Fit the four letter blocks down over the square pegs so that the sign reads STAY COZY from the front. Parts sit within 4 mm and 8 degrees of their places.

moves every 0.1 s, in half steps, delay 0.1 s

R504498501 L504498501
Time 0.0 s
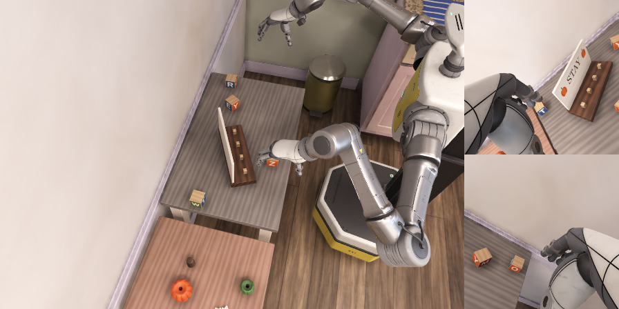C557 R544726534500600500408500538104t509490633i525612635m507613635r489613631e625700586 L541728390500600500592500462104t509510633i525388635m507387635r489387631e616723324

R504494501 L504494501
R503482503e497486497 L502482501e499480502
R502468501e498470499 L502466501e499464502
R503454500e497458497 L504452501e499452502
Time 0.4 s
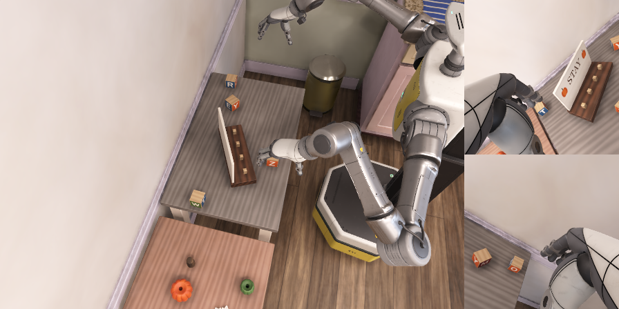C557 R544724534500600500408500538104t509490633i525612635m507613635r489613631e625699586 L541726390500600500592500462104t509510633i525388635m507387635r489387631e616722324

R504444501e498454496 L504444501e499448502
R504450501e498458496 L504450501e497452500
R503462503e498466499 L504462501e499460502
R502464501e498466499 L502462501e500462500
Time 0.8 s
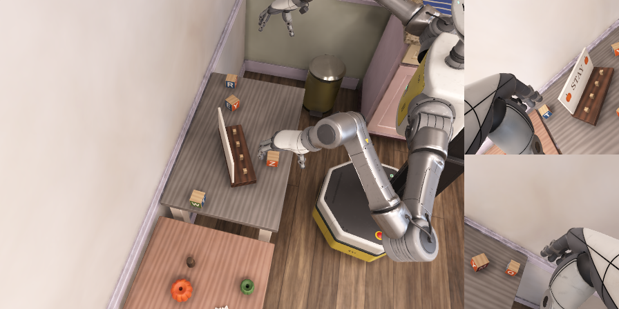C557 R544714534500600500408500538104t509490633i525612635m507613635r489613631e625690586 L541716390500600500592500462104t509510633i525388635m507387635r489387631e616712324

R502464501e497466497 L502462501e499462502
R504464501e498466499 L504462501e499462502
R504464501e498468499 L504464501e500462500
R504462501e497468497 L504464501e500462500
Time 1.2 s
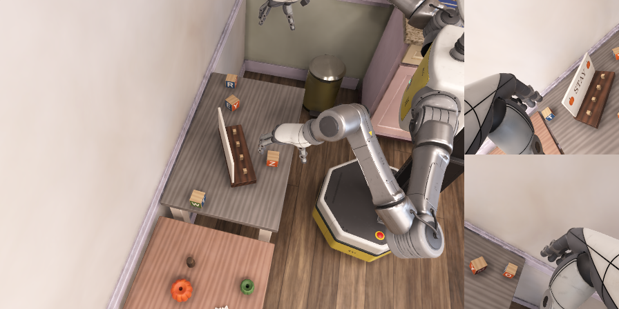C557 R544708534500600500408500538104t509490633i525612635m507613635r489613631e625682586 L541709390500600500592500462104t509510633i525388635m507387635r489387631e616704324

R502464501e497468497 L503462503e499462502
R502466501e497468497 L503464503e499464502
R504476501e497474500 L504476501e501470498
R504488501 L503488500
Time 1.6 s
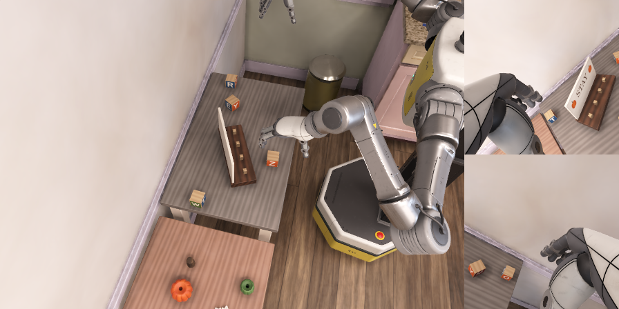C557 R544699534500600500408500538104t509490633i525612635m507613635r489613631e625675586 L541701390500600500592500462104t509510633i525388635m507387635r489387631e616697325

hold
hold
hold
hold
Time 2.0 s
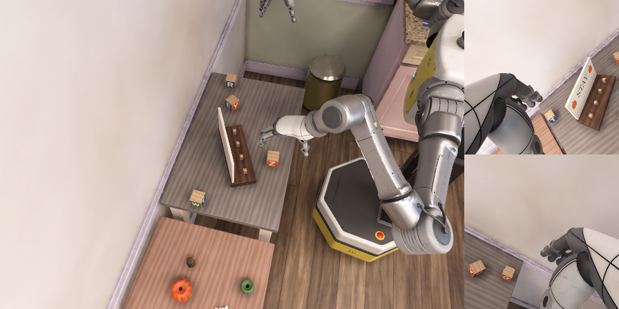C557 R544699534500600500408500538104t509490633i525612635m507613635r489613631e625673586 L541701390500600500592500462104t509510633i525388635m507387635r489387631e616695324

B500501500
B499508500
L504498501 B498520500
B498534500
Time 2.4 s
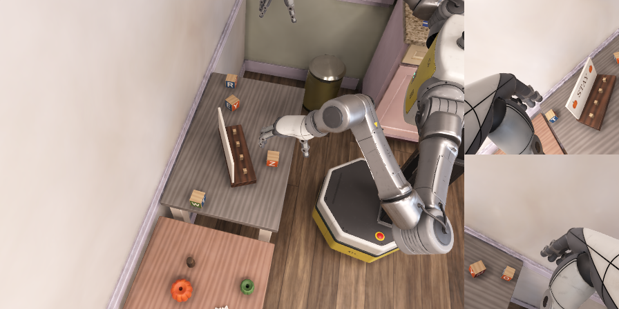C557 R543699534500600500408500538104t509490633i525612635m507613635r489613631e625673585 L540700389500600500592500462104t509510633i525388635m507387635r489387631e616695323

B497544500
B496551499
B496556499
B496557499
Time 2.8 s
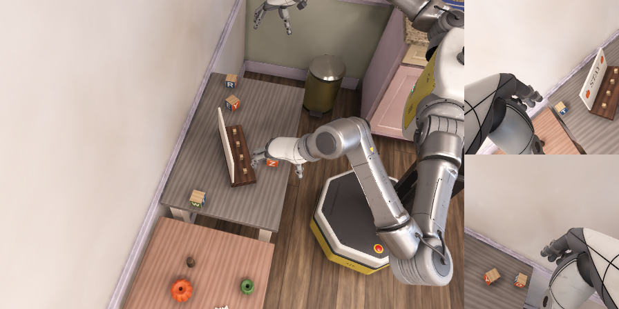C557 R537699514500600500408500538104t509490633i525612635m507613635r489613631e619673568 L534701370500600500592500462104t509510633i525388635m507387635r489387631e610696307

B496555500
B496549500
B497542500
B498531500
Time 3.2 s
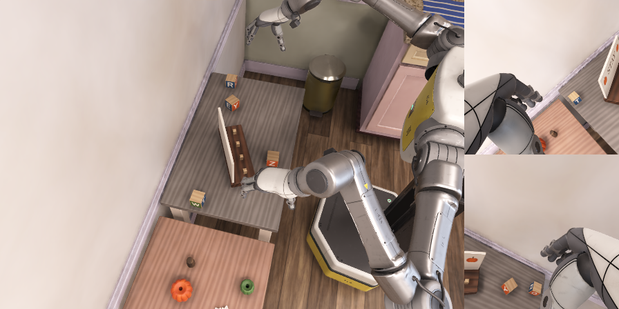C557 R530699493500600500408500538104t509490633i525612635m507613635r489613631e612673547 L527701348500600500592500462104t509510633i525388635m507387635r489387631e603695285

B499518500
hold
hold
hold
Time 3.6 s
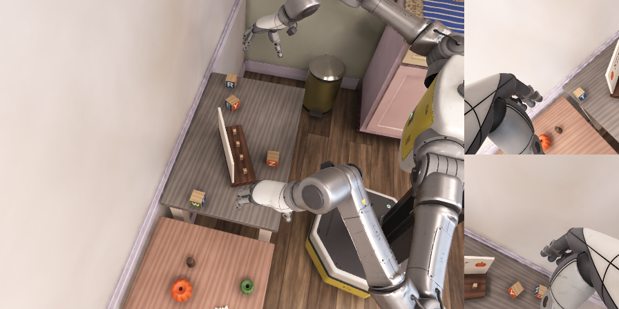C557 R528699487500600500408500538104t509490633i525612635m507613635r489613631e610673539 L525701343500600500592500462104t509510633i525388635m507387635r489387631e600695277

hold
hold
hold
hold
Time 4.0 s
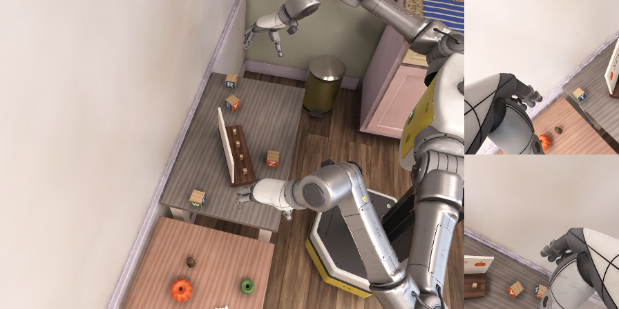C557 R528699487500600500408500538104t509490633i525612635m507613635r489613631e609673538 L525701343500600500592500462104t509510633i525388635m507387635r489387631e600696277

hold
hold
hold
hold
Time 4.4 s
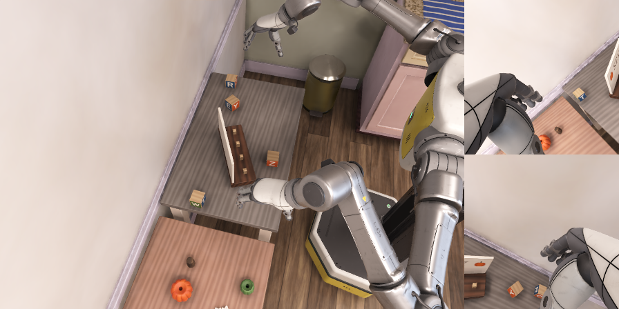C557 R528699487500600500408500538104t509490633i525612635m507613635r489613631e609673539 L525701343500600500592500462104t509510633i525388635m507387635r489387631e600695277

Ri499500500m500496500
Ri497500500m499475496r499483501
Ri494500500m499446477r499454491
Ri493500499m500443458r500434460
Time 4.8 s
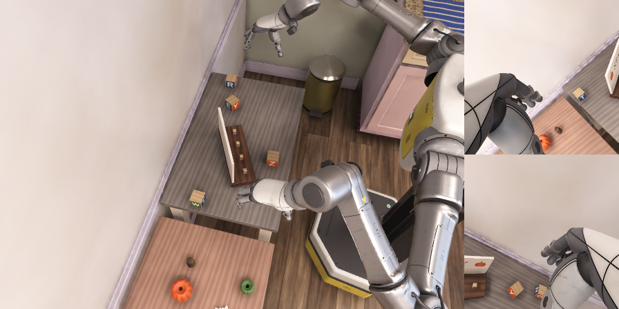C557 R528699487500600500408500538099t509490633i523612635m506597634r488604632e609673538 L525701343500600500592500462104t509510633i525388635m507387635r489387631e600695277

Rm501464454r501449443
Rm501486471r502477451
Rm501496488r501497476
Rm500498493
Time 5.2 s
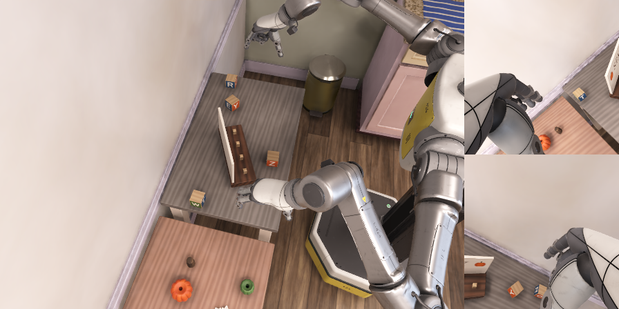C557 R528699487500600500408500538074t509490633i517612634m506548586r489543575e609673539 L525701343500600500592500462104t509510633i525388635m507387635r489387631e600695277

hold
hold
R506516492500508503500t501505501i500491502 L497504485500498500500
R511538481502518504500t501508501i499488502 L489510467500494500500
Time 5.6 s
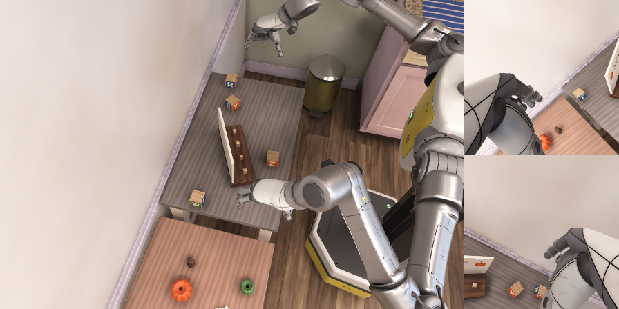C557 R528699487500600500408500539074t509490633i517612634m506547580r489543572e609673539 L525701343500600500592500462104t509510633i525388635m507387635r489387631e600695277

R516560466502526504500t502511500i500486501 L481518448500490500500
R518570457503532505500t502511500i500489500 L476522435500488500500
R517578455503536505500t502510500i500497500e465518460 L476522438499488502500
R519580453505538504500t501504500i500497500e463494448 L481518448499490502500
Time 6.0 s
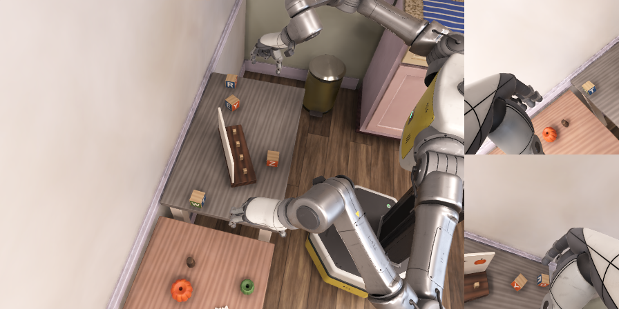C557 R531713480496600502418496557052t511503634i517596636m506547580r489543572e606677535 L520705331501600501595500469104t509510633i525388635m507387635r489387631e602701276

R519580453505538504500t500501500i500499500e464476441 L485512461499492502500
R519578456506536505500t500504500i500493500m500500499r500500499e461468428 L492508472
R517580455506536505500t500501500i499500500m501500500e461472420 L499504486
R517580455505538504500t500504500i500496500m501500500e458480407 L503500497498498499500
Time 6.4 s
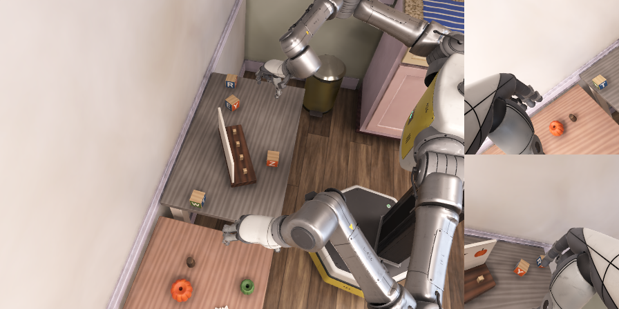C557 R533728471494600506434492575048t511506634i517594636m506547580r489543572e598673523 L517708324500600501596500473104t509510633i525388635m507387635r489387631e604705276

R519580453505538504500t500499500i500503500m500500501e459490400
R517578455506538502500e463498395 L503496503500500500500
R517580455506538502500t500499500e466504388
R516578453506536502500e469524388
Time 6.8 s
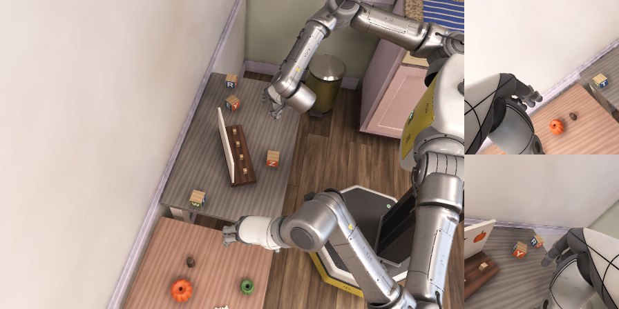C557 R537748460495599513461486591047t512508634i516594636m507547580r489543571e590670503 L516708323501600500596499474104t509510633i525388635m507387635r489387631e604704276

R516576453506536502500
R517580455506536502500e479568407
R517582455507536501500e488572406
R516578453507536501500e494588414
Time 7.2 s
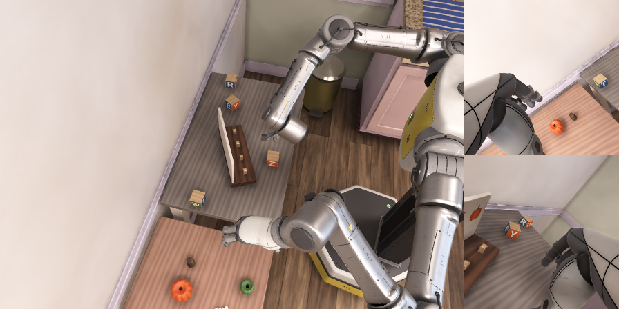C557 R539763451497598518483481597047t512508634i516594636m507547581r489543571e584679482 L516708323501600500596500474104t509510633i525388635m507387635r489387631e604704276

R515570458504532501500e500602438
R514560468504528501500e507592448
R512546476503520500500
R509530484502514501500
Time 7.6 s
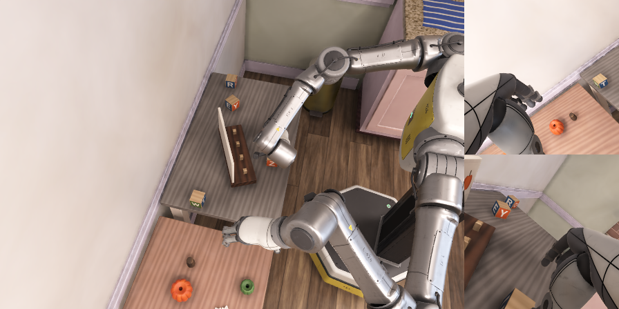C557 R542780442503597524509476597047t512508634i516595636m507547581r489543571e584698468 L516709323501600500596500474104t509510633i525388635m507387635r489387631e604704276

R506514492
hold
R502498501500500500500
hold
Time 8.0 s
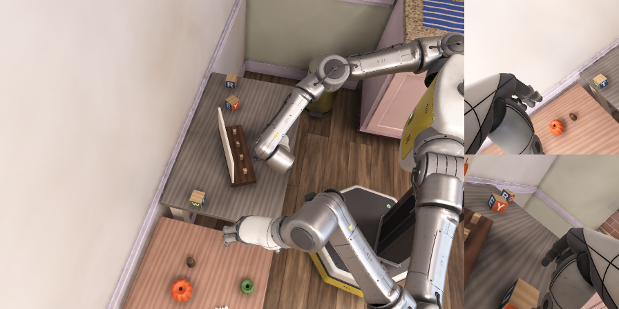C557 R543783440503597524513476596047t512508634i516595636m507547581r489543571e585703463 L516708323501600500596500473104t509510633i525388635m507387635r489387631e604704276

hold
R504498501
hold
L504496501
L506494502
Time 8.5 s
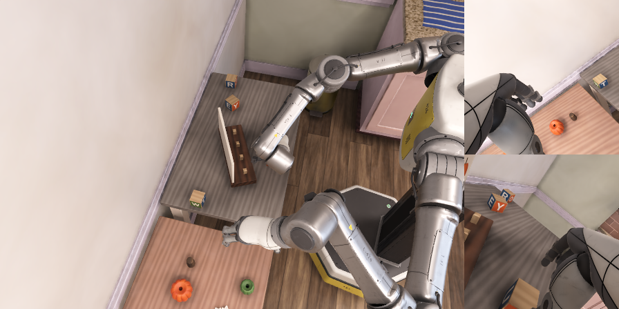C557 R543783440503597524514476596047t512508634i516595636m507547581r489543571e585703463 L516708323501600500596500474104t509510633i525388635m507387635r489387631e604704276

hold
hold
hold
R502514501t500502500i500498500
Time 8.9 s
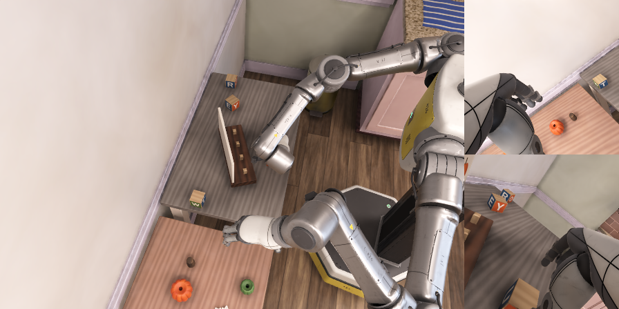C557 R543783440503597524514476596047t512508634i516595636m507547581r489543571e585703463 L517708323501600500596500474104t509510633i525388635m507387635r489387631e604704276

R502532501t501503500i500496500
R502542501e508542481
R502544501t501503500i500496500e512548486
R503538500t501503500i500496500e512544489
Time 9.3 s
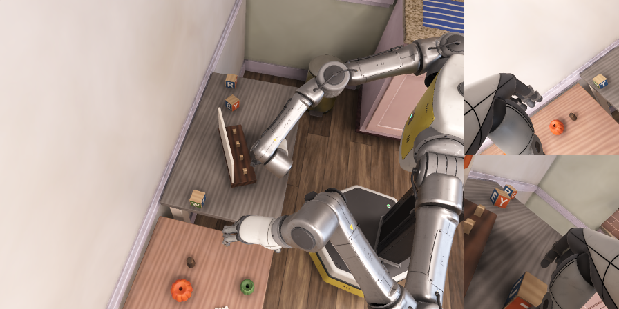C557 R543790440504597524514476596043t512510634i516591636m507547581r489543571e586707461 L517708323501600500596500474104t509510633i525388635m507387635r489387631e604704276

R504528501i500496500e509532489
R503514503t501503500i500496500e507520495
R502506501i500495500e505514494
Rt501503500i500495500e504508493
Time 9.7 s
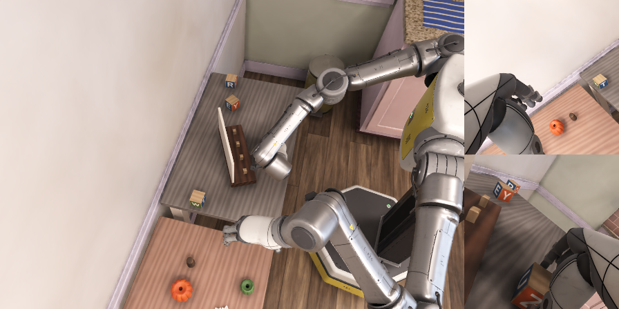C557 R543795440504597524514476596037t513513634i516586636m507547581r489543571e588714461 L517708323501600500596500473104t509510633i525388635m507387635r489387631e604704276

Ri500495500
Ri500494500
R504498501t501503500i500494500
Ri500494500
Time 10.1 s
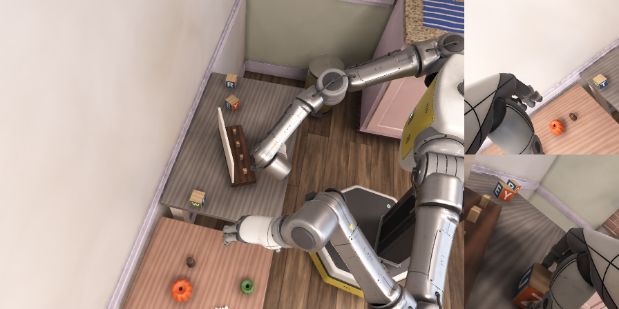C557 R542796440503597524513476596032t513516634i517580636m507547581r489543571e588715461 L517708323501600500596500473104t509510633i525388635m507387635r489387631e604704276

Rt500499500i500499499
Rt500504500i500494499m500500499
Rt501511499i501489498m500500497r500500497
Rt501516498i501485497m500500496
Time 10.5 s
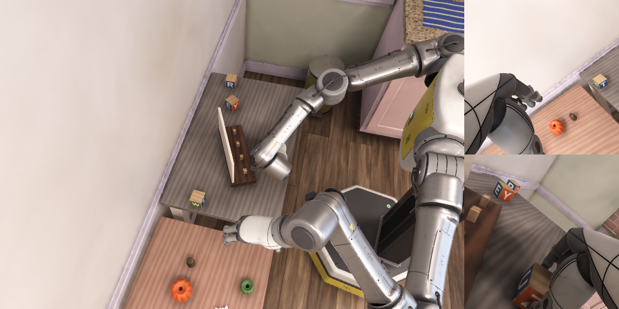C557 R543796440503597524514476596030t513516634i516577635m507547580r489543571e588715461 L517708323501600500596500473104t509510633i525388635m507387635r489387631e604704276

Rt501515498r500500497
R504496501t501516498i502485497m500500497r500500497
R506496502t501516498m500500497r500500497
Rt501516498m500500497r500500497
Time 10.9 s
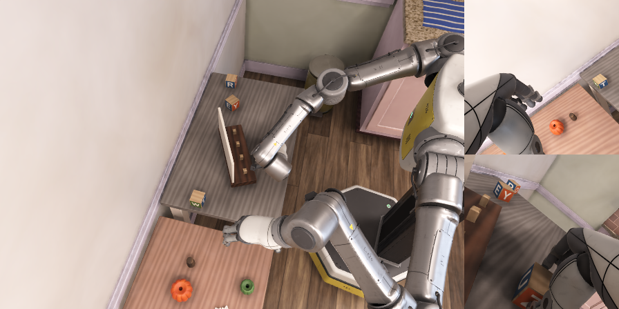C557 R543795440503597524513476596029t513517634i517576635m507547576r489543567e588715461 L517708323501600500596500474104t509510633i525388635m507387635r489387631e604704276

Rt501516498m500500497r500501497
Rt501516498m500500497r500501497
Rt501516498m500500497r500501497
R503484503t501516498m500500497
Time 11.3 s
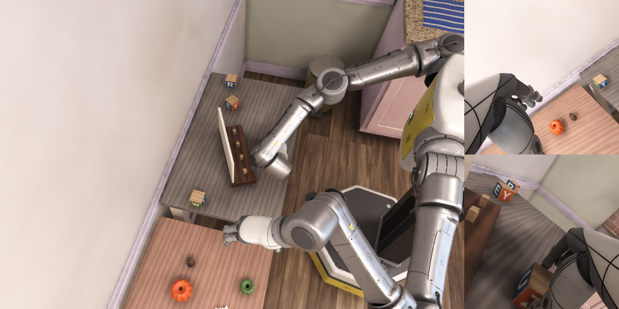C557 R543795440503597524513476596029t513517634i517576636m507547572r489544563e588715461 L517708323501600500596500473104t509510633i525388635m507387635r489387631e604704276

R502460501502498501500t501516497m500500497r500501498
R499442504502490501500t501516497m500501498
R494436508500476500500t501516497m500501498r500502499
R490446512498468499500t501516498m500501499
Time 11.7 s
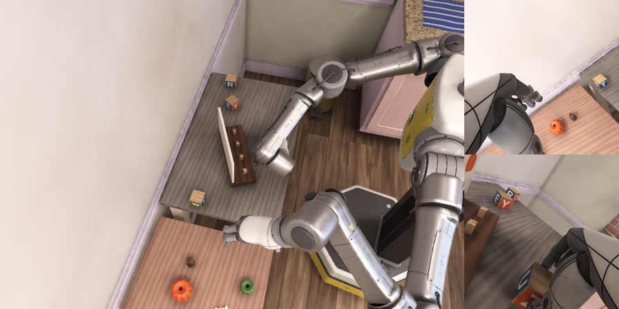C557 R542787441502597525508475597029t513517634i517576636m507548569r489545561e586710464 L517708323501600500596500473104t509510633i525388635m507387635r489387631e604704276

R490468512500464500500t501516498m500501499
R490486512500462500500t501516498
R488490514500460500500t501516498
R488490514500460500500t501516498
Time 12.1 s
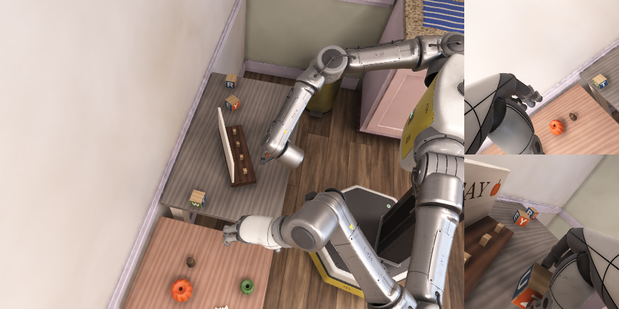C557 R540781443496597524485476596029t513517634i517576636m507549567r489546560e584700472 L517708323501600500596500473104t509510633i525388635m507387635r489387631e604704276

R488490514500462500500t501516498
R488490514500462500500t501516498e500478537
R488490514500462500500t501516497
R488490514500462500500t501516497
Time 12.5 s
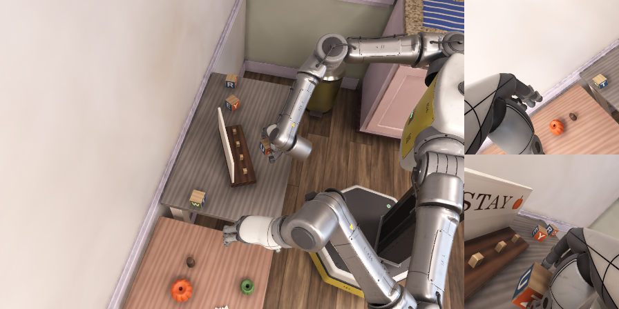C557 R536780445490597522458475588029t513517634i517576636m507549567r489546560e584694479 L517708323501600500596500473104t509510633i525388635m507387635r489387631e604704276

R488490514499460502500t501516497
R488490514499460502500t501516498
R488490514500462500500t501516498
R488488514500462500500t501516498
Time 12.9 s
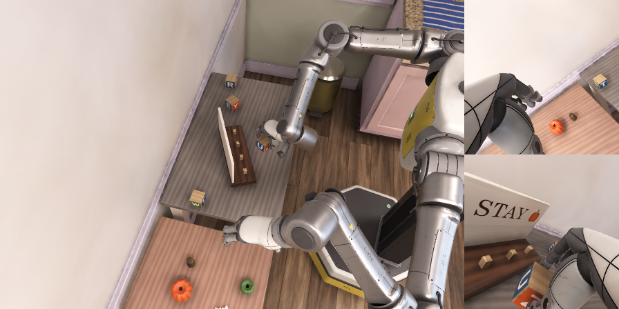C557 R533778448483597517432475570029t513517634i517576636m507549567r489547560e584687487 L517708323501600500596500473104t509510633i525388635m507387635r489387631e604704275

R487490515500460500500t501516498
R489490517500460500500t501516498
R489490517500462500500t501516498
R488490514499462502500t501516498
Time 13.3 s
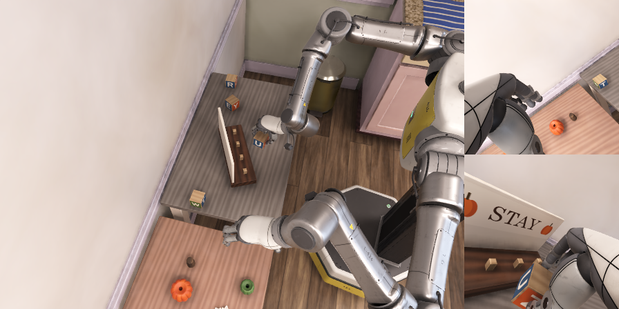C557 R529777451479597513417475550029t513517634i517576636m507549567r489546560e586681496 L517708323501600500596500473104t509510633i525388635m507387635r489387631e604704275

R488490514499462502500t501516497
R487490515500460500500t501516497
R487490515498460499500t501516497
R487488515498460499500t501516498
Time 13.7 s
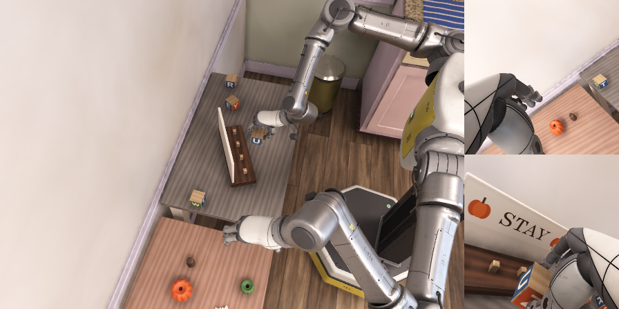C557 R526775454476597506405475521029t513517634i517576636m507549567r489547560e589676505 L517708323501600500596500473104t509510633i525388635m507387635r489387631e604704275

R487488515499462502500t501516498
R481492516499462502500t501516498
R471498512500462500500t502516498
R456510505500466500500t502516498
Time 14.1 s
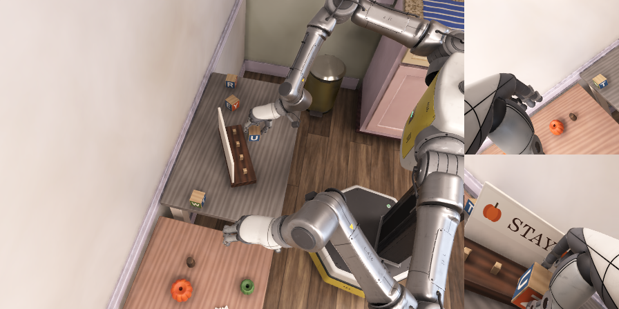C557 R522774456475597499403475493029t513517634i517576636m507549567r489547560e593673513 L517708323501600500596500473104t509510633i525388635m507387635r489387631e604704275

R440524497499478502500t502516498
R441528492497488500500t502516498
R452524491t502516498
R471512494t502516498
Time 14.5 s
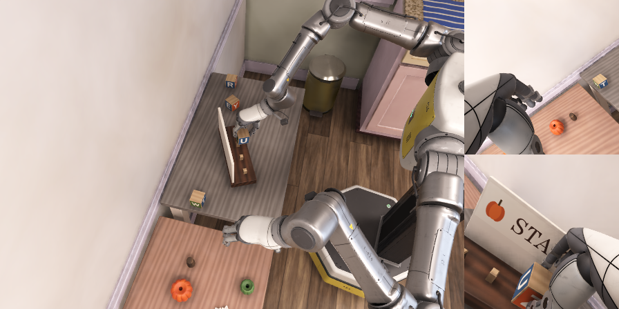C557 R511778455476597495405476479029t513517634i517576636m507549567r489547560e591676510 L517708323501600500596500474104t509510633i525388635m507387635r489387631e604704275

R490504497t502516498
Rt502516497
R503498503
hold
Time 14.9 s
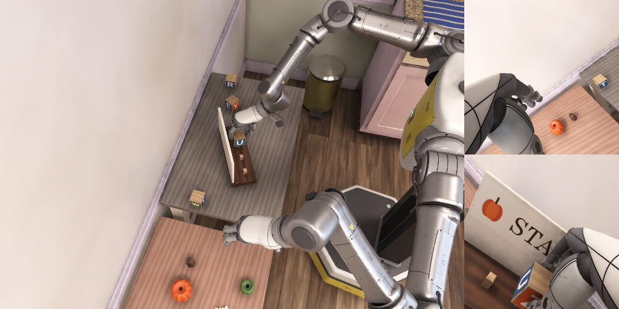C557 R507780454476597495405476479029t513517634i517576636m507549567r489547560e590678507 L517708323501600500596500473104t509510633i525388635m507387635r489387631e604704275

R502500501500502500500
R502504501501504498500
R499508502503504497500
R499508502
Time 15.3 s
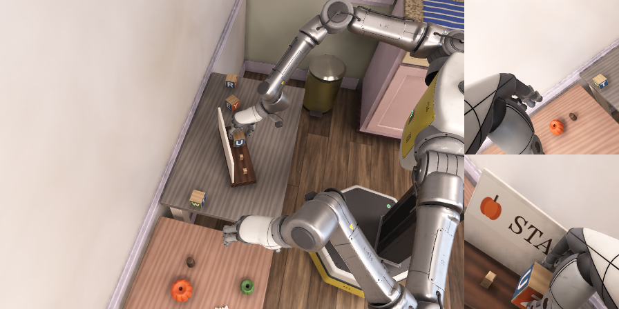C557 R507781455477597496405477481029t513517634i517576636m507549567r489547560e589678506 L517708323501600500596500474104t509510633i525388635m507387635r489387631e604704275

R502508501
R503510503
R503510503
R504508501
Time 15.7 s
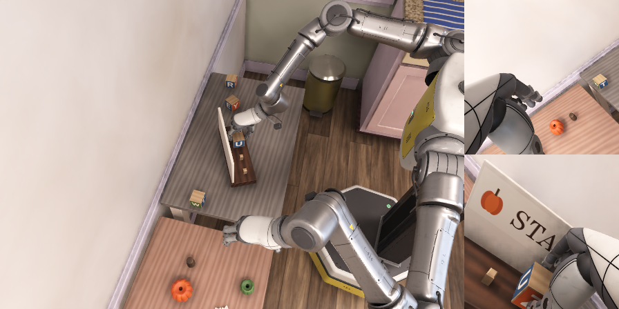C557 R506784455478597496404477481029t513517634i517576636m507549567r489547560e589680504 L517708323501600500596500474104t509510633i525388635m507387635r489387631e604704275

R503508500
R503510500
R503510503
R503510503
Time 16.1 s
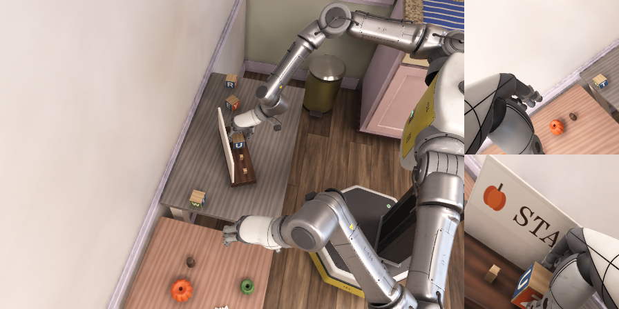C557 R507786455478597496404477481029t513517634i517576636m507549567r489547560e588682504 L517708323501600500596500473104t509510633i525388635m507387635r489387631e604704275

R503510503
R504510501
R503508500
R502504501500500500500
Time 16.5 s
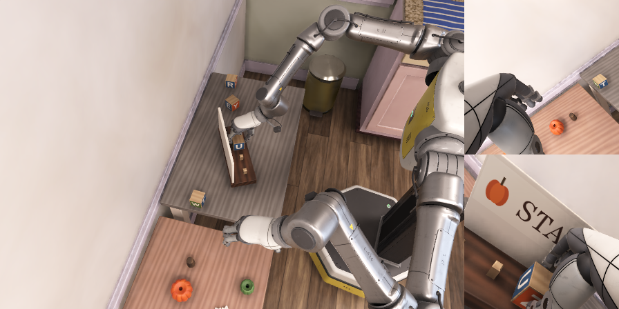C557 R507788455478597496404477481029t513518634i517576636m507549567r489547560e588684505 L517708323501600500596500474104t509510633i525388635m507387635r489387631e604704275

R503500503
hold
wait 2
Li498500500m499514500r500505501
Li495500500m498542489r499529498
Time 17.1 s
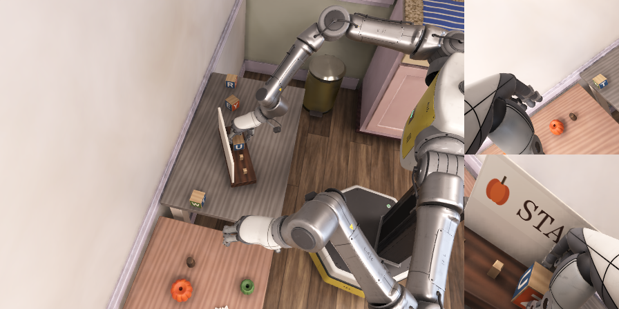C557 R507788455478597496404478481029t513518634i517576636m507549567r489547560e588685504 L517708323501600500596500474104t509510633i525388635m507387635r489387631e604704275

Li493500500m499560463r499563474
Li494500500m501549448r501562447
Li496500500m502524457r504536447
Lm501505479r503509468
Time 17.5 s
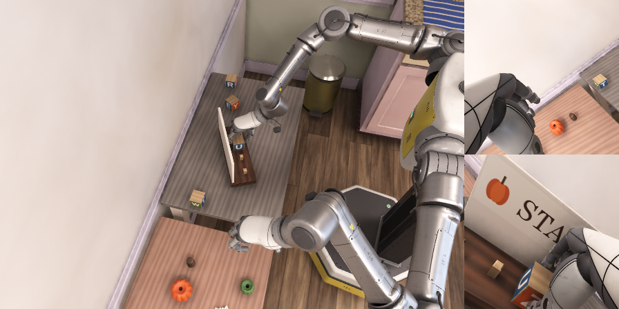C557 R507788455478597496404478481029t513518634i517576636m507549567r489547560e588685504 L517708323501600500596500474076t509510633i518388635m505448602r487448607e604704275

Lr500502490
Lr500500494
Rt501509499i500491498 L499502507499504502500t501495501i500503501
R503498503t500502500i500498500 L492516519497510500500t501492501i500506501
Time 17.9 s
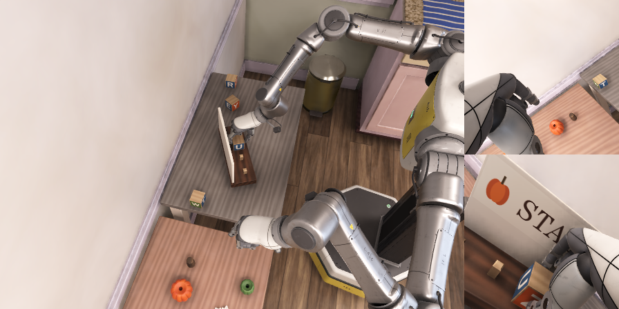C557 R507788455478597496404478481029t513518634i517576636m507549567r489547560e588685504 L517708323501600500596500474073t509510633i516389635m506453581r490457575e604704275

R506494502t500499500i500501500 L482532534495520496500t502490500i500509500
R507486504 L473546548494530495500t502490500i500510500
R510476503t500499500i501500500 L467554558493536496500t502490500i500509499
R513464503t500498500i501500500 L466558563493538499500t500493501i500507501m500500499
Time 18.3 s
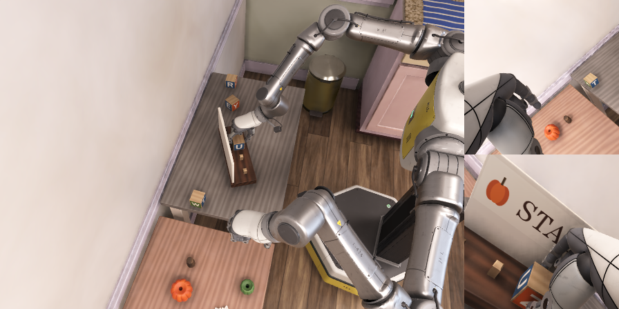C557 R507787455478597496404478481032t513516634i517579636m507549567r489547560e588684505 L513715329503600497592496460057t510499634i517400636m506453581r489456571e601701277

R526458506t499496500i500503500 L467558561493538499500t500499500i499500500
R550456516t499493500i500509499m500499505r500498504 L465558560493538499500t500499500i500501500e444498529
R558462533500504500500t499491500i499513499m500499506r500497507 L465558560492538501500t500493500i500509500r500500499e434526538
R545472567499508502500t498491500i499512500m500500506r500497507 L464560564492538501500t500501500i500499500r500501500
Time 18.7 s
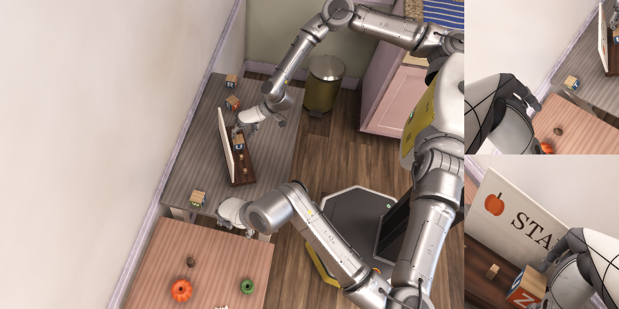C557 R512780457477597496404477481037t512513634i517583636m507548568r489546561e591677510 L505728341503599489577491437050t511494634i516404636m506453580r489456571e592696281

R523486593499510502500t499495500m500500507r500499506 L464560564492538501500t500500499i500499500
R500498605499512502500t500499500m500500506r500500504 L464560564493538502500t500502499r500500501
R484506609499514502500t500502500m500499505r500500503e520504535 L466560563493540502500
R478508607500516503500t500503500 L468558559492538504500
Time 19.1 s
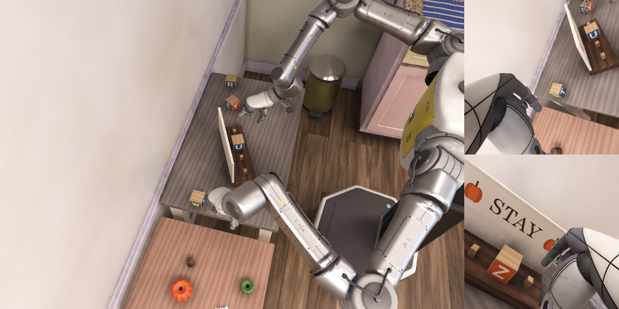C557 R518776471476597497404476487051t511505634i516594636m507548576r489543569e599674525 L497739353500599483560486421048t512493634i516405636m506453580r489457571e578706291

R478508607500516503500 L467558558492538504500
R478508607500514503500m500500501 L468558559492538504500
R478508610500514503500 L468558559490538505500
R478508610500514503500 L468556559490538505500
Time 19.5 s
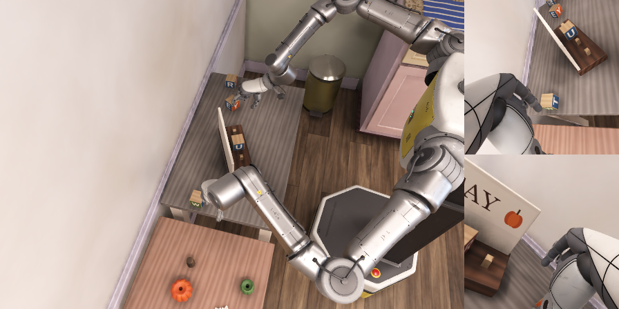C557 R512778496474597500403474499048t512507634i516595636m507547580r489543571e603676531 L488754366493597477532481407047t512492633i516406636m506453580r489456572e567716303

R478508607499516504500 L468558559492538506500
R478506607500516506500 L468558557492538506500
R478506607502514504500 L468558557492538506500
R479508605502514504500e497528500 L469556558494538508500
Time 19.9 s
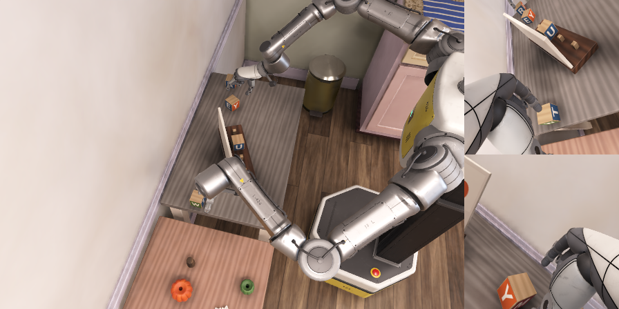C557 R507780520472596502405472510048t512508634i516595636m507547580r489543571e606679536 L480767379483595475506475403047t512492633i516406636m506453580r489456572e558723317

R479508600502514504500e492530494 L469554555495536506500
R482506592500514503500e483530486 L473548548495532506500
R485504576500512503500e478524476 L479540540496528507500
R490502555500508503500 L485530530498520506500
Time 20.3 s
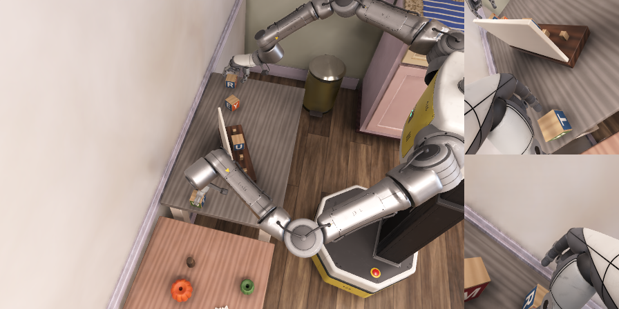C557 R502783541471595506406470519048t512508634i516595636m507547580r489543571e605684536 L473779390473593476481471406047t512492633i516406636m506453580r489456572e552726332

R496498533 L490516518499512504500
R500496516502502501500 L498506509
R503498503502502501500 L503500503499502502500
hold
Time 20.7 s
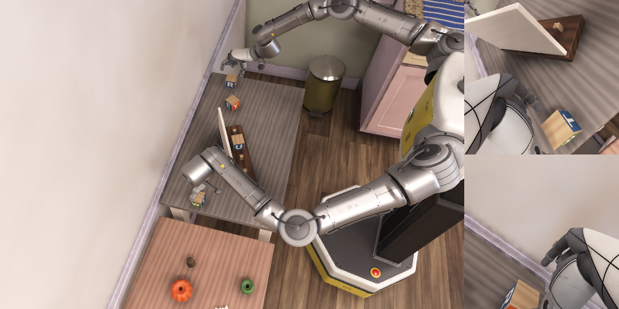C557 R499783550470595507407469522048t512508634i516595636m507547580r489543571e603686533 L470784395468592478472469409047t512492633i516406636m506453580r489456572e550728339

R507500501
hold
hold
R507500498
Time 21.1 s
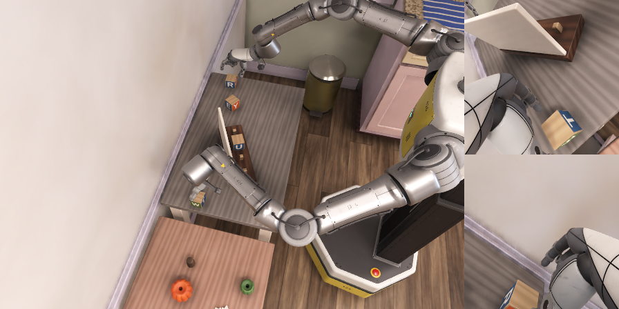C557 R499783550470595507408469522048t512508634i516595636m507547580r489543571e603686533 L470784395468592478472468409047t512492633i516406636m506453580r489456572e550728339

R508500496
hold
hold
hold
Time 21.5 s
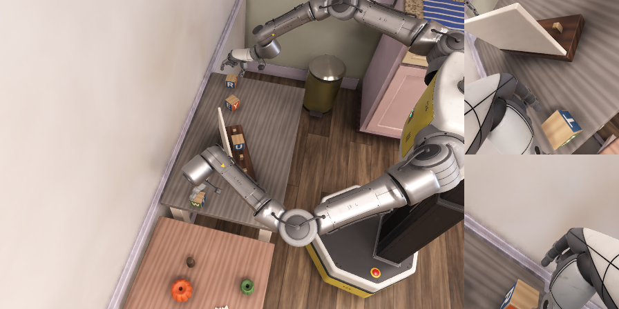C557 R500783550470595507408469522048t512508634i516595636m507547580r489543571e603686534 L470784395468592478472468409047t512492633i516406636m506453580r489456572e550728339

R507516498t500502500
R505534497500498500500t501504500i500498499
R505546497
R503544500t501504500i500497500
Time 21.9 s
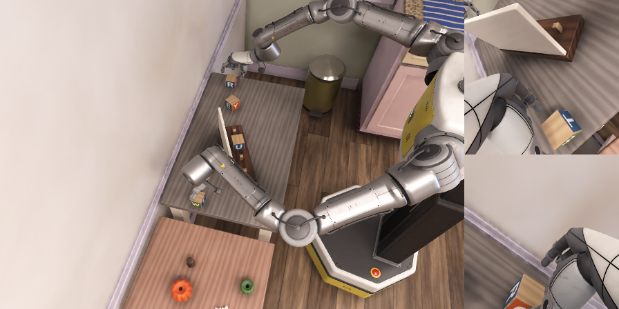C557 R500788549470595507407469522044t512510634i516593635m507547580r489543571e603689533 L470784395468592478472468409047t512492633i516406636m506453580r489456572e550728339

R506538500t501503500i500494500
R507528498t501503500
R506514500t501503500i500495500
Ri500495500
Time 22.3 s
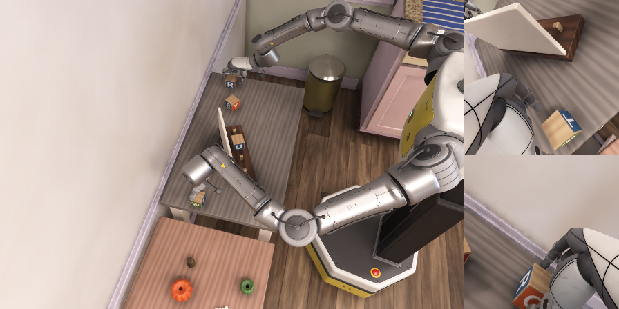C557 R500795549470595507407469522038t513514634i516587635m507547580r489543571e603697533 L470784395468592478472468409047t512492633i516406636m506453580r489456572e550728339

R506500500t500502500i500495500
Ri500495500
R506498500t500502500i500495500
Rt500502500i500495500
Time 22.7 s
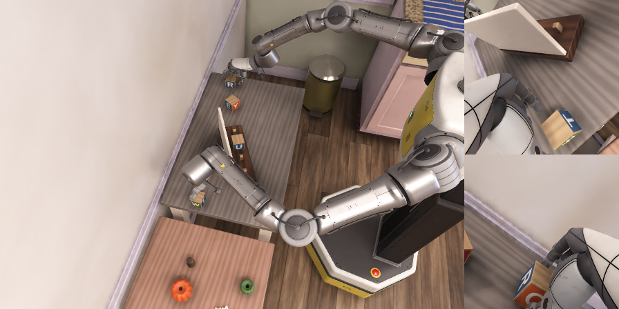C557 R500796549470595507407469522033t513516634i516582635m507547580r489543571e603699533 L470784395468592478472468409047t512492633i516406636m506453580r489456572e550728339

Rt501503500i500495500
Rt500501500i500498500
Rt500507499i500494499m500500498r500500499
Rt500512499i501488498m500500496r500500497
Rt501514498i502486497
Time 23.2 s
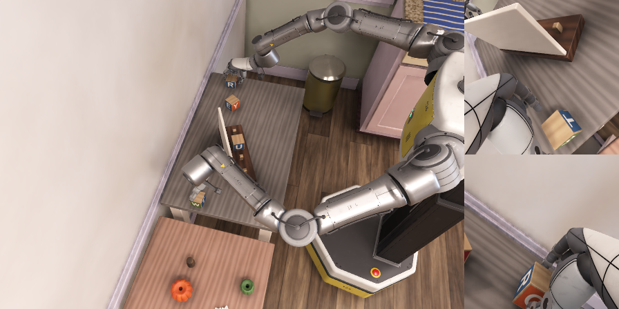C557 R499796549470595507407469522030t513517634i516579635m507547579r489543570e603698532 L470784395468592478472468409047t512492633i516406636m506453580r489456572e550728339

Rt501516498i502485497m500500497r500500497
Rt501516498m500500497r500500497
R507498498t501516498m500500497r500500497
Rt501516498m500500497r500500497
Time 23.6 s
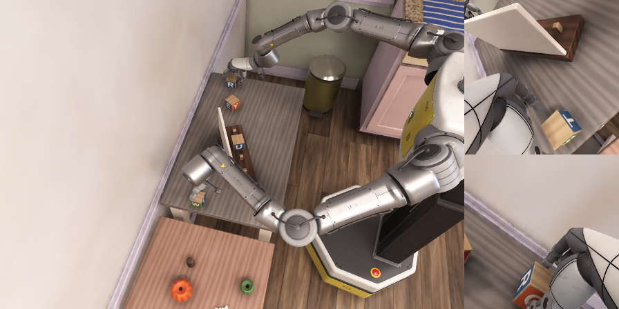C557 R499796549470595507407469522029t513518634i517578635m507547575r489543566e603698532 L470784395468592478472468409047t512492633i516406636m506453580r489456572e550728339

Rt501516498m500500497r500501497
Rt501516497m500500497r500501497
Rt501515497m500500497r500501497
R507486498t501515497m500500497r500501498
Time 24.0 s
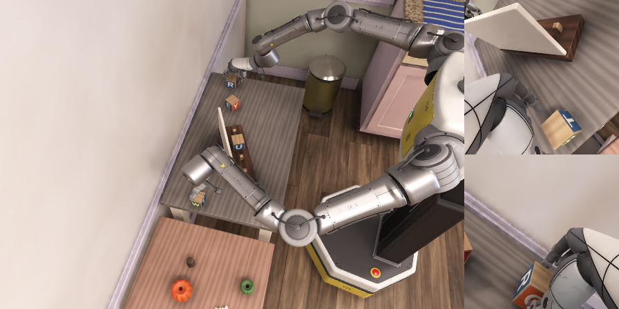C557 R499796549470595507407469522029t513518634i517578635m507547571r489544563e603698533 L470784395468592478472468409047t512492633i516406636m506453580r489456572e550728339

R507464495500498500500t501515498m500501497
R513444482500496500500t501516498r500502499
R523438454500494500500t501516498m500501499
R532444428500492500500t501516498
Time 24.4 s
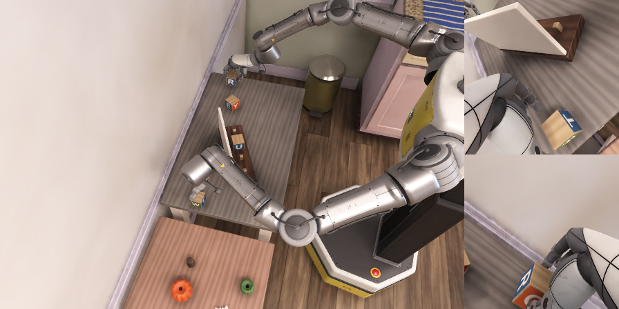C557 R500788547470595507407469520029t513518634i517578635m507548568r489546561e604692535 L470784395468592478472469409047t512492633i516406636m506453580r489456572e550728339

R536462410500488500500t501516497e517466520
R537478400498488499500t501516497e509482511
R535484396498488499500t501516497e508490506
R535486399498488499500t501515498e502494501
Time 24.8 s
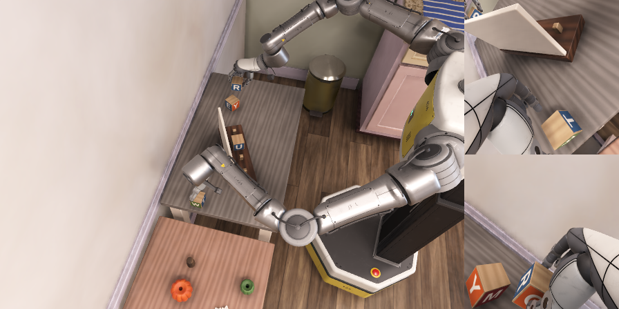C557 R506780530469595505406469514029t513518634i517578635m507548568r489546560e610684542 L470784395468592478472468409047t512492633i516406636m506453580r489456572e550727339

R537486398500486500500t501515498e497490495
R535488399500486500500t501515498
R531486398498488499500t501516497
R530488397498488499500t501516497
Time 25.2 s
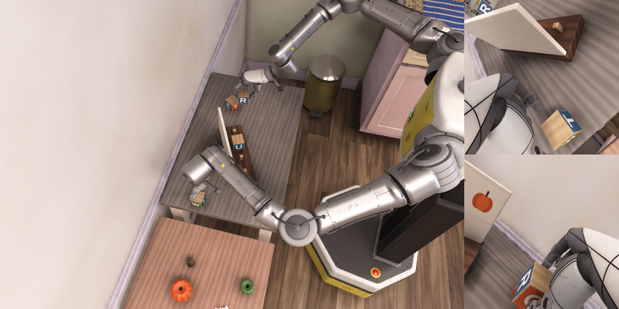C557 R514777506469595502405469504029t513518634i517578635m507548568r489546560e611682542 L470784395468592478472468409047t512492633i516406636m506453580r489456572e550728339

R527488394500488500500t501516498
R524490397500488500500t501515498
R522490396500486500500t501515498
R521492397500486500500t501516497
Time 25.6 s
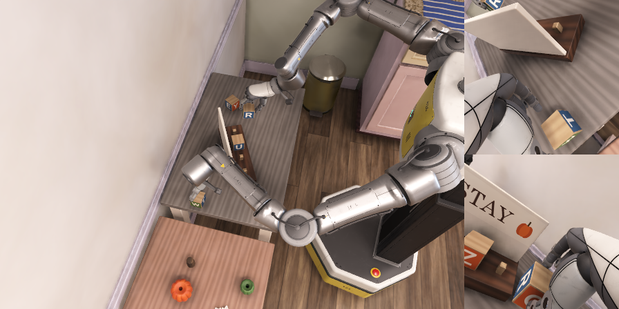C557 R518775484469595499405469496029t513518634i517578635m507548568r489546560e607682538 L470784395468592478472469409047t512492633i516406636m506453580r489456572e550728339

R519492393498488499500t501516497
R518492395498488499500t501516497e463504448
R518492395500488500500t501515498e462500442
R510496396499488502500t501515498
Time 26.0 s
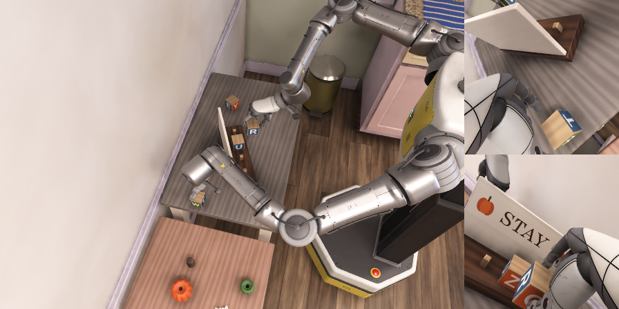C557 R522774461470595496406469487029t513518634i517578635m507548568r489546560e600683529 L470784395468592478472468409047t512492633i516406636m506453580r489456572e550728339

R496504400499488502500t501515498
R477514418500490500500t501516498
R460524442t501516497
R453528468t501516497
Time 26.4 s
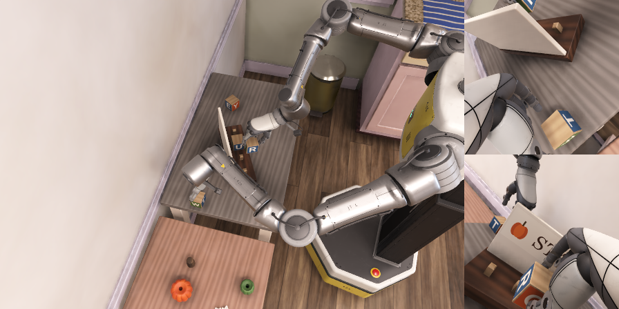C557 R519776441470595494407470480029t513518634i517578635m507548568r489546560e592685515 L470784395468592478472468409047t512492633i516406636m506453580r489456572e550728339

R462522486499498502500t501516497
R477512496t501515498
R493504502t501515498
Rt501516498
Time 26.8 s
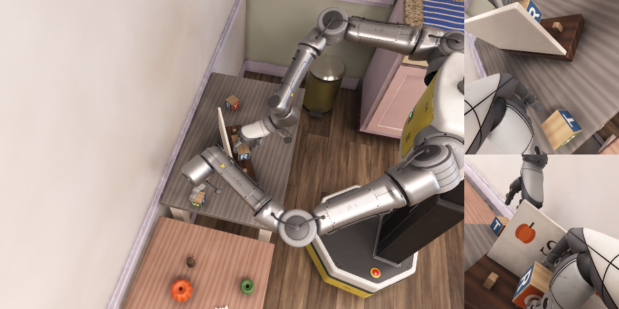C557 R511781438470595494407469479029t513518634i517578635m507548568r489546560e589690507 L470784395468592478472468409047t512492633i516406636m506453580r489456572e550728339

Rt501516498
Rt501516497
R502498501t501516497
R502498501500502500500t501516497
R499500502500504497500t501515498
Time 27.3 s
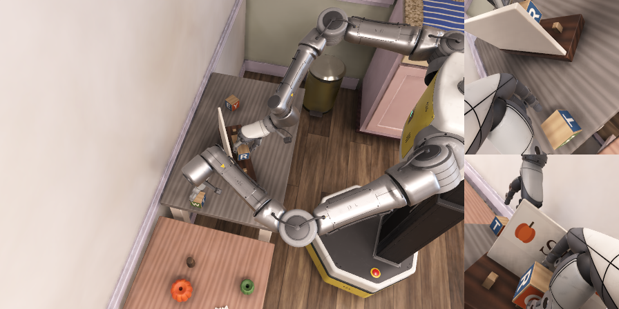C557 R511781438470595493407469479029t513518634i517578635m507548568r489546560e589690508 L470784395468592478472469409047t512492633i516406636m506453580r489456572e550728339

R496504505501504496500t501515498
R496506505501504496500t501516498
R499508502t501516497
R503508500t501516497
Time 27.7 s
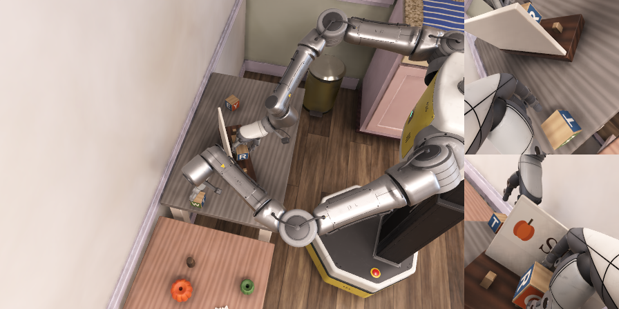C557 R510782439472596495406472482029t513518634i517578635m507548568r489546560e588690506 L470784395468592478472469409047t512492633i516406636m506453580r489456572e550728339

R504510501t501516497
R503510503t501516498
R503510503t501515498
R502510501t501516498
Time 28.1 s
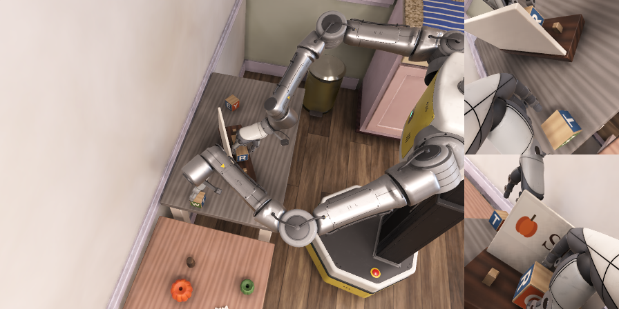C557 R510784438472596495406472482029t513518634i517578635m507548568r489546560e588692505 L470784395468592478472469409047t512492633i516406636m506453580r489456572e550728339

R503508500t501516497
R504510501t501516497
R503510503t501516497
R502510501t501516497
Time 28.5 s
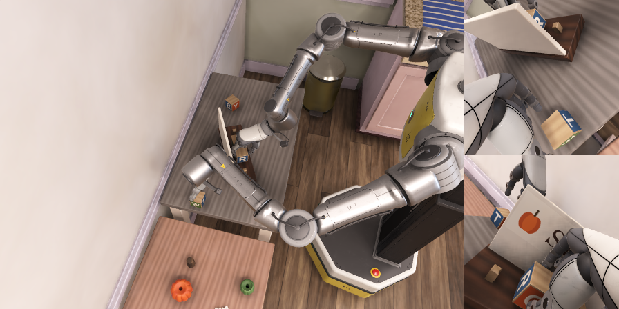C557 R510787438472596495406472482029t513518634i517577635m507548568r489546560e588694505 L470784395468592478472469409047t512492633i516406636m506453580r489456572e550728339

R503508500t501516498
Rt501516498
Rt501516498
Rt501516498
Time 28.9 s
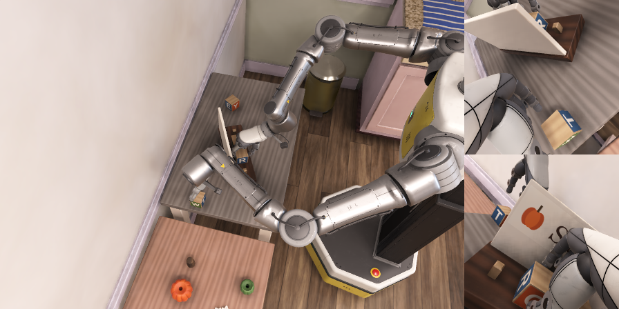C557 R510789438472596495406472482029t513518634i517577635m507548568r489546560e588696505 L470784395468592478472469409047t512492633i516406636m506453580r489456572e550728339

Rt501516498
Rt501511498i501490498 L503500500t500498501
R503498503t500503500i500497500 L504514501t501495501i500503500
R506494502t500499500i500501500 L504530501503500500500
R507488504 L504542501t500497500i500503500
R510478503t500499500 L503542500i500504500
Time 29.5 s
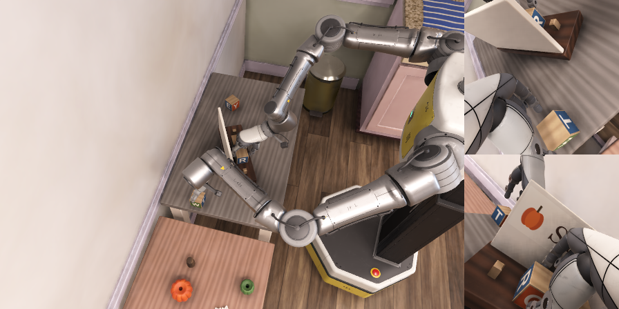C557 R511788439472596495406472482031t513517634i517579636m507548568r489546560e588695505 L470789395468592479472470409042t512488634i516408636m506453580r489456572e551729339

R513468503t500499500i500501500 L504534501t500499500
R522460505t499496500i500502500 L504522501t500498500i500504500
R544456513500502500500t499494500i500508500m500499504r500499503 L504512501i500504500
R558458528500506500500t499492500i500511500m500498507r500499506 L504504501i500504500
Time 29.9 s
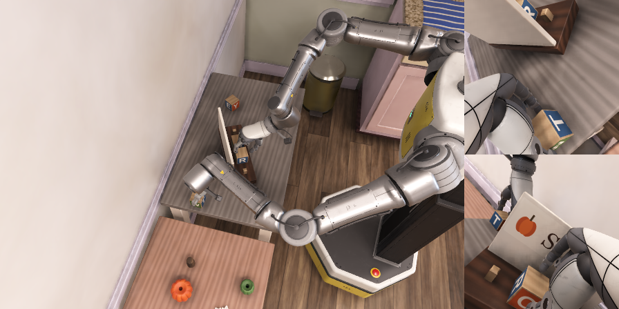C557 R514782439472596495406472482035t513515634i517582636m507548568r489546560e589691508 L470796395468593479472470409038t512486634i516412636m506453580r489456572e552733341

R546470557500518500500t499492500i500511500m500499509e518472541 Lt500498500i500505500
R521484583500530500500t500496500m500500507r500499506e519482540 Li500505500
R495498595500536500500m500500505r500499505e517502535 Lt500498500i500506500
R477508598500538500500m500500503r500498504 Lt501498500i500506500
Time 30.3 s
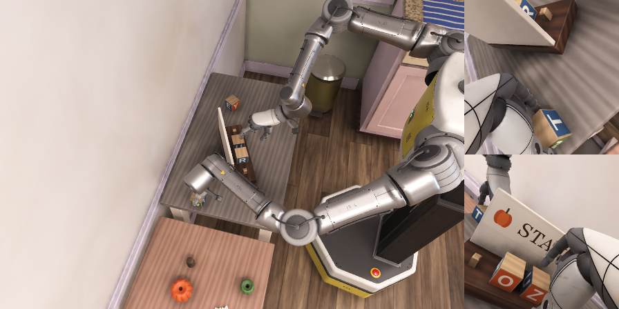C557 R521776453471596499404471497048t511507634i517594636m507547577r489545568e593685517 L470796395468592479472470409034t513485634i516418636m506453580r489456572e552733341

R470510598500540500500 Lt501497500i500506500
R470510598502540501500m500500501r500499501 Li500504499
R470510598502540501500 Lt501491499i501509498m500500498r500500497
R470510598502538501500 Lt501486498i502514497m500500496
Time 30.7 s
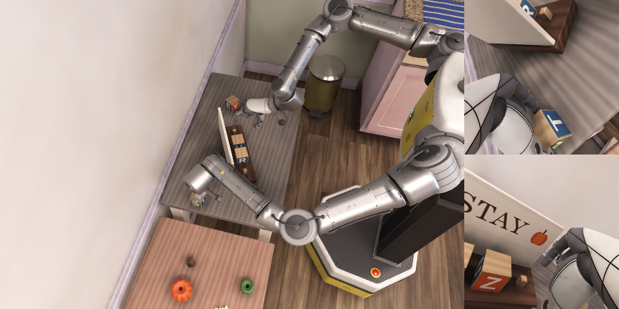C557 R514779474472596507407471524047t511507634i517594636m507547580r489543571e596688522 L470796395468592479472470409032t513485634i516421636m507453580r489456572e552733341

R470508598502538501500 Lt501486498r500500497
R471508596502540501500 Lt501485498i501516497m500500497r500500497
R471508596502540501500 Lt501485498m500500497r500500497
R471508593502538501500 Lt501485498m500500497r500500497
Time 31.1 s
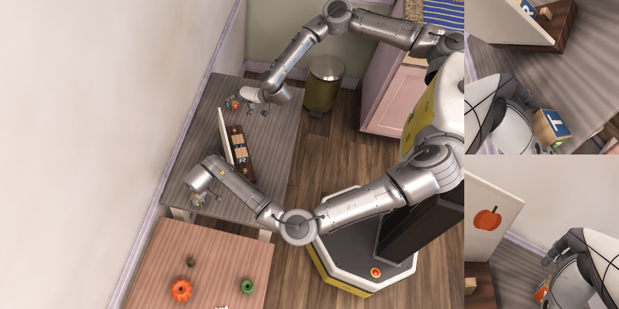C557 R508781495475596515418471549047t511507634i517594636m507547580r489543571e597691524 L470796395468592479472470409029t513483634i517422635m507453575r489456567e552733341

R473508585502534501500 Lt501485498m500500497r500500497
R478506573502530501500 Lt501485498m500500497r500499497
R485504555502522501500 Lt501485498m500500497r500499497
R490500536502514501500 Lt501485498m500500497r500499497
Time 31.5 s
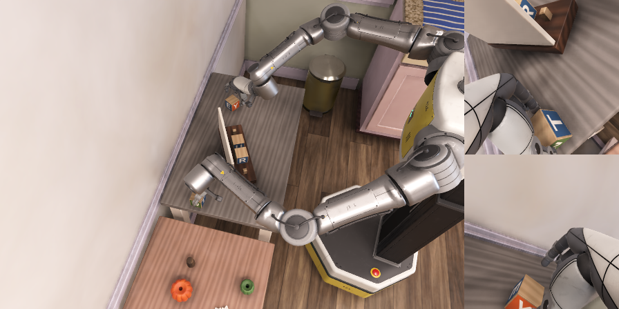C557 R502783512479595521432470567047t511507634i517594636m507547580r489543571e596696522 L470796395468592479472470409029t513483634i516423636m507453571r489456564e552733341

R496500517 Lt501485498m500499497r500499498
R500498506502502501500 Lt500485498r500499498
Lt500485498r500498499
Lt500485498
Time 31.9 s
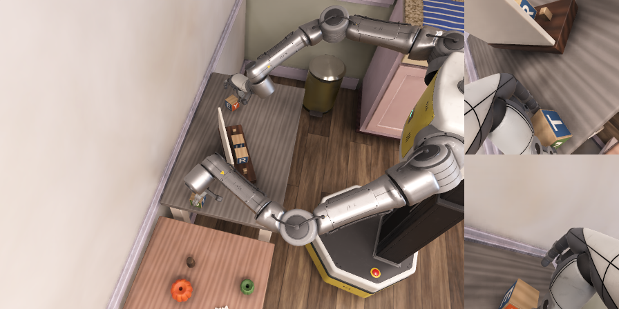C557 R501783515480595523435470570047t511507634i517594636m507547580r489543571e595697521 L470796395468592479472470409030t513483634i516423636m507452568r489455561e552733341

Lt500485498
Lt500484498
R502498501 Lt500484498
R500498503 Lt500485498
Lt500485498
Lt500485498
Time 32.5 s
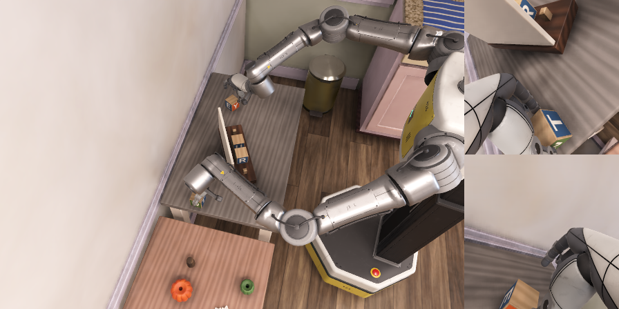C557 R501783515479595523435469570047t511507634i517594636m507547580r489543571e595698521 L470796395468592479472470409030t513483634i516423636m507452568r489453560e552733341

Lt500485498
Lt500485498
L503482500t500485498
L503456500497500500500t500485498
L517430496497502500500t499485498
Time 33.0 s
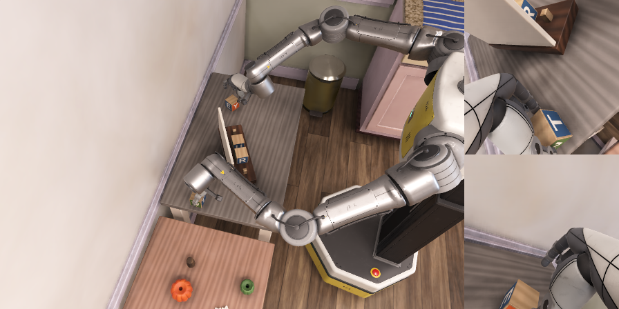C557 R500783516479595523435469570047t511507634i517594636m507547580r489543571e595698521 L470794395468592479472470409030t513483634i516423636m507452568r489453560e552733341

L537412487498508499500t499485498
L563422475500516500500t499485498
L586448463500524500500t499485498
L603474456500528497500t499485498
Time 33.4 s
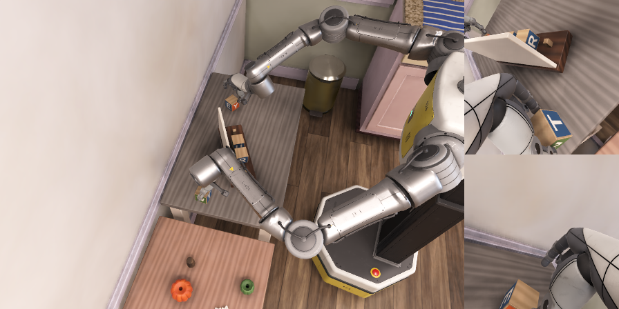C557 R500783516479595523435469570047t511507634i517594636m507547580r489543571e595698521 L479779391465592481465468412030t513483634i516423636m507452568r489453560e553727330

L607488454500530497500t499485498
L610496454500532497500t499485498
L611496455500532497500t499485498
L609496467500534497500t499485498
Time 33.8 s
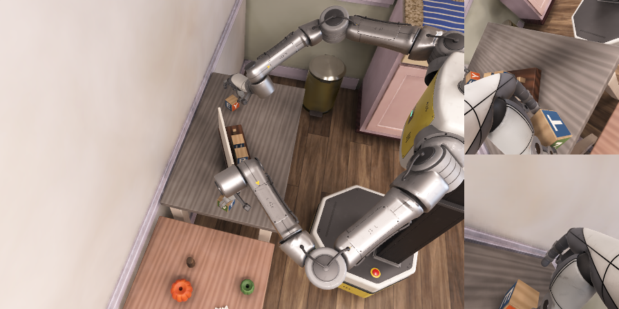C557 R500783515479595523435469570047t511507634i517594636m507547580r489543571e595698521 L498776383462592487448468421030t513483634i516423636m507452568r489453560e564725311

L606494483500536497500t499485498
L595494512500538497500t499485498
L576494543500540497500t499485498
L553494574500538497500t499485498
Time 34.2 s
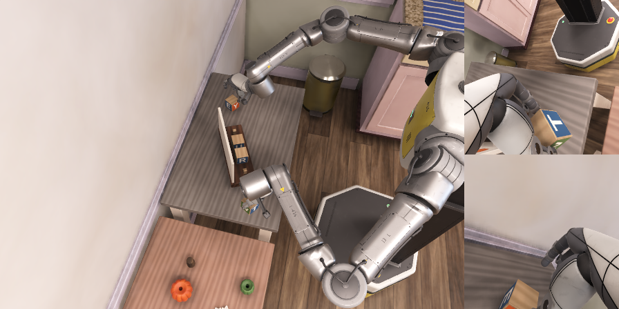C557 R501783515479595523436469570047t511507634i517594636m507547580r489543571e595698521 L521775381460592499428468439030t513483634i516423636m507452568r489453560e573722299

L531494597500536497500t499485498
L518494609500534497500t498485498
L511492614501532498500t498485497
L504494613501530498500t498485497
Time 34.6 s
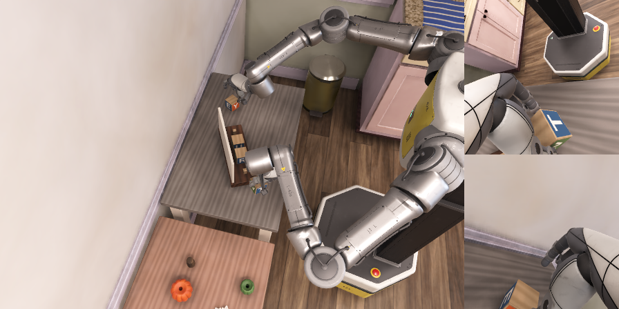C557 R500783516479595523435469570047t511507634i517594636m507547580r489543571e595698521 L527775401463592508414469460030t513483634i516423636m507452568r489453560e564727312

L495500608500530500500t498485498
L475512586500526500500t498485498
L453526549502516501500t498485498
L447530516502508501500t498485498
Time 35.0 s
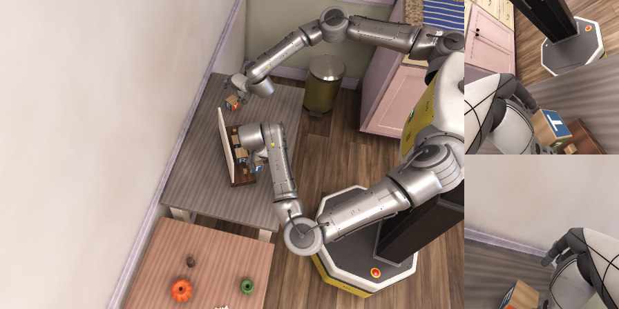C557 R501783516479595523435469570047t511507634i517594636m507547580r489543571e595698521 L524776422466593516407469478030t513483634i516423636m507452568r489453560e554731333

L457524498t498485498
L475512492t498485498
L491504495t498485498
Lt498485498
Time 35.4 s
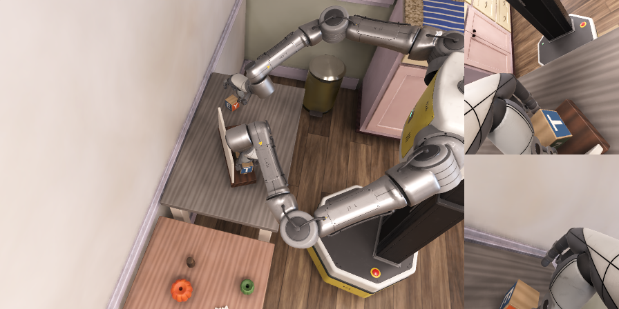C557 R500783515479595523435469570047t511507634i517594636m507547580r489543571e595698521 L516781423466593517407470480030t513483634i516423636m507452568r489453560e552731338

Lt498485498
Lt498485498
Lt498485498
Lt498485498
L501498498t498485498
Lt497485498
Lt497485498
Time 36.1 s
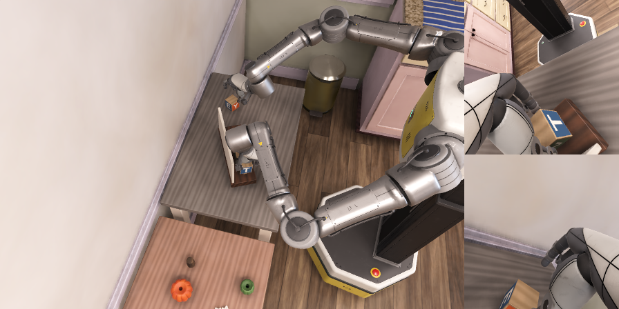C557 R501783516479595523435469570047t511507634i517594636m507547580r489543571e595698521 L515781422466592517407469480030t513483634i516423636m507452568r489453560e552731338

Lt497485498
Lt497484498
L503498500500500497500t497484498i502515497
L504502501502502491500t497485497
L504506501503504487500t497485497
L503508500t497485497
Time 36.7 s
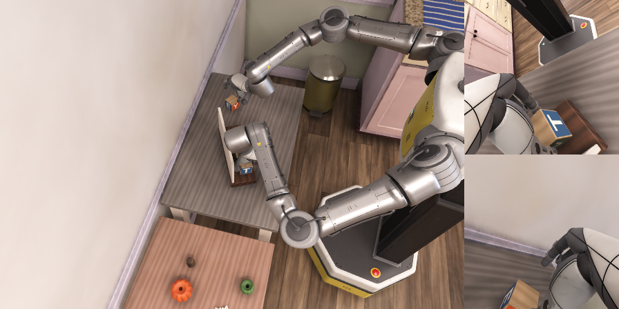C557 R501783516479595523435469570047t511507634i517594636m507547580r489543571e595698521 L515781422467593517407471480030t513483634i516423636m507452568r489453560e552732338

L502508501501502496500t497485498
L503510503t497485498
L504510501t497485498
L503508500t497485498
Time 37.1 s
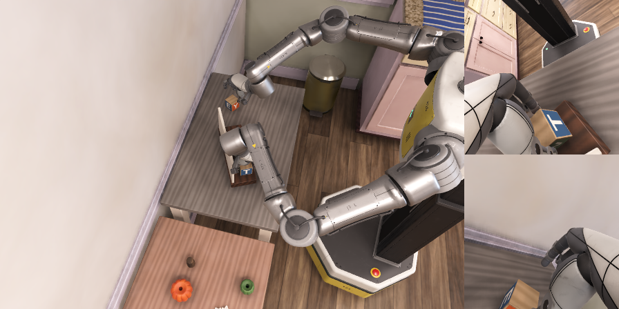C557 R500783515479595523435469570047t511507634i517594636m507547580r489543571e595698521 L516784422473594519405477481030t513483634i516423636m507452568r489453560e552733340

L503508500t497484497
L503510500t497484497
L504510501t497484497
L503508503t496485498
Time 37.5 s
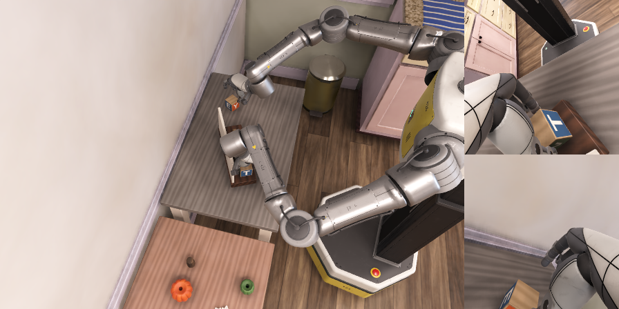C557 R500783516479595523435469570047t511507634i517594636m507547580r489543571e595698521 L516787422473594519405477481030t513483634i516423636m507452568r489453560e553734340

L502508501t496485498
L503510500t496485498
Lt496484498
Lt496484497
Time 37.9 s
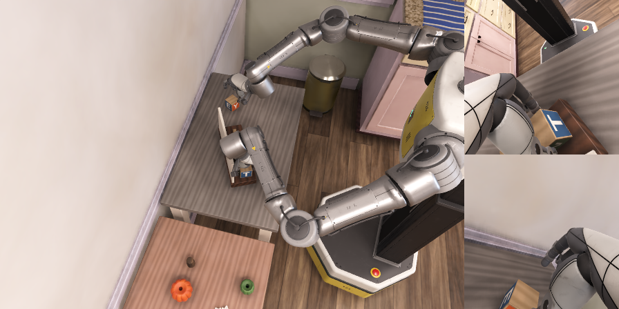C557 R500783516479595523435469570047t511507634i517594636m507547580r489543571e595698521 L516789422473594519405477481030t513483634i516423636m507452568r489453560e553735340

Lt496484497
Lt496484497
Ri500499500 Lt497487498i502512497
R503510500t501503500i500496500 Lt499494499i501505499
R503528497499500502500 L502496501t500501500i500499500
R503540497t501504500i500495500 L504488501
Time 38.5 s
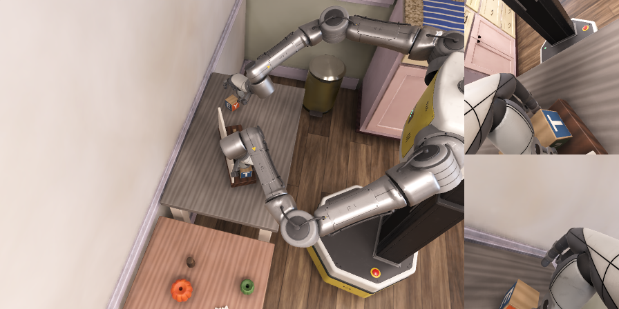C557 R500784516479595523436469570046t512508634i517593636m507547580r489543571e595698520 L516789422473594519405477481030t513484634i517423636m507452568r489453560e553735340

R504544498t501503500i500495500 L506480502t500501500i500499500
R504538501t501503500i500495500 L509470502
R503528500t501503500i500495500 L516462503t500502500i500498500
R503514500i500495500 L536456507t499505500i500493500m500501502r500501502
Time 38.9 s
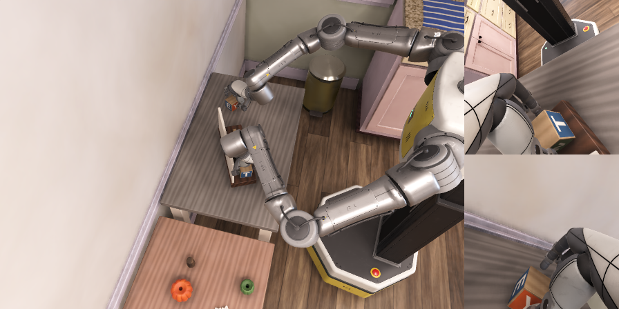C557 R501793515479595522436469570040t512511634i517587636m507547580r489543571e594705518 L516787422473594519405477481033t513486634i516422636m507452568r489453560e553734340

R504506501t500503500i499495500 L557452507499498502500t499508500i500488500m500501506r500502506
Ri499495500 L554440485499494502500t499509500i500486500m500502508r500503507
Rt501502500i500495500 L535428456500488503500m500501508r500502507
Rt500503500i500494500 L507428433499484504500t500502500m500500506r500501505
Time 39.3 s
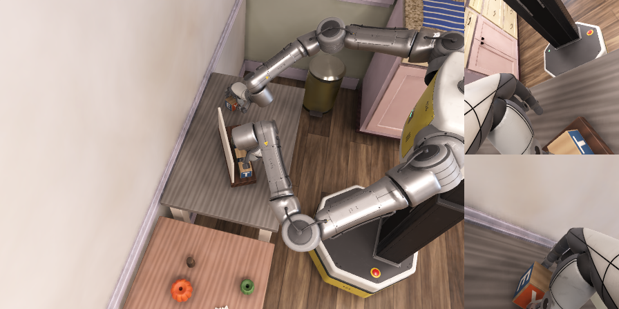C557 R501796515479595522436469570033t513515634i516581636m507547580r489543571e594706517 L525776422471594518405475480045t511493634i516410636m507453573r489455565e553731334

Rt500504500i500497500 L485434419498484506500t500499500
Rt500503500i500496499 L474440423499486504500t501497500m500499502r500500502
Rt500509499i501491498m500500498r500501498 L474448431499486504500
Rt501514498i502485496m500500496r500500497 L481460448497488503500m500500501
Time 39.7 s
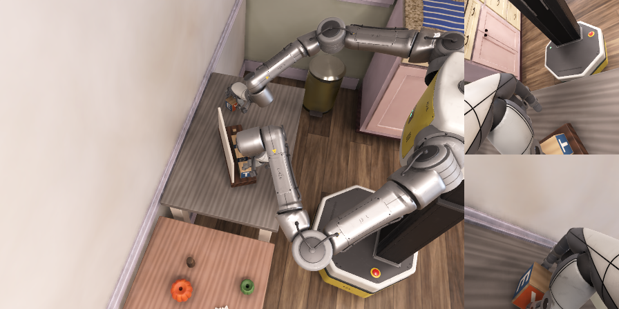C557 R501796515479595522436469570031t513516634i516578636m507547580r489543571e594706517 L523762406466593514409471469049t511494634i516406636m507453579r489456570e556721320

Rt501515498i502486497r500500497 L488470464497492503500
Rt501516498i502485497m500500497r500500497 L496482481499496502500
Rt501516498m500500497r500500497
Rt501515498m500500497r500500497
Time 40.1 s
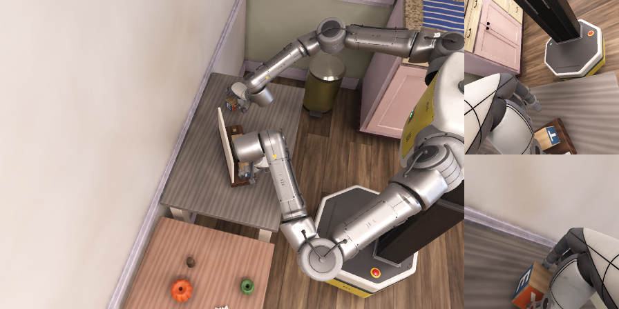C557 R501796515479595522436469570029t513517634i517576635m507547576r489543568e594706517 L520755398463592511412469464048t511493634i516406636m507453580r489456571e559716314

Rt501515498m500500497r500501497 L502498501
Rt501516498m500500497r500501497
R503480500t501516498m500500497r500501497
R504456498500498500500t501516498m500500497r500501497
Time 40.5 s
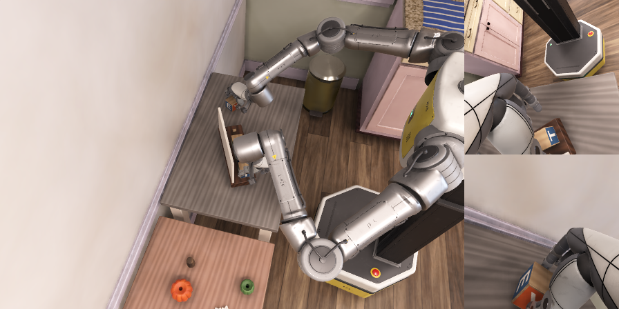C557 R501796515479595522436469570029t513517634i517576635m507547572r489544564e594706517 L520755397463592511412469464048t511493634i516406636m507453580r489456571e559716314

R510436485502486501500t501516498m500501497
R518430466500474500500t501516498r500501499
R525446455500466500500t501516498r500501499
R526468451500462500500t501516498m500501499
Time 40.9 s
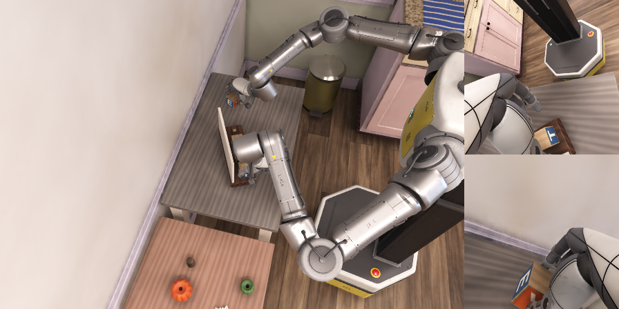C557 R502785511476595521429469563030t513516634i517576635m507548568r489545561e596697522 L519755397463592511412469464048t511493634i516406636m507453580r489456571e559716314

R525482448501462498500t501516498
R524486450500462497500t501516498
R525484448498462499500t501516497
R527484449499460502500t501516497i501486497
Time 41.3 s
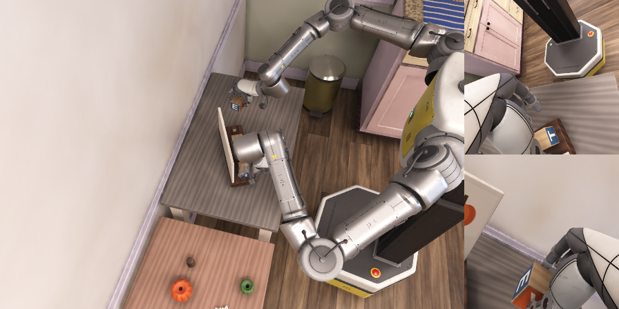C557 R506780500472595514414469541030t513516634i517576635m507549568r489546560e599690528 L519755397463592511412469464048t511493634i516406636m507453580r489456571e559716314

R527486449497460500500t501516498
R526484451498462499500t501516498
R524484450500462500500t501515498
R521484450500460500500t501516498
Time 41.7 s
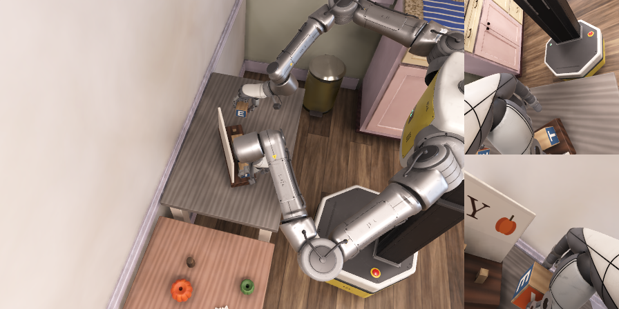C557 R511777488469595505406469516030t513517634i516576635m507549567r489546560e602685532 L520755397463592511412469464048t511493634i516406636m507453580r489456571e559716314

R515490448498460499500t501516498
R505494447498462499500t501516498
R480510452498470499500t501516498
R456524463499482502500t501516498
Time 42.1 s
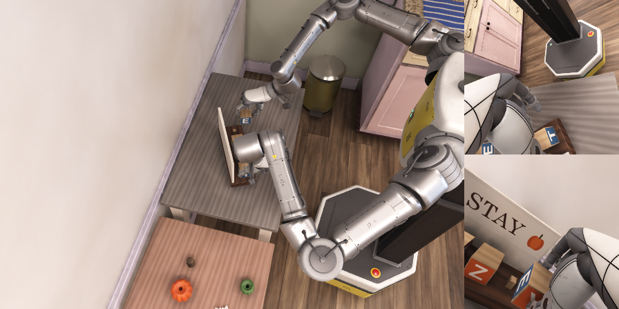C557 R514775478469595498405469491030t513517634i516576635m507549567r489546560e602682532 L520755397463592511412469464048t511493634i516406636m507453580r489456571e559716314

R450528476499490502500t501516498
R462522489t501516498
R481510497t501516498
R496502502t501516498
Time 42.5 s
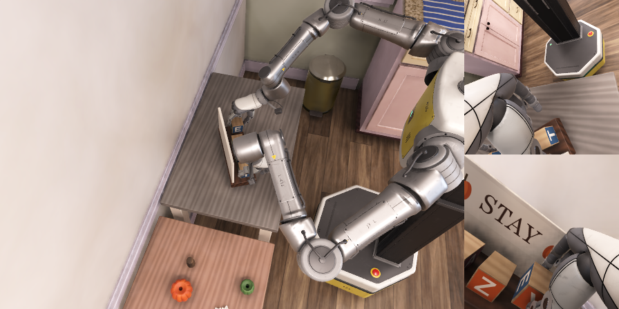C557 R504780471470595494407469479030t513517634i516576635m507549567r489546560e596685523 L519755397463592511412469464048t511493634i516406636m507453580r489456571e559716314

Rt501516497
Rt501516497
Rt501516497
R500502500500502497500t501515498
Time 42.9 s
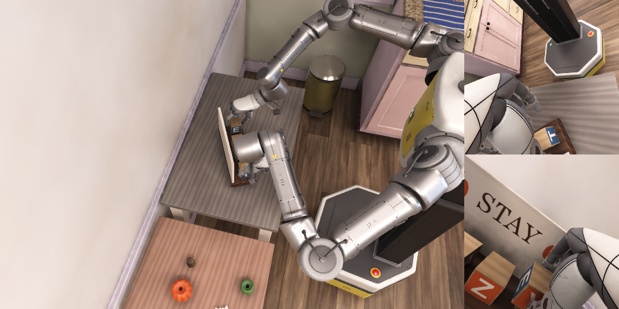C557 R504781471470595494407469480030t513517634i516576635m507549567r489546560e596686522 L520755397463592511412469464048t511493634i516406636m507453580r489456571e559716314

R499506502499502492500t501515498
R499506502t501516498
R502506501t501516498
R503510503t500516498
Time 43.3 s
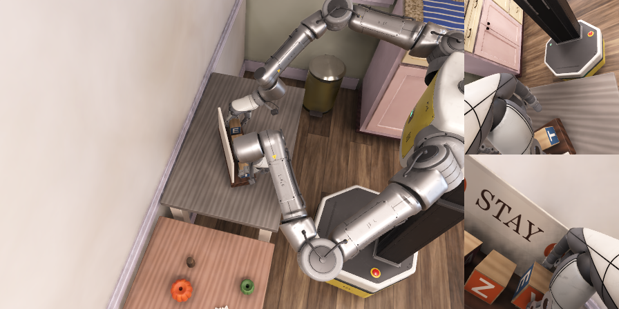C557 R503782471473596494406472480030t513517634i516576635m507549567r489546560e594684519 L519755397463592511412469464048t511493634i516406636m507453580r489456571e559716314

R503510503t500516498
R504510501t500516498
R504512501t500515498
R503512500t500516498
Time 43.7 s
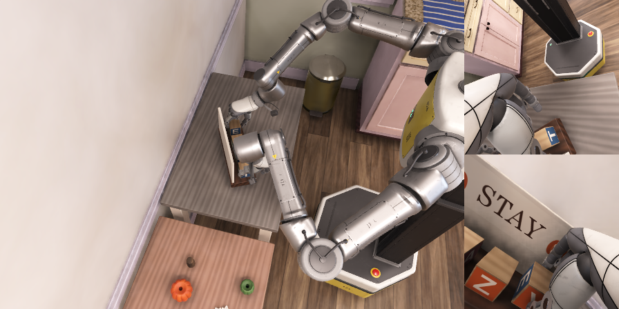C557 R503784471473596494406473480030t513517634i516576635m507549567r489546560e594686519 L520755397463592511412469464048t511493634i516406636m507453580r489456571e559716314

R503508500t500516498
R504508501t500516498
R503508503t500516497
R502510501t500516497
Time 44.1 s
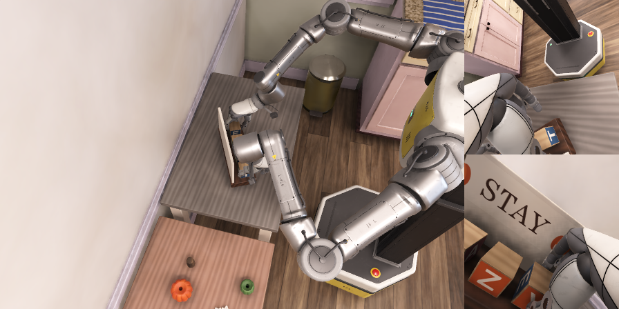C557 R503787471473596494406473480030t513516634i516576635m507549567r489546560e594689519 L519755397463592511412469464048t511493634i516406636m507453580r489456571e559716314

R503508500t500516497
Rt500516498
Rt500515498
Rt500516498
Rt500516498
Rt500510499i501492499
R504498501t500502500i500499500
R506494502t500499500i500501500
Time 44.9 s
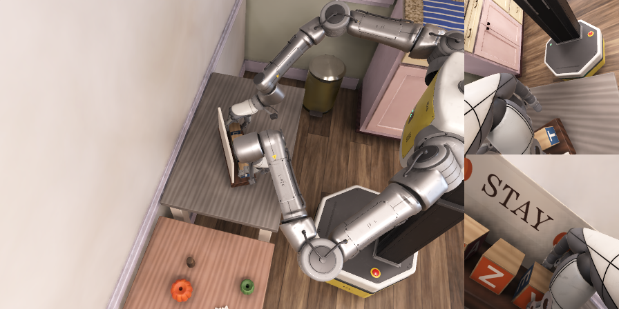C557 R503789471473596494406473480030t513516634i516576635m507549567r489546560e594690518 L520755397463592511412469464048t511493634i516406636m507453580r489456571e559716314

R509486502
R510476503t500499500
R515466504t500499500i500501500
R522458505t499496500i500503500
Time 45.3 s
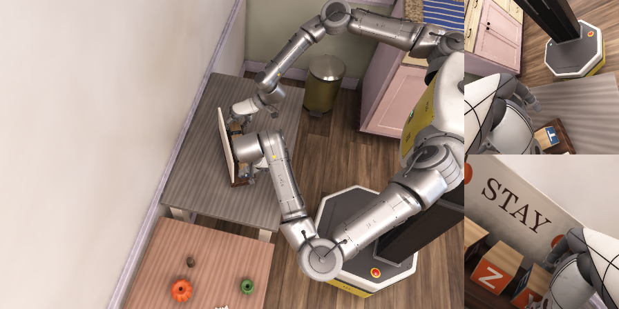C557 R504787471473596494406472480032t513515634i516579635m507549567r489546560e594688520 L519755397463592511412469464048t511493634i516406636m507453580r489456571e559716314

R538452508t499493500i501509500m500499505r500498504
R551450511t499491500i501513500m500499506r500499506
R562444513t499492500i501512500m500500506r500499506
R564444514t499496500i500506500m500500507r500499506e531446534
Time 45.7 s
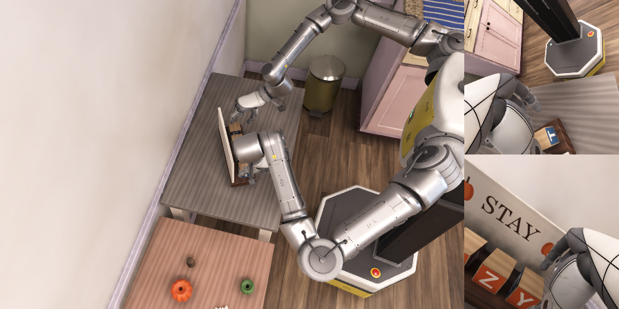C557 R511777473473596494406472481043t512509634i516588636m507548571r489545563e599681527 L520755397463592511412469464048t511493634i516406636m507453580r489456571e559716314

R558448512t500499500m500500506r500499505e529450527
R548458509t501502500m500499505r500499504
R536470507
R525480505
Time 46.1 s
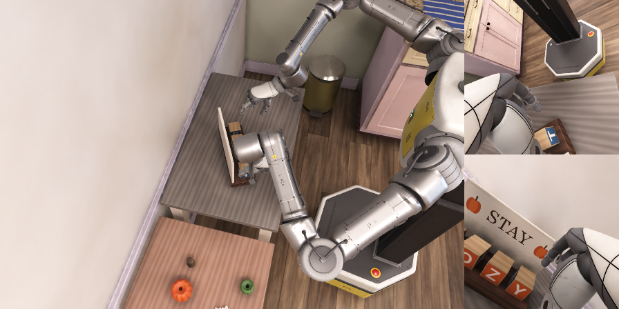C557 R521767475472596494406472481050t511505634i516594636m507548578r489544570e606672535 L520755397463592511412469464048t511493634i516406636m507453580r489456571e559716314

R513490503t500501500
hold
hold
Rm500500501
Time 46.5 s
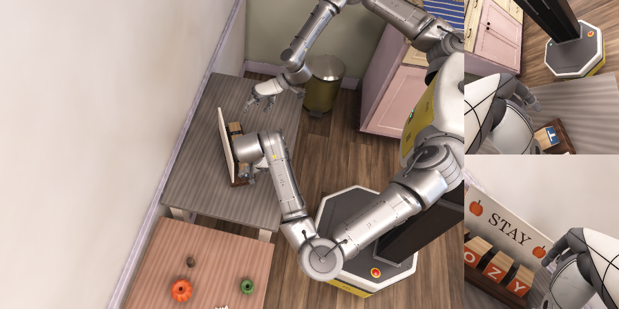C557 R525764476473596494406472481048t511507634i516594636m507547580r489543571e608669536 L520755397463592511412469464048t511493634i516406636m507453580r489456571e559716314

hold
hold
hold
hold
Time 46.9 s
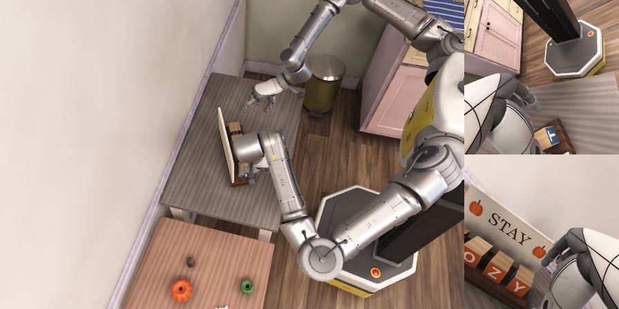C557 R525764476473596494406472480048t511507634i516594636m507547580r489543571e608669536 L520755397463592511412469464048t511493634i516406636m507453580r489456571e559716314

hold
hold
hold
hold
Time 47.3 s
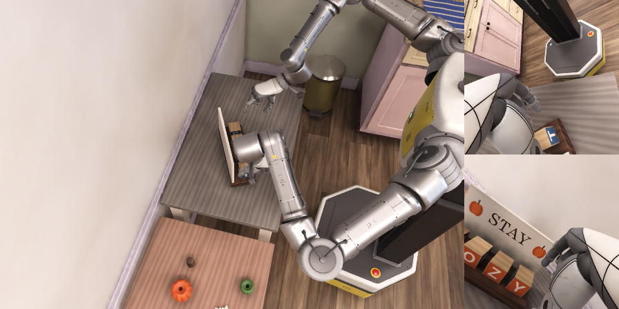C557 R525764476473596494406472480048t511507634i516594636m507547580r489543571e608669536 L520755397463592511412469464048t511493634i516406636m507453580r489456571e559716314

done
